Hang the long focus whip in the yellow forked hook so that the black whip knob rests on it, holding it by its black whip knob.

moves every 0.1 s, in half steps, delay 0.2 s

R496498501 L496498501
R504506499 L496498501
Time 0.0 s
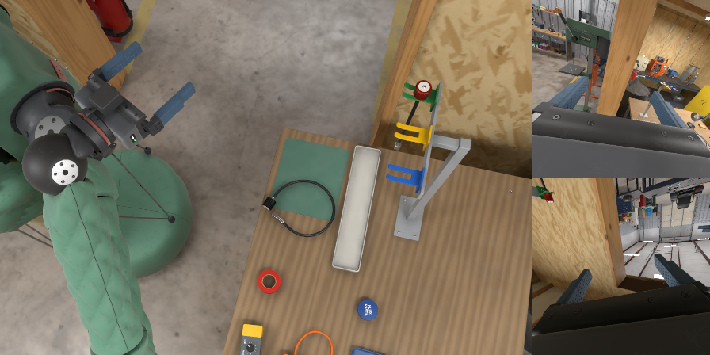C571 R448687359566507574425509566110e420780238 L435682528596507473474495404110e341788583

R516520496498500500500
R532540494499500502500
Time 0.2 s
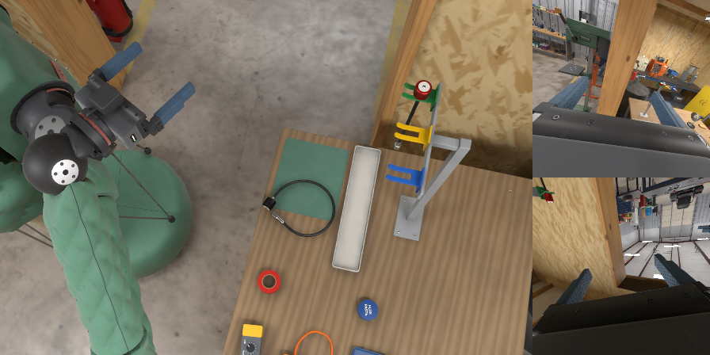C571 R449688359566507575425509566110e420780238 L435682528596507473474495404110e341788583

R546556493497498503500
R555570488497498505500
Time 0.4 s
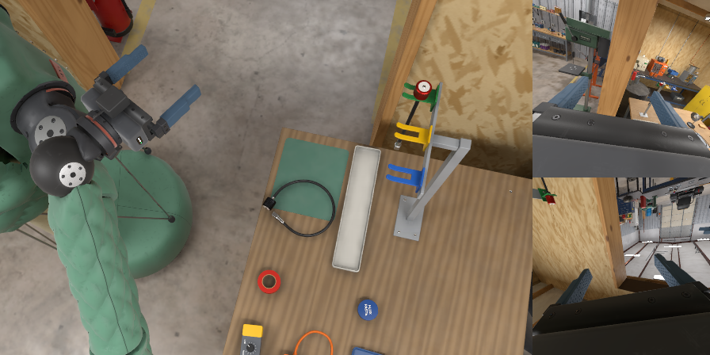C571 R451690358566508574425509566110e417781237 L435682528596507473474495404110e341788583

R561580487495500505500
R563588486495500505500e442550492
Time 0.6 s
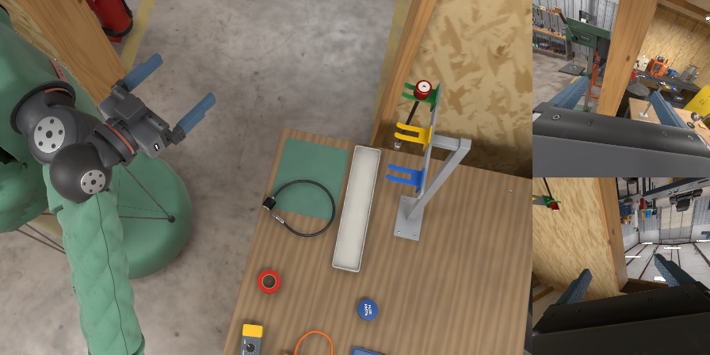C571 R457697358565509575424509565110e412786236 L435682528596507473474495404110e341788583

R559588489493498506500e451544494
R559592487493498506500e451542496
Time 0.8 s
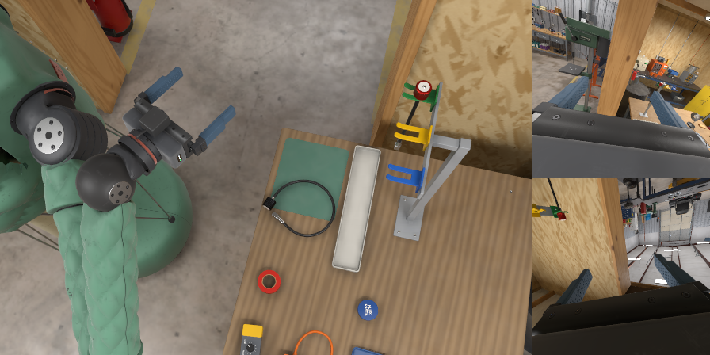C571 R464706356565512575424508565110e405791235 L435682528596507473474495404110e341788583

R556592484493500506500e454532499
R551594483494500508500e456530499
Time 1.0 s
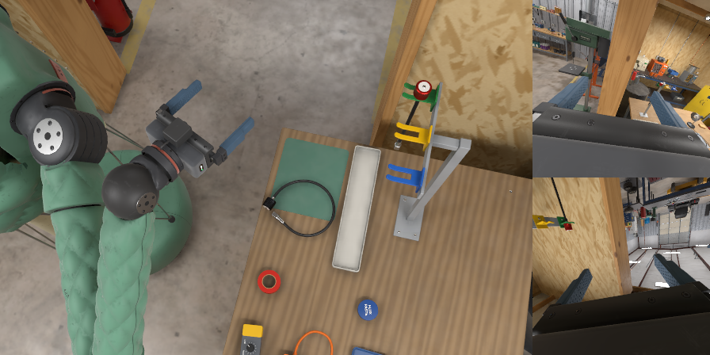C571 R470715355564515575423508564110e400796234 L435682528596507473474495404110e341788583

R549596484494500508500e459526500
R545600483492498508500e459524500
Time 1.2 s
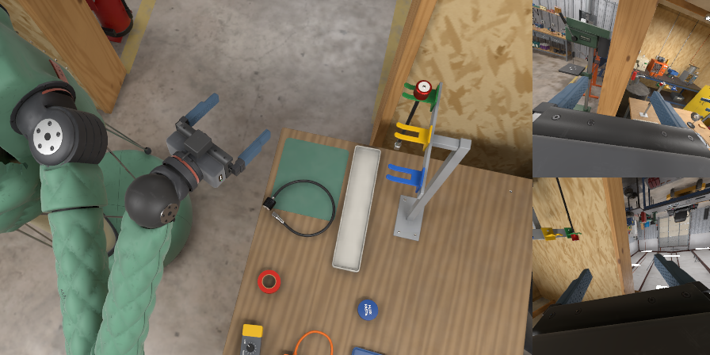C571 R476725354563517575423508563110e394801234 L435682528596507473474495404110e341788583

R541602482492498508500e459520500
R534602481492498508500e461518501
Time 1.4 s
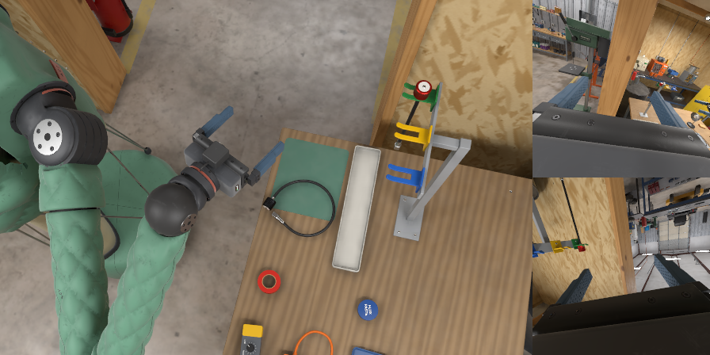C571 R482736352563521575422507563110e389804234 L435682528596507473474495404110e341788583

R528606481490500509500e461518501
R520604481490498509500e461516501
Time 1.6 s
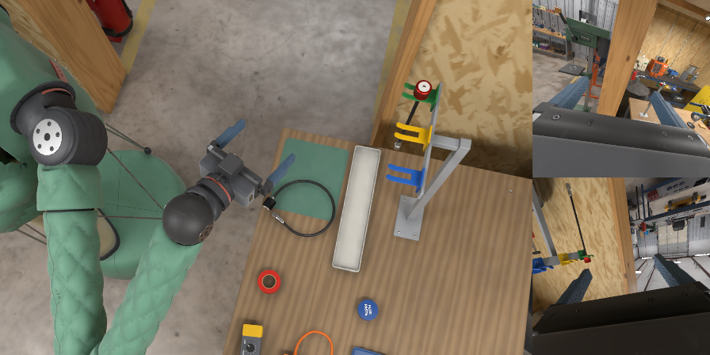C571 R486747350561525575421506562110e385807234 L435682528596507473474495404110e341788583

R514608480490498509500e457514502
R507610480490498511500e457512502
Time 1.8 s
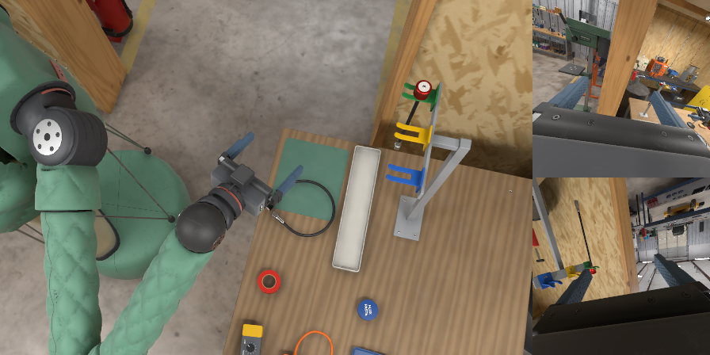C571 R489758348560529575421506561110e380810235 L435682528596507473474495404110e341788583

R499610480488498511500e455510503
R489610480488498511500e451508504
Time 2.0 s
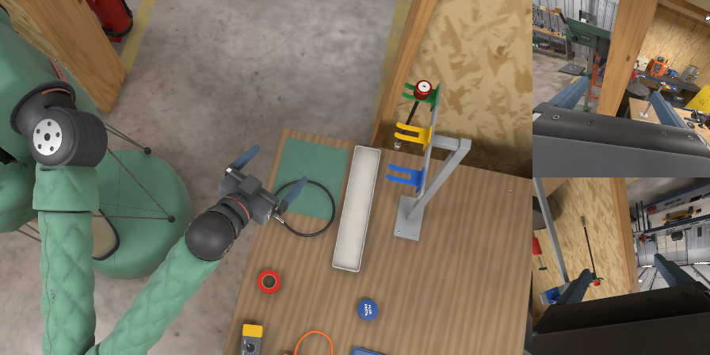C571 R491772346558534574420505560110e372813235 L435682528596507473474495404110e341788583

R481610480488498511491e448506505
R473610482488498511500e448500505
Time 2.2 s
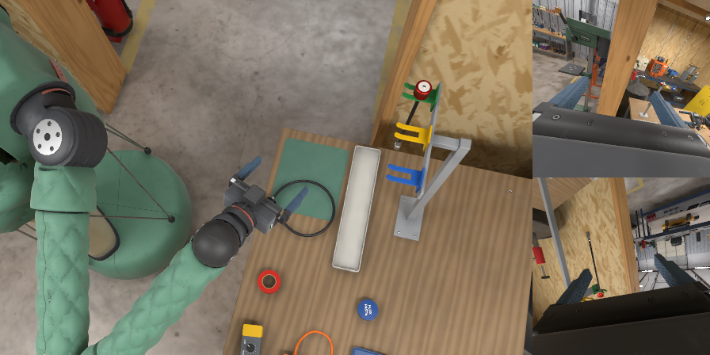C571 R491781344556538574419504559110e370814236 L435682528596507473474495404110e341788583

R468608485486498512471e449496502
R466596488486498512500e457492502
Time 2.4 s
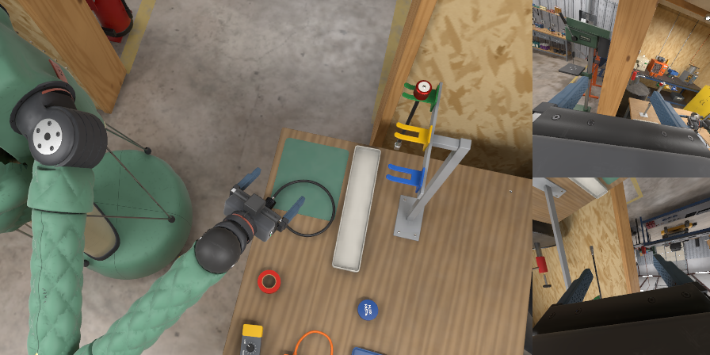C571 R489793342554543573419504558101e363815236 L435682528596507473474495404110e341788583

R469578491490498509500
R472564495491498506500e470474497
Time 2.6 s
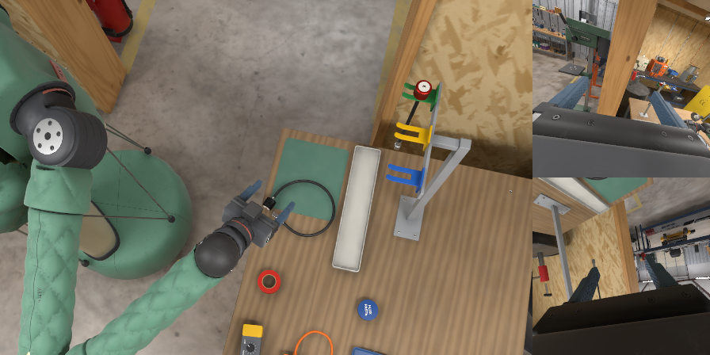C571 R486804341552548571418503558078e357816237 L435682528596507474474495404110e341788583

R472564497492498508487e473424482
R467572498490498509500e477382475
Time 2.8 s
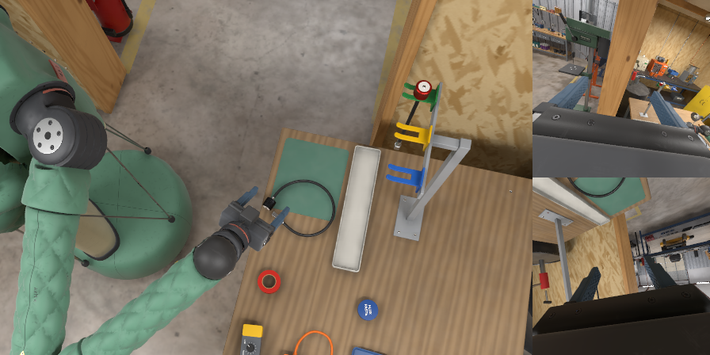C571 R483812340550551570418503557078e353815238 L435682528596507474474495404110e341788583

R463582499488498509500e486380477
R459594502486498512500e500418485
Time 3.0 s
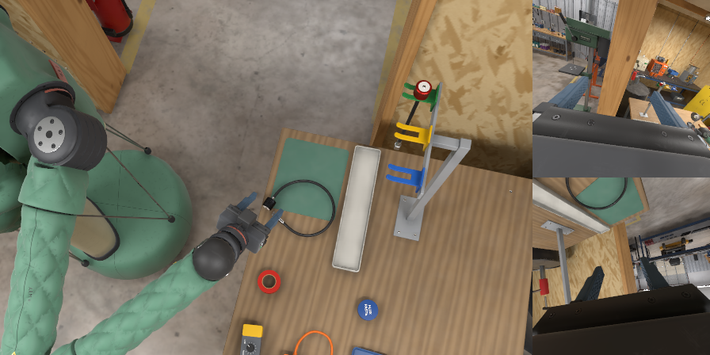C571 R481819340548555568417502556065e349809237 L435682528596507473474495404110e341788583

R461602508486498512500e514452490
R468606514486498512500e540448486
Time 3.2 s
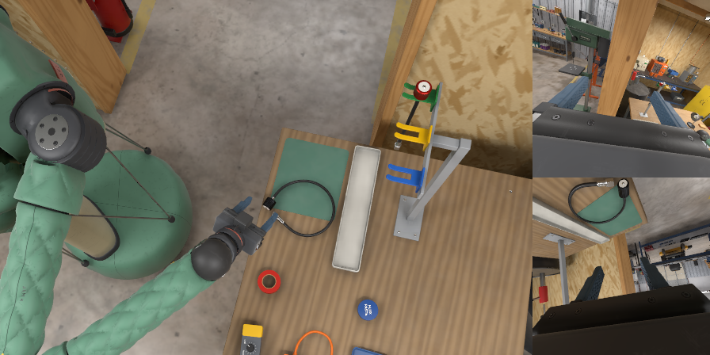C571 R477828340546559566417502556065e346797235 L435682528596507474474495404110e341789583

R476604518486498510500e578412481
R486592520489498507500e602400481
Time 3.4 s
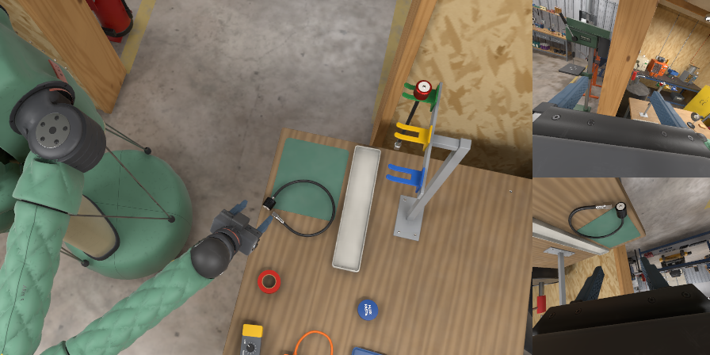C571 R473839341543564564417501555065e346792234 L435682528596507474474495404110e341789583

R493582522e612416486 Le502504500
R501562520e602444495
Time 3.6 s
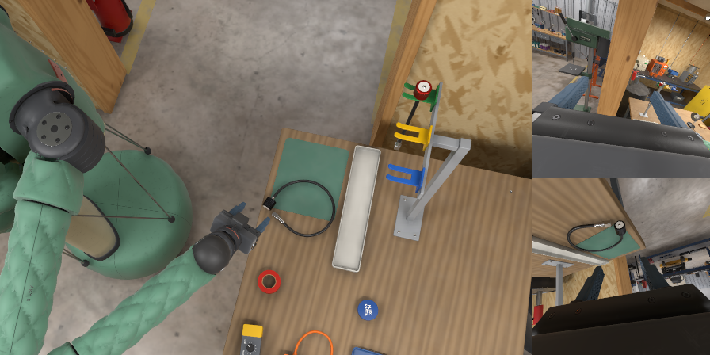C571 R471850343540568561416501554065e353784232 L435682527596507474474495404110e341788583

R502544518e576478498
R500524510e541506500
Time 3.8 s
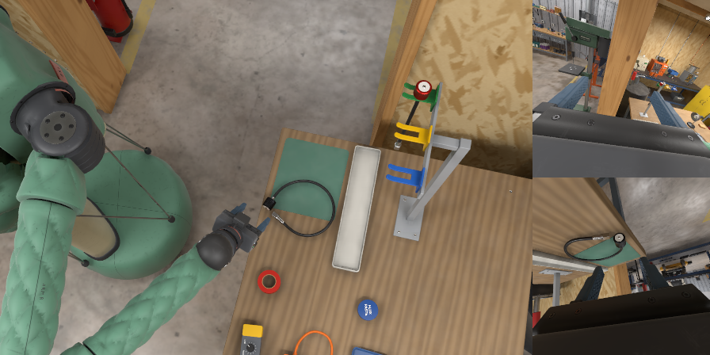C571 R471858345539569560416500554065e363775230 L435682528596507473474495404110e342789583

R499506502500500500500e516512500
hold
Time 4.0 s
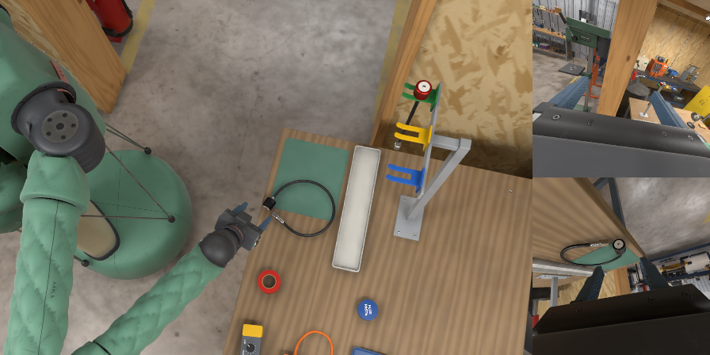C571 R472863347539569560416500554065e372772230 L435682528596507473474495404110e341788583

hold
hold
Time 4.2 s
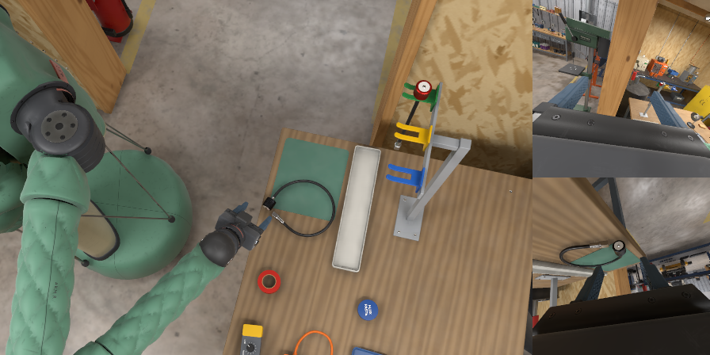C571 R472863347539569561416500554065e372772230 L435681528596507474474495404110e341788583

hold
R498496500
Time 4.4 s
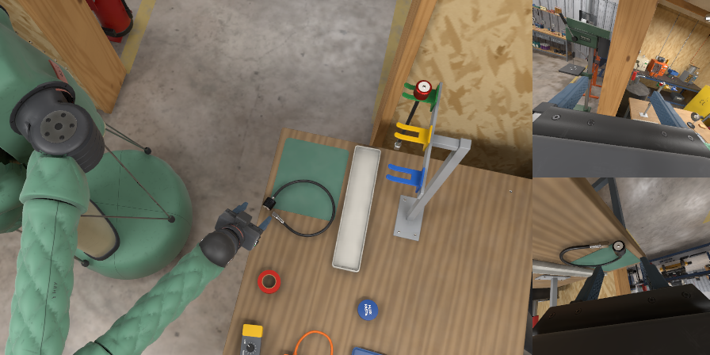C571 R472863347539569560416500554065e372772230 L435681528596507474474495404110e341788583

R496494499
hold
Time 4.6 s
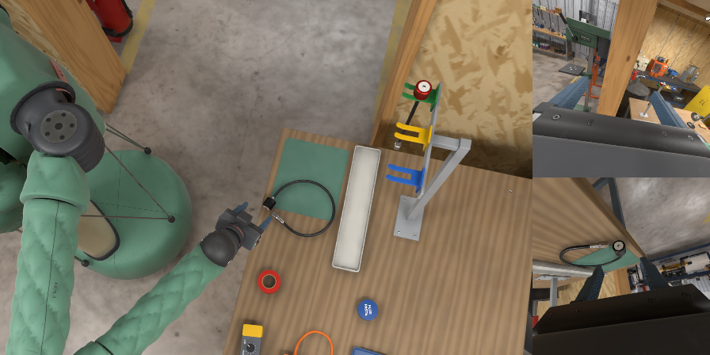C571 R472863347539570560416500554065e372772230 L435682528596507474474495404110e341788583

hold
hold
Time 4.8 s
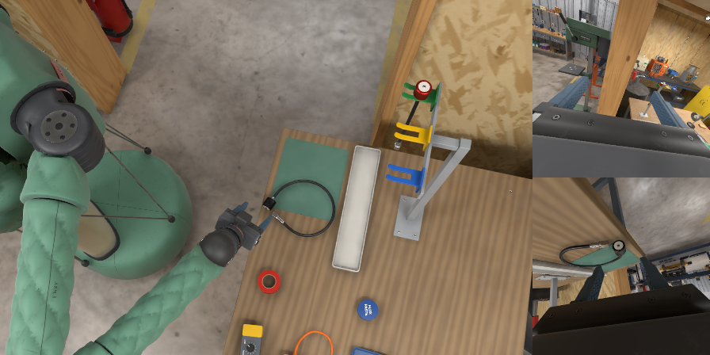C571 R472863347539570560416500554065e371772230 L435682528596507473474495404110e341788583

hold
R504506509500500500487
R511516518500502500500
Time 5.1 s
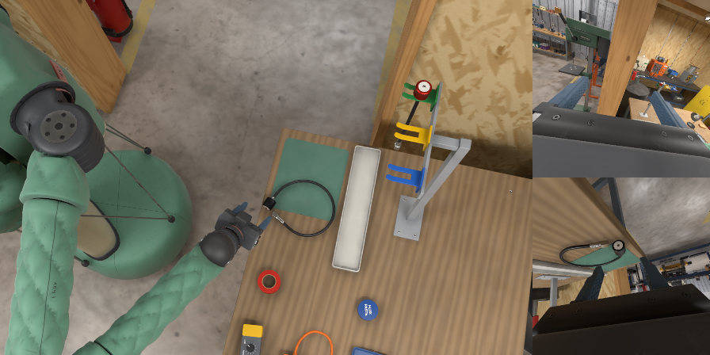C571 R472863347539569560416500554065e371772230 L435682528596507473474495404110e341788583

R515528527
R516536531500504500500
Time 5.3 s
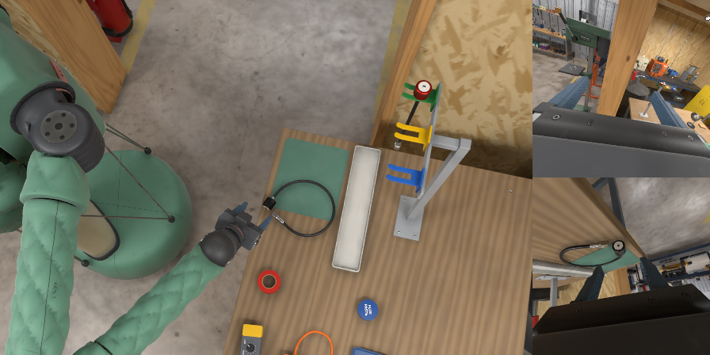C571 R472863347539570560416500554065e372773230 L435682528596507473474495404110e341788583

R518540533
R518540531500504500500
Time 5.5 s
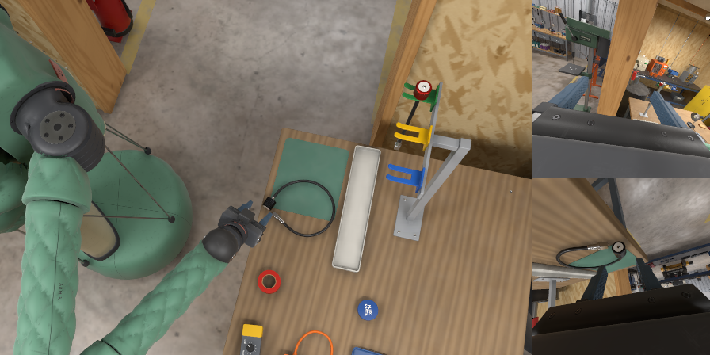C571 R474867351539569560416500555052e377782230 L435682528596507473474495404110e341788583

R515534525
R509528520
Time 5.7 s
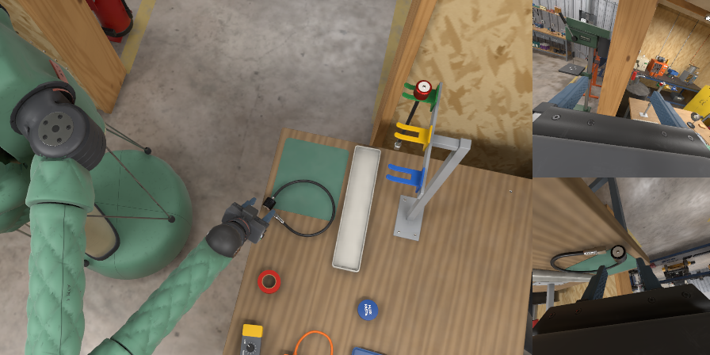C571 R476871353540569560417500556052e378786230 L435682528596507473474495404110e341788583

R505518513
R502512508
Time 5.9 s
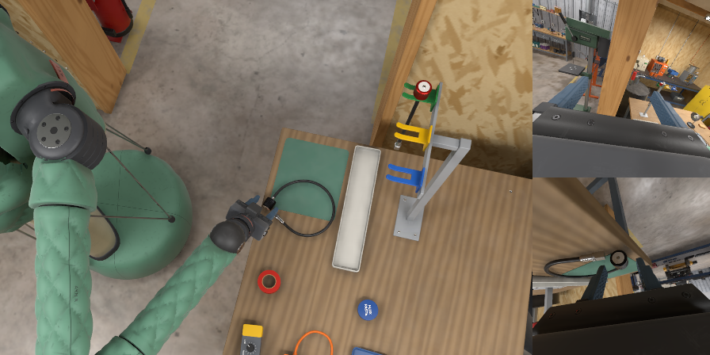C571 R478875356541569559418500557052e381793231 L435682528596507473474495404110e341788583

R501504504
hold
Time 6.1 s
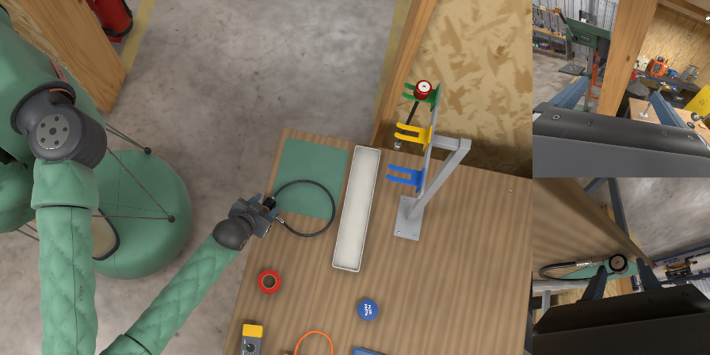C571 R479877358541569559418500557052e383796232 L435682528596507474474495404110e341788583

hold
R498498499500500500460
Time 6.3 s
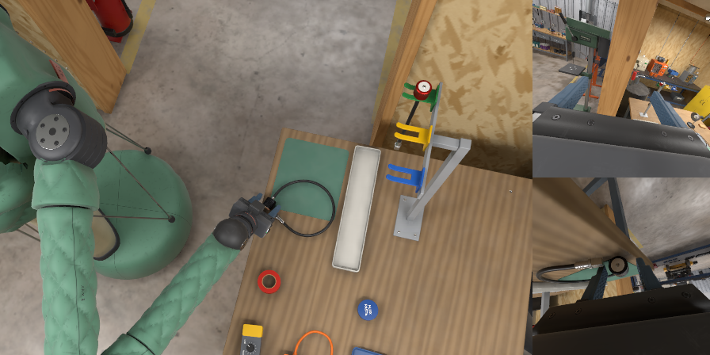C571 R479878358541570559418500557052e384797232 L435682528596507474474495404110e341788583

R498498499500500500460
R498496499500500500460
hold
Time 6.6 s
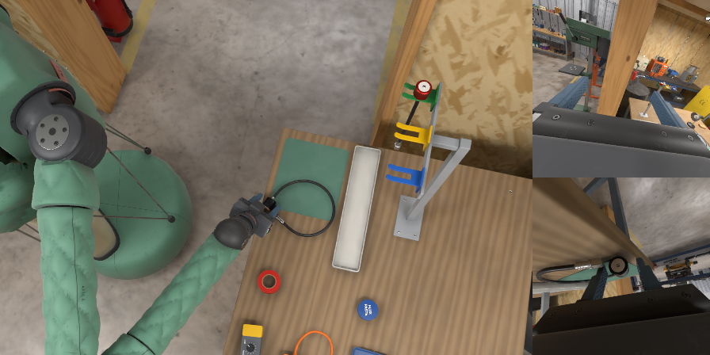C571 R479878358541570559418500557052e384797232 L435682528596507474474495404110e341788583

R496496501500500500469
hold
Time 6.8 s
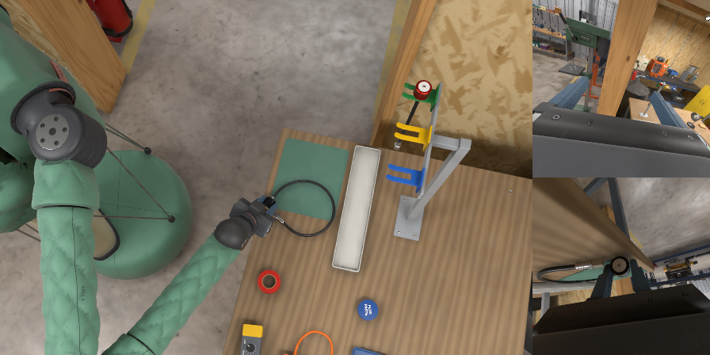C571 R479878358541570559418500557029e384797232 L435682528596507474474495404110e341788583

hold
hold
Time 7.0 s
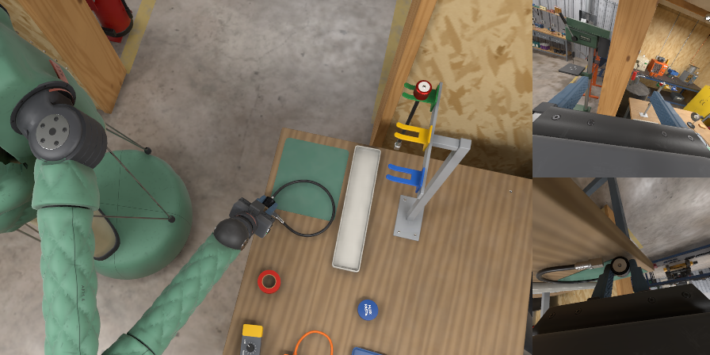C571 R479878358540570559418499557029e384797232 L435682528596507473474495404110e341788583

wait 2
R506478499
R514458497500498498500e514480499
R519442495494494491500
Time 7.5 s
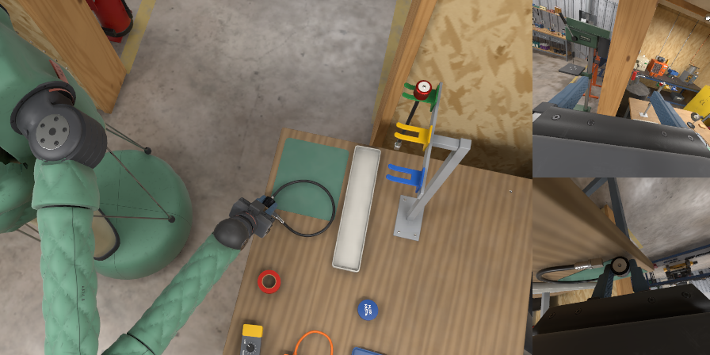C571 R479878358541570559418500557029e384797232 L435682528596507473474495404110e341788583

R521436495488488484500
R526426496484484477500
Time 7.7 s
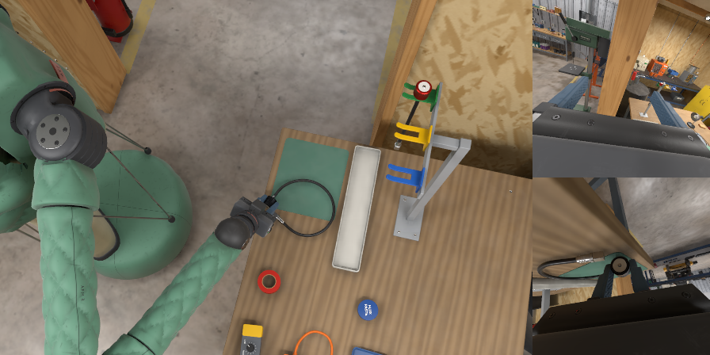C571 R481874358540570559417500556029e385794232 L435682528596507474474495404110e341788583

R528420497481480474500
R530416497481480474500e516468498
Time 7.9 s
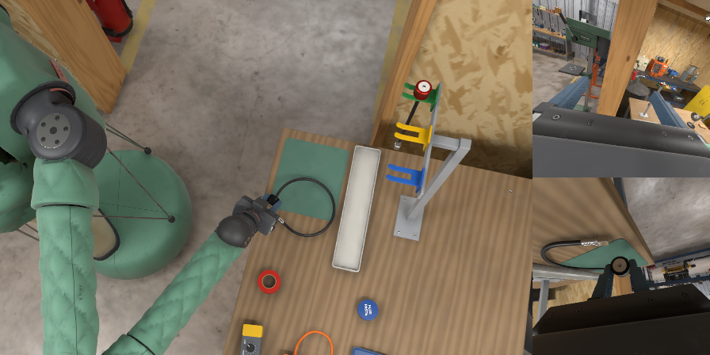C571 R483868357542570558416506553029e385791231 L435682528596507474474495404110e341788583

R530414497481480474500e519468501
R530412497479480472500e519470501
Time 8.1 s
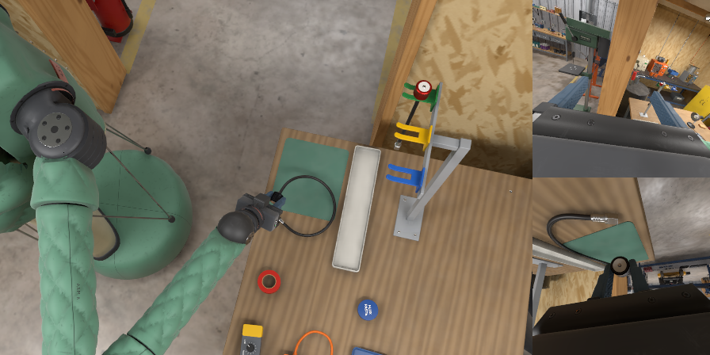C571 R486861357544570556413517546029e387786231 L435682528596507474474495404110e341788583

R529414499479480474500
R531414499479480474500
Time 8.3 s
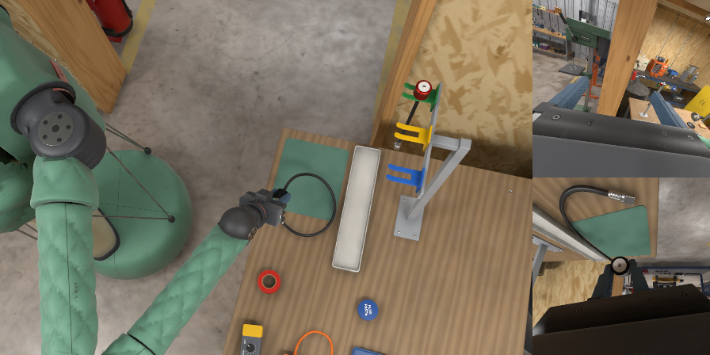C571 R490852356546570554412528538029e388782231 L435682528596507474474495404110e341788583

R531416499477480475500
R531412499477480475500e526476506
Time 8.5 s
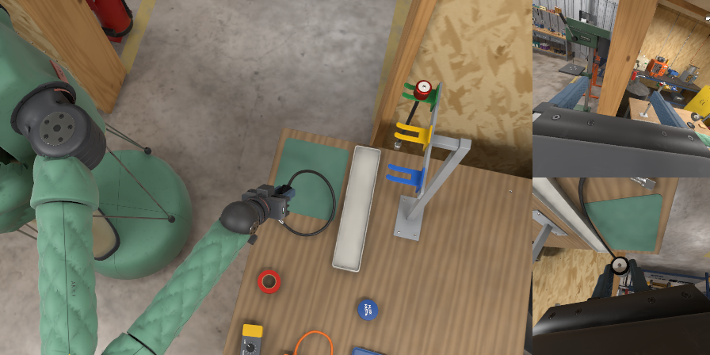C571 R493843356548570552412539529029e389778231 L435682528596507474474495404110e341788583

R531412499476480477500e528480505 Le500502500
R531412499476480477500e530480505
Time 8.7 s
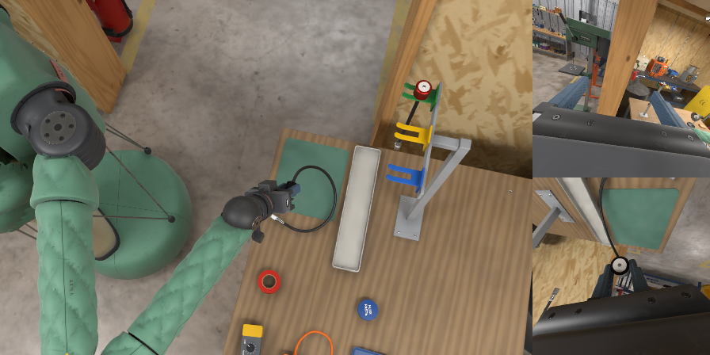C571 R496835356551570550414548519029e391774231 L435682528596507474474495404110e341788583

R529414501476480477500e532480504
R529412501476480477500e532482504
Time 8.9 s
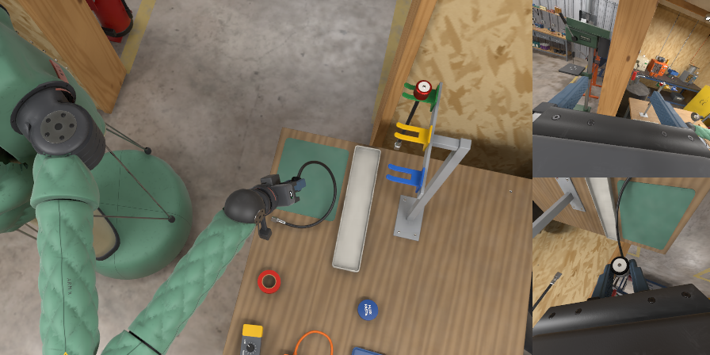C571 R500826356553570548418556509029e393772231 L435682528596507473474495404110e341788583

R529416501474480478500e536484505
R529414501474480480500e539486507
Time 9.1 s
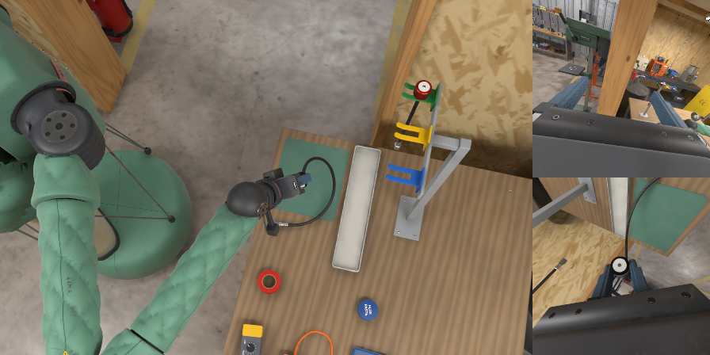C571 R503818356555570546422562498029e395769232 L435681528596507474474495404110e341788583

R529414501474480480500e544484512
R529414501472480480500e546488509
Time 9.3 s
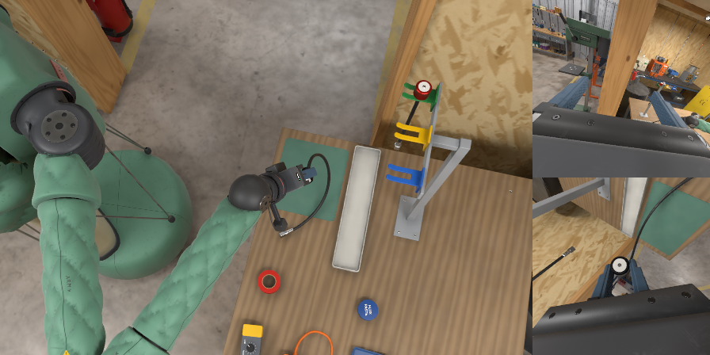C571 R506810356557570543427567486029e397768232 L435682528596507474474495404110e341788583

R527414501472480480500e549488513
R525418502473480482500e548494511
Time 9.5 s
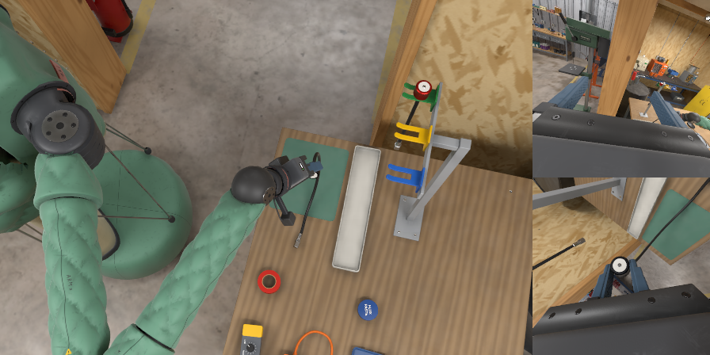C571 R509801356558570541433570475029e401766233 L435682528596507474474495404110e341788583

R527418501473480482500
R527418501473480482500
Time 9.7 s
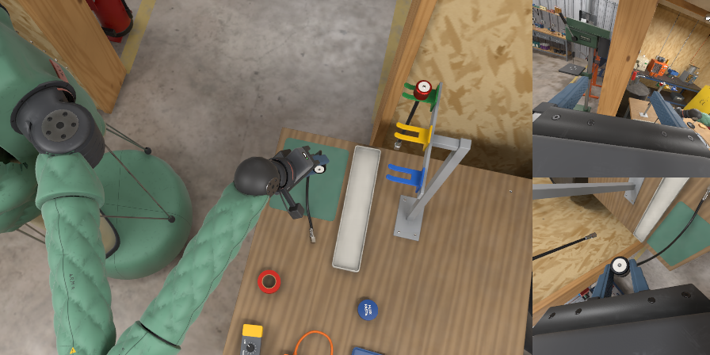C571 R513793356560570538440571463029e404765234 L435682528596507474474495404110e340788583

R525422502473480482500
R523422502471478483500
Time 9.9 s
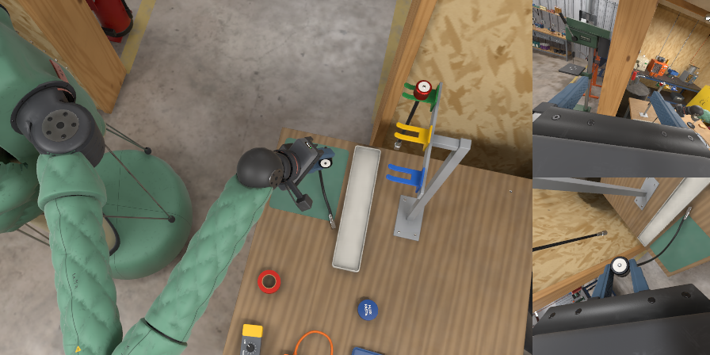C571 R516785356562570535448570452029e409764235 L435682528596507474474495404110e340788583

R523424502469480485500e563500521
R523426502470480487500
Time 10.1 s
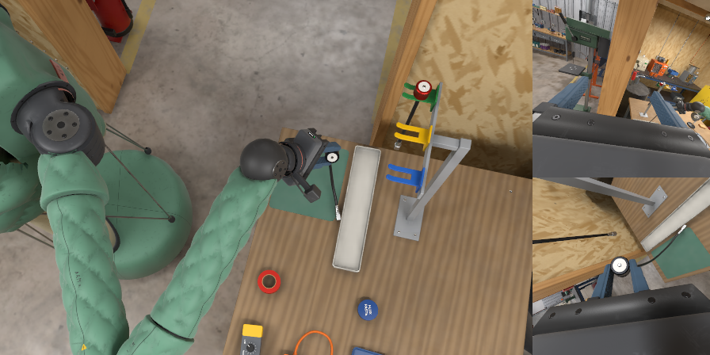C571 R519777356563570533455568441029e413763236 L435682528596507474474495404110e340788583

R523426502470480487500
R521430501472480486500
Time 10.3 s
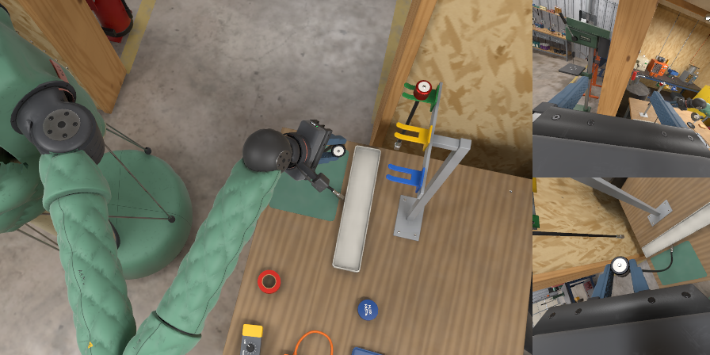C571 R521770357564570530464563431029e418763238 L435682528596507474474495404110e340788583

R521428501470480487500
R518430500470480487500
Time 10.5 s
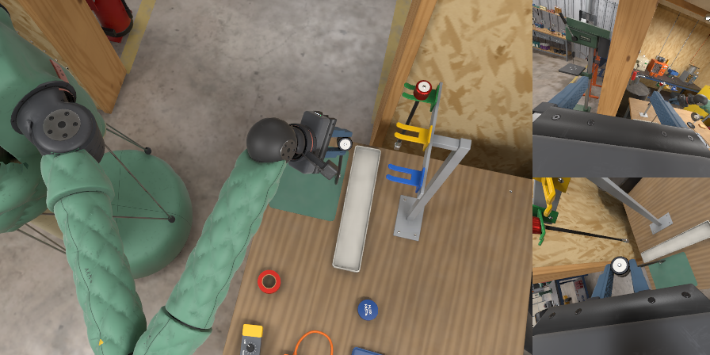C571 R524763357565571527472556422029e423762240 L435682528596507474474495404110e340788583

R517434502468480487500
R516438500470480489500e564510532
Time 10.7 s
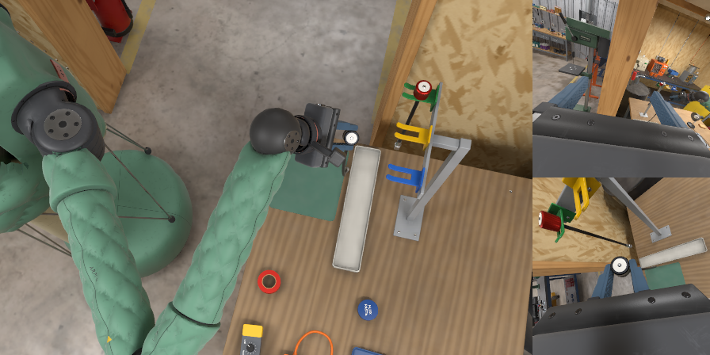C571 R527756357567571524480548415029e428762242 L435682528596507474474495404110e340788583

R516438500468480489500
R516440500469480491500
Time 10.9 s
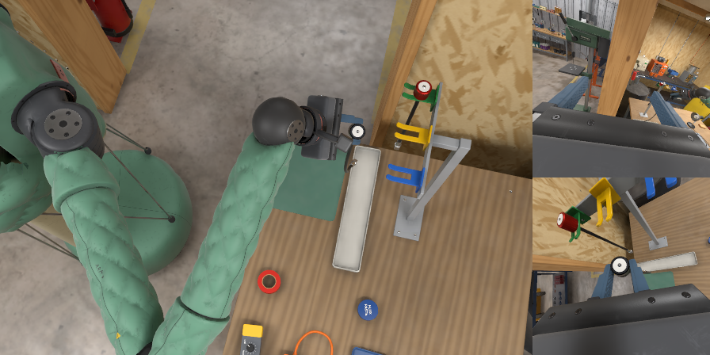C571 R529750357568570521488539409029e434761245 L435682528596507474474495404110e340788583

R515446500467480492500
R510450500471482493500
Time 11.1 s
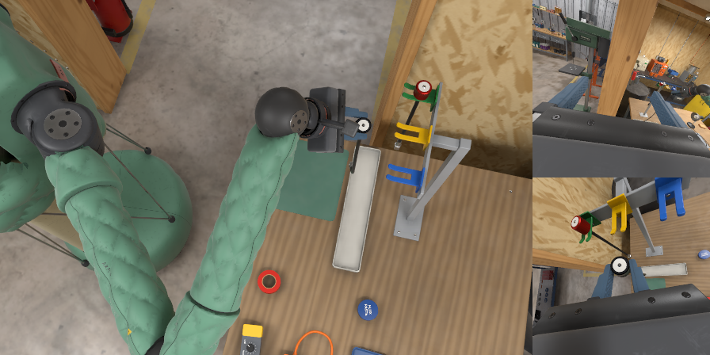C571 R531743357569570519497529404029e439763248 L435682528596507474474495404110e340788583

R508456498473484492500
R506460499478486495500
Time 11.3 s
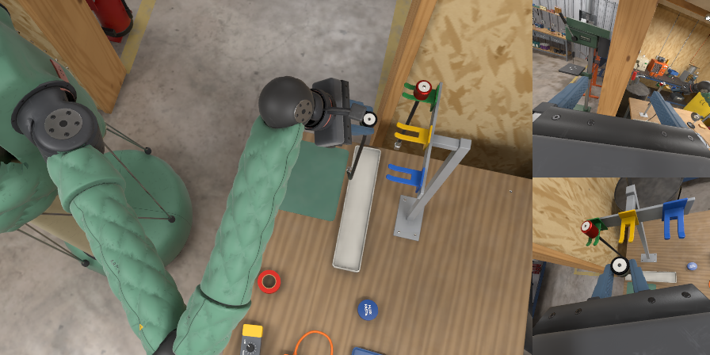C571 R533738357569571516504518402029e445763251 L435682528596507474474495404110e340788583

R506466499483490496500
R506466499
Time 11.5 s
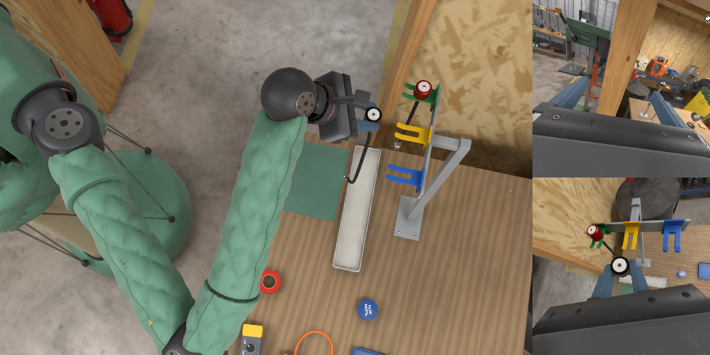C571 R534734356570570513511508401029e450764254 L435682528596507474474495404110e340788583

R506466499
R502476500
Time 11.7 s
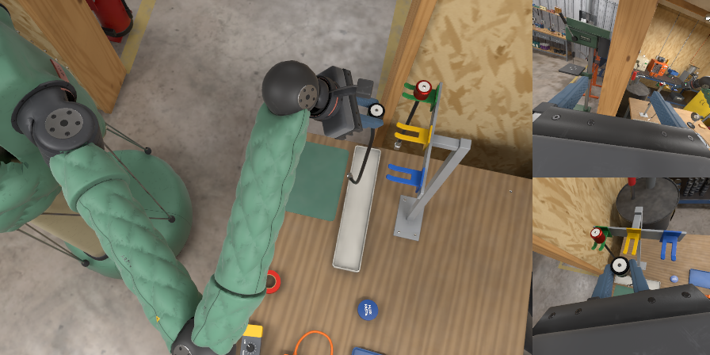C571 R535731356570571512515502401029e453764257 L435682528596507474474495404110e340788583

hold
hold
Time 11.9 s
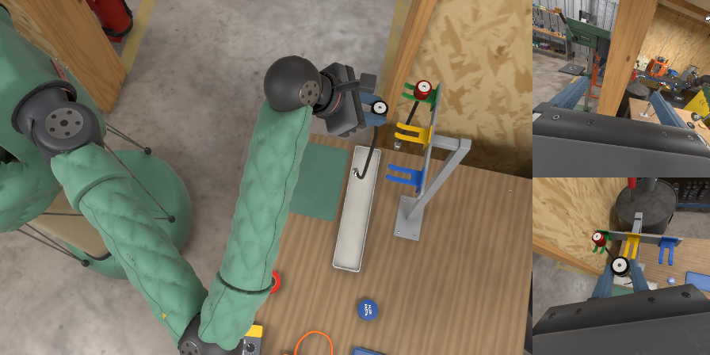C571 R536728356570570511515500401029e456765259 L435682528596507474474495404110e340788583

hold
hold
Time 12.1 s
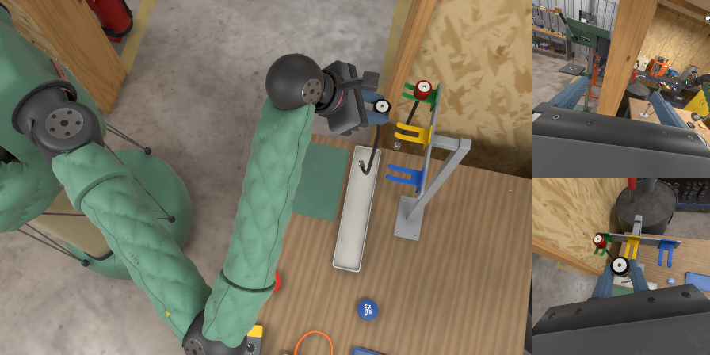C571 R537727356570570511515500401029e457765259 L435682528596507473474495404110e340788583

R496494501
R494494501
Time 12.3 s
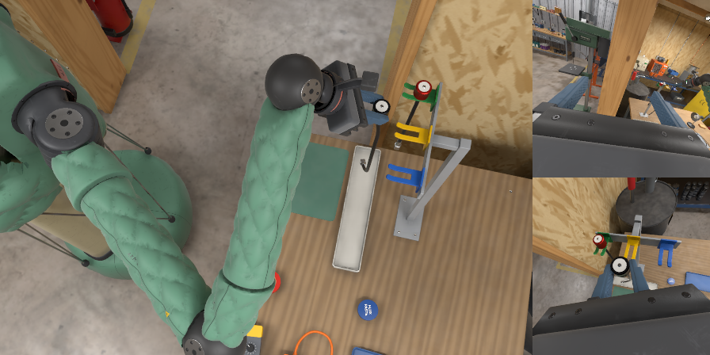C571 R536727356570570511515500401029e457765259 L435682528596507474474495404110e340788583

hold
R494496501
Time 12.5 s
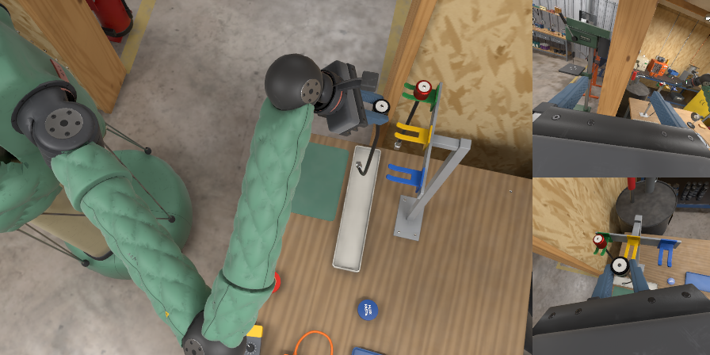C571 R536727356570570511515500401029e457765259 L435682528596507474474495404110e340788583

hold
hold
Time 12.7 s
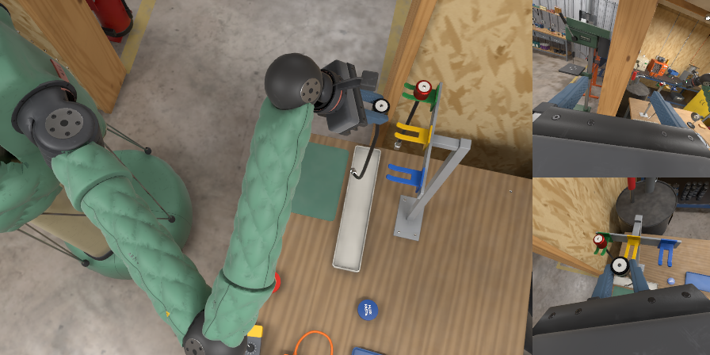C571 R536727356570570511515500401029e457765259 L435682528596507474474495404110e340788583

hold
R506518499
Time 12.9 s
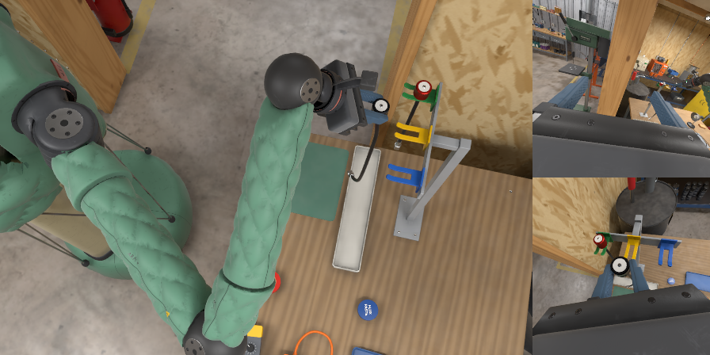C571 R536727356570570511515500401029e457765259 L435682528596507473474495404110e340788583

R517540496
R521550493
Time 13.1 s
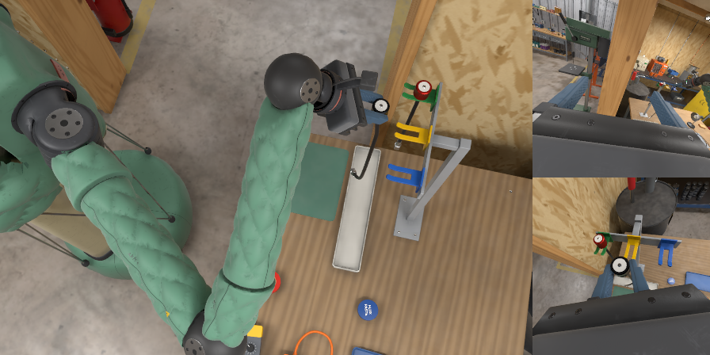C571 R536727356570570511515500401029e457765259 L435682528596507473474495404110e340788583

R517546494
R517532494
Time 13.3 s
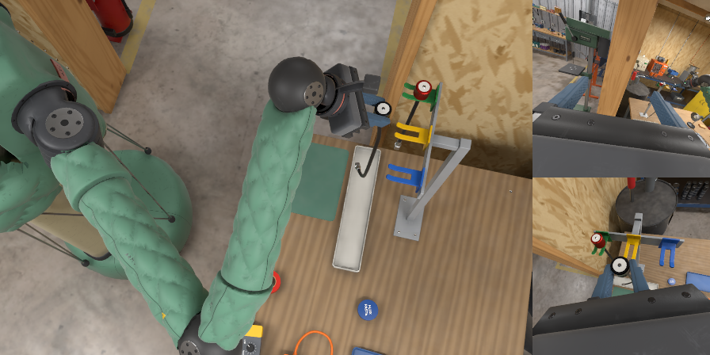C571 R538731356570570511515500401029e454764257 L435682528596507473474495404110e340788583

R519516495
R521506495
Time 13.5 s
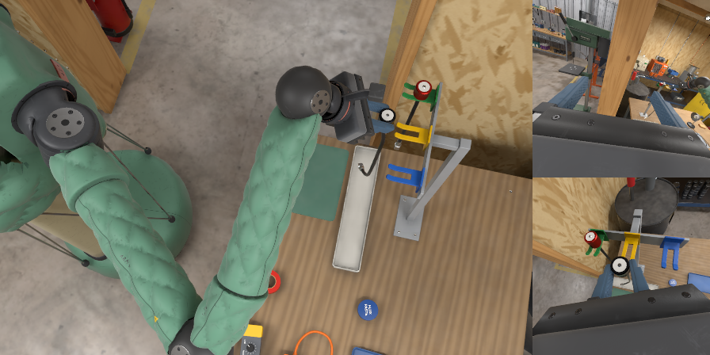C571 R541737355570570511515500401029e451763255 L435682528596507474474495404110e340788583

R521502495 L496498501
R519500495
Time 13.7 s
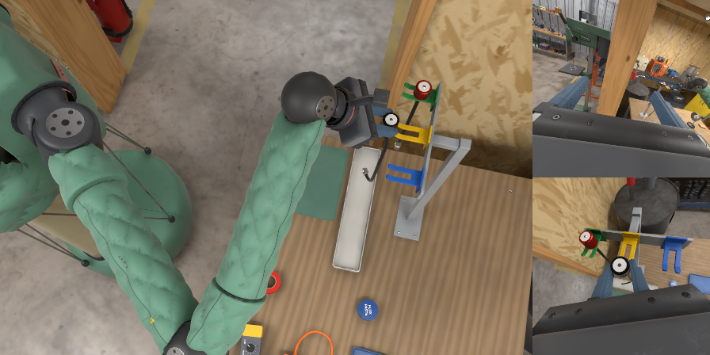C571 R543739355570570511515501401029e449763254 L435681528596507474474495404110e340788583

R519498495e520508514
R519500493e517508512
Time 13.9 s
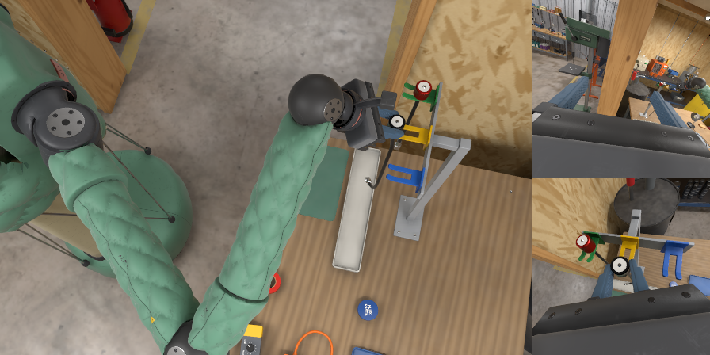C571 R546740354570570511515500401029e450763254 L435682528596507473474495404110e340788583

R521502493e517508512
R519502493
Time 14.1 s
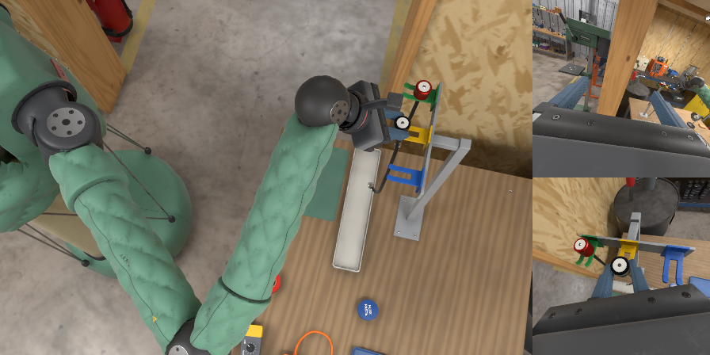C571 R548740354570570511515500401029e450763255 L435682528596507473474495404110e340788583

R516500496500500498500
R508498498
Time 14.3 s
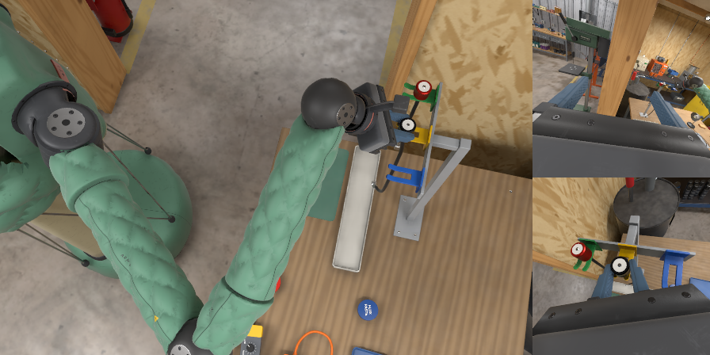C571 R551741353570570511515501401029e451764255 L435682528596507473474495404110e340788583

hold
hold
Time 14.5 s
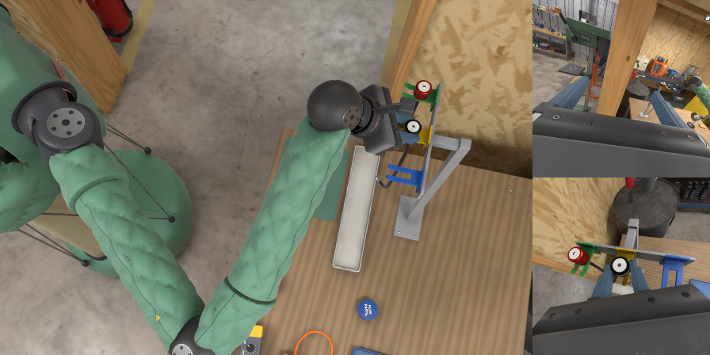C571 R553741352570570511515500401029e451764255 L435682528596507474474495404110e340788583

R496496499
hold
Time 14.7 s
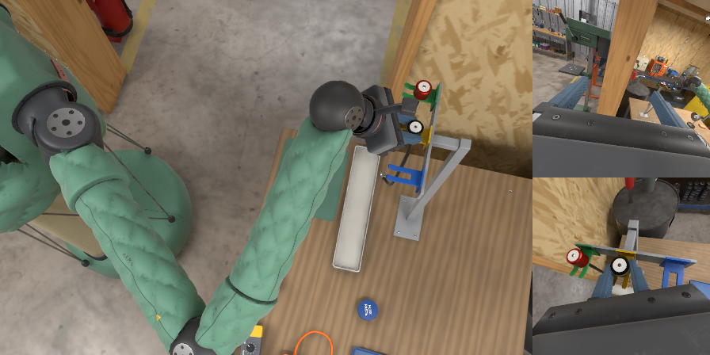C571 R553742352571570511515500401029e452764255 L435682528596507474474495404110e340788583

hold
hold
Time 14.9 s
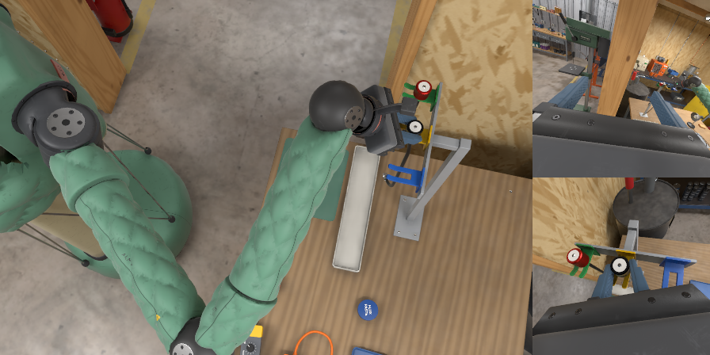C571 R553742352571570511515500401029e451764255 L435682528596507474474495404110e340788583

R496496501500500500514
hold
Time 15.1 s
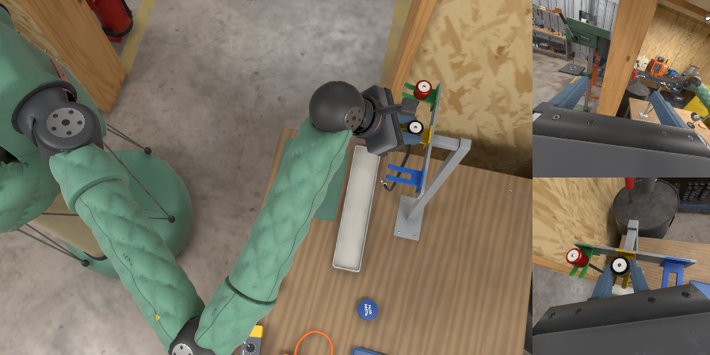C571 R553742352571570511515500401029e451764255 L435682528596507474474495404110e340788583

hold
hold
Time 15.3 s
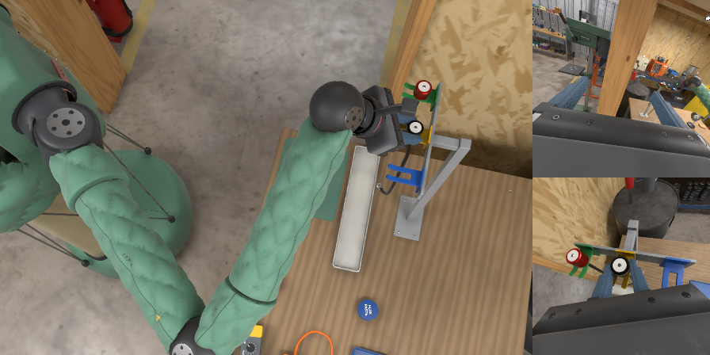C571 R553742352570570511515500401029e451764255 L435682528596507474474495404110e340788583

R491490498
R481476497
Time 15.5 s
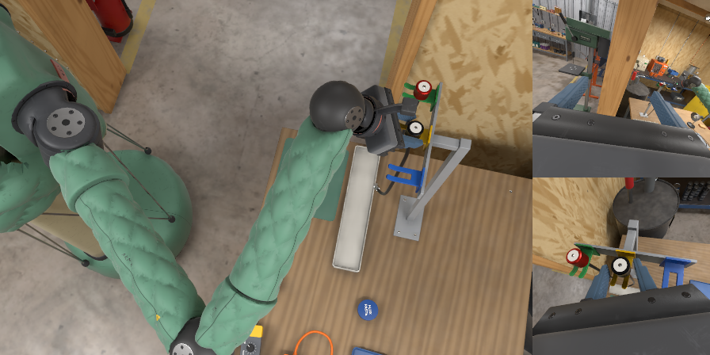C571 R553742352570570511515500401043e452764255 L435682528596507473474495404110e340788583

R466460496500500500540
R451448494500500500540
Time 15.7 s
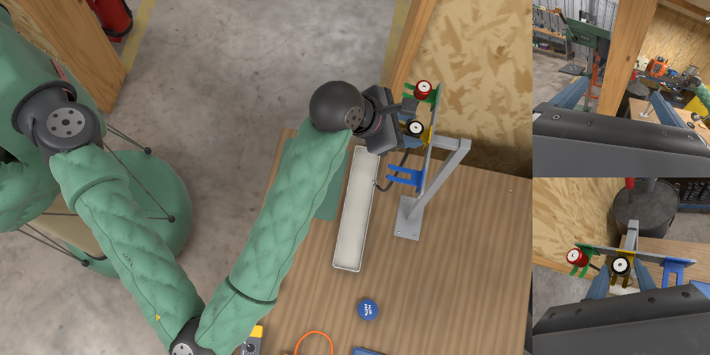C571 R553741352570570511515500401043e451764255 L435682528596507473474495404110e340788583

R440442492500498500526
R432440490
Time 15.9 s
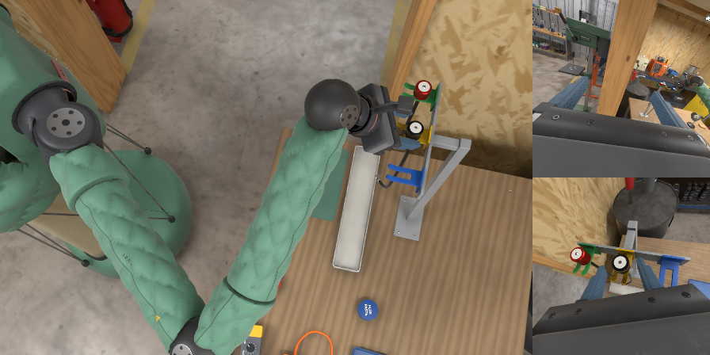C571 R550738352570570511515500401064e452764255 L435682528596507473474495404110e340788583

R432446490500500500500
R440456492
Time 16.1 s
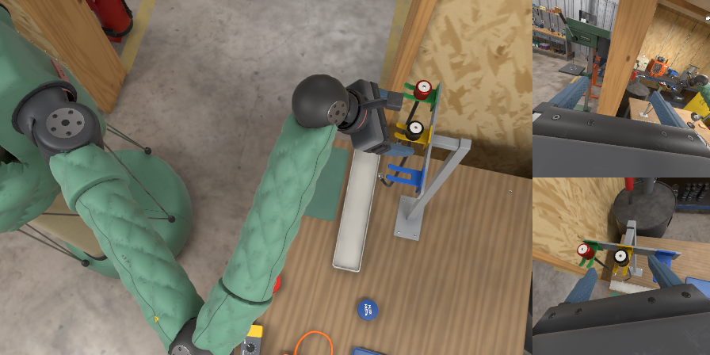C571 R545733351570570511515500401090e451764255 L435682528596507473474495404110e340788583

R457468492
R470478495
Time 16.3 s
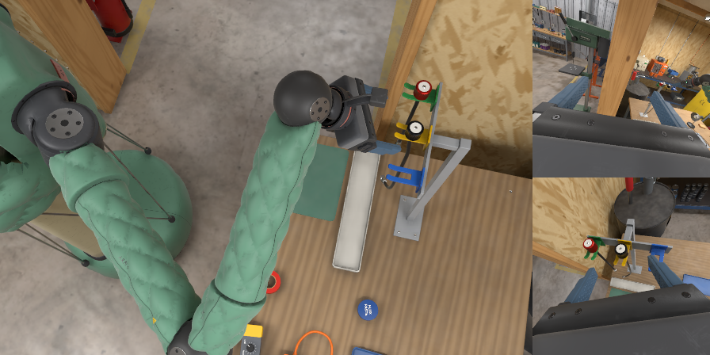C571 R538727350570570511516500401090e451764255 L435682528596507474474495404110e340788583

R483488498
hold
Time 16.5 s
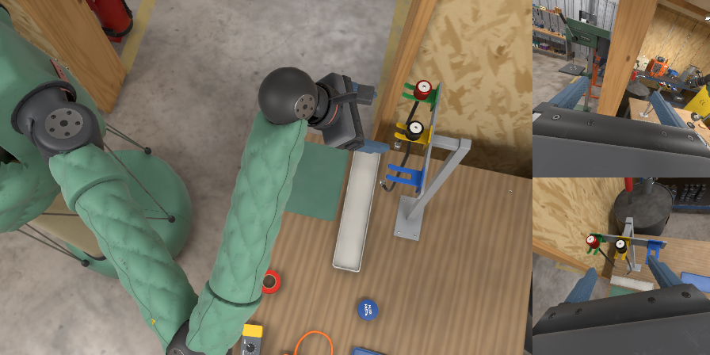C571 R533724349571570511515500401090e451764255 L435682528596507474474495404110e340788583

hold
hold
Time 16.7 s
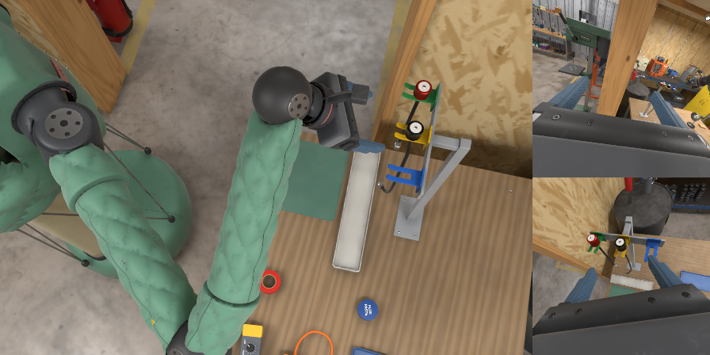C571 R532723349570570511515500401090e451764255 L435682528596507473474495404110e340788583

hold
hold
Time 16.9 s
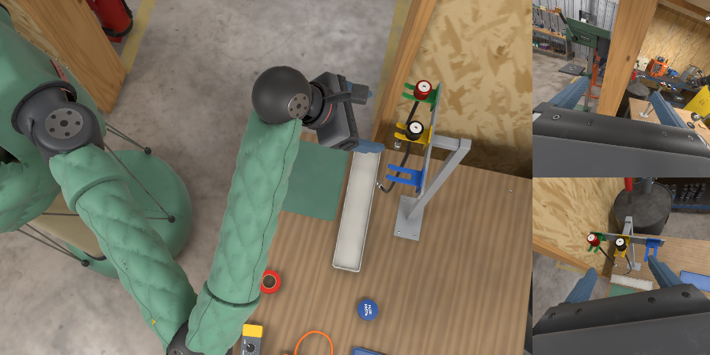C571 R532723349570570511515500401090e451764255 L435682528596507473474495404110e340788583

hold
hold
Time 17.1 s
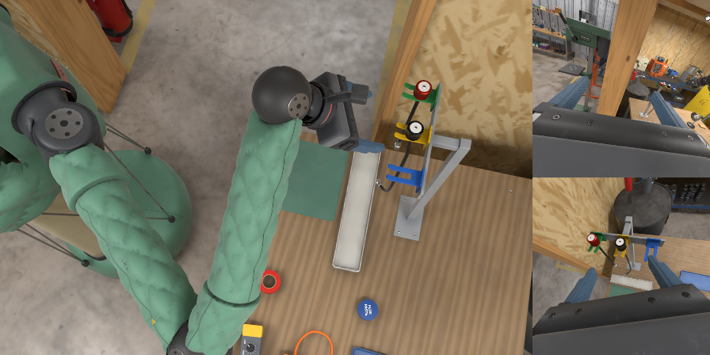C571 R532723349570570511515500401090e451764255 L435682528596507473474495404110e340788583

hold
hold
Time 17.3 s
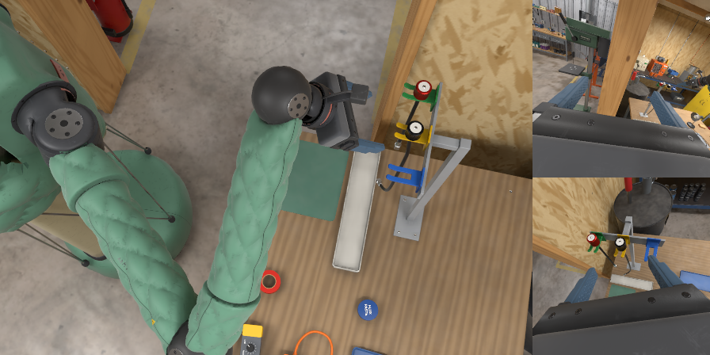C571 R532723349570570511515500401090e451764255 L435682528596507473474495404110e340788583

hold
hold
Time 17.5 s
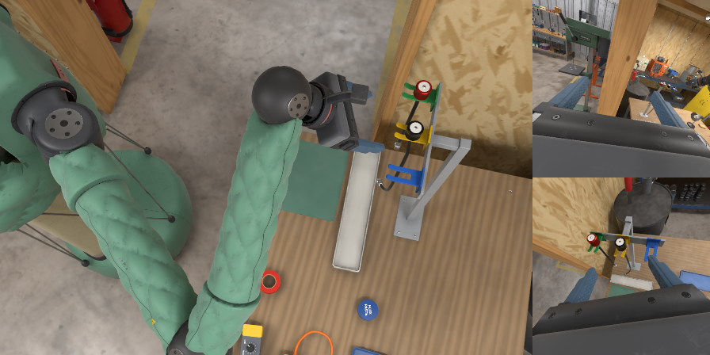C571 R532723349570570511515500401090e451764255 L435682528596507473474495404110e340788583

hold
hold
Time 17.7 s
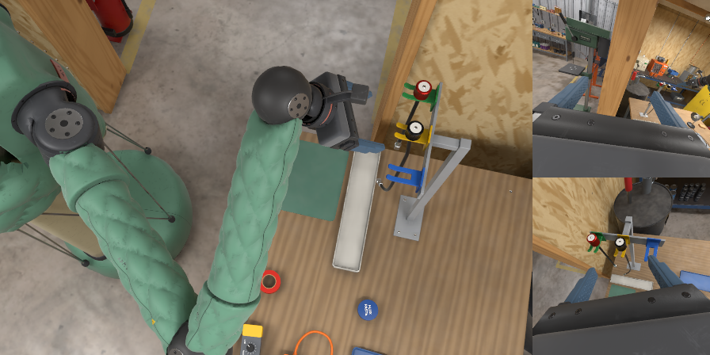C571 R532723349570570511515500401090e451764255 L435682528596507473474495404110e340788583

hold
hold
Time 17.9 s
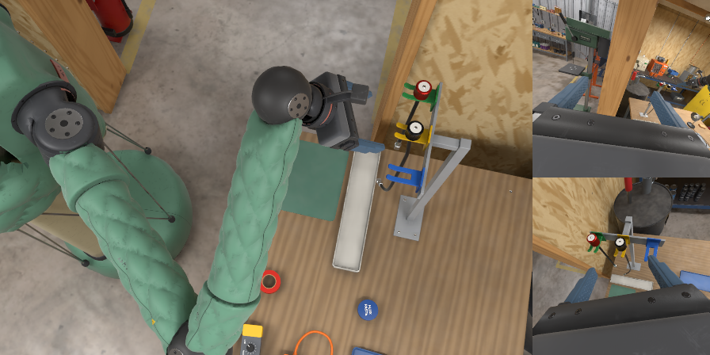C571 R532723349570570511515500401090e451764255 L435682528596507473474495404110e340788583

hold
hold
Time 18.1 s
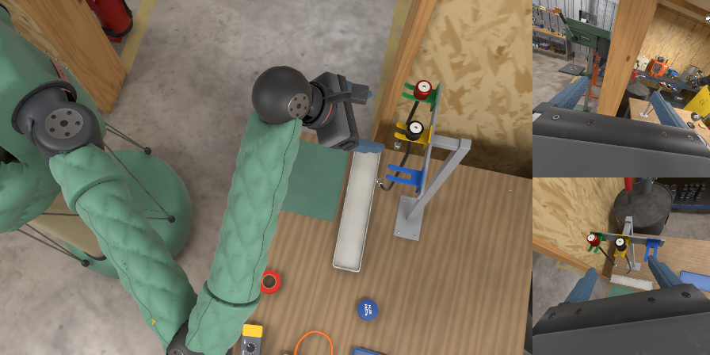C571 R532723349570570511515500401090e451764255 L435682528596507473474495404110e340788583

done
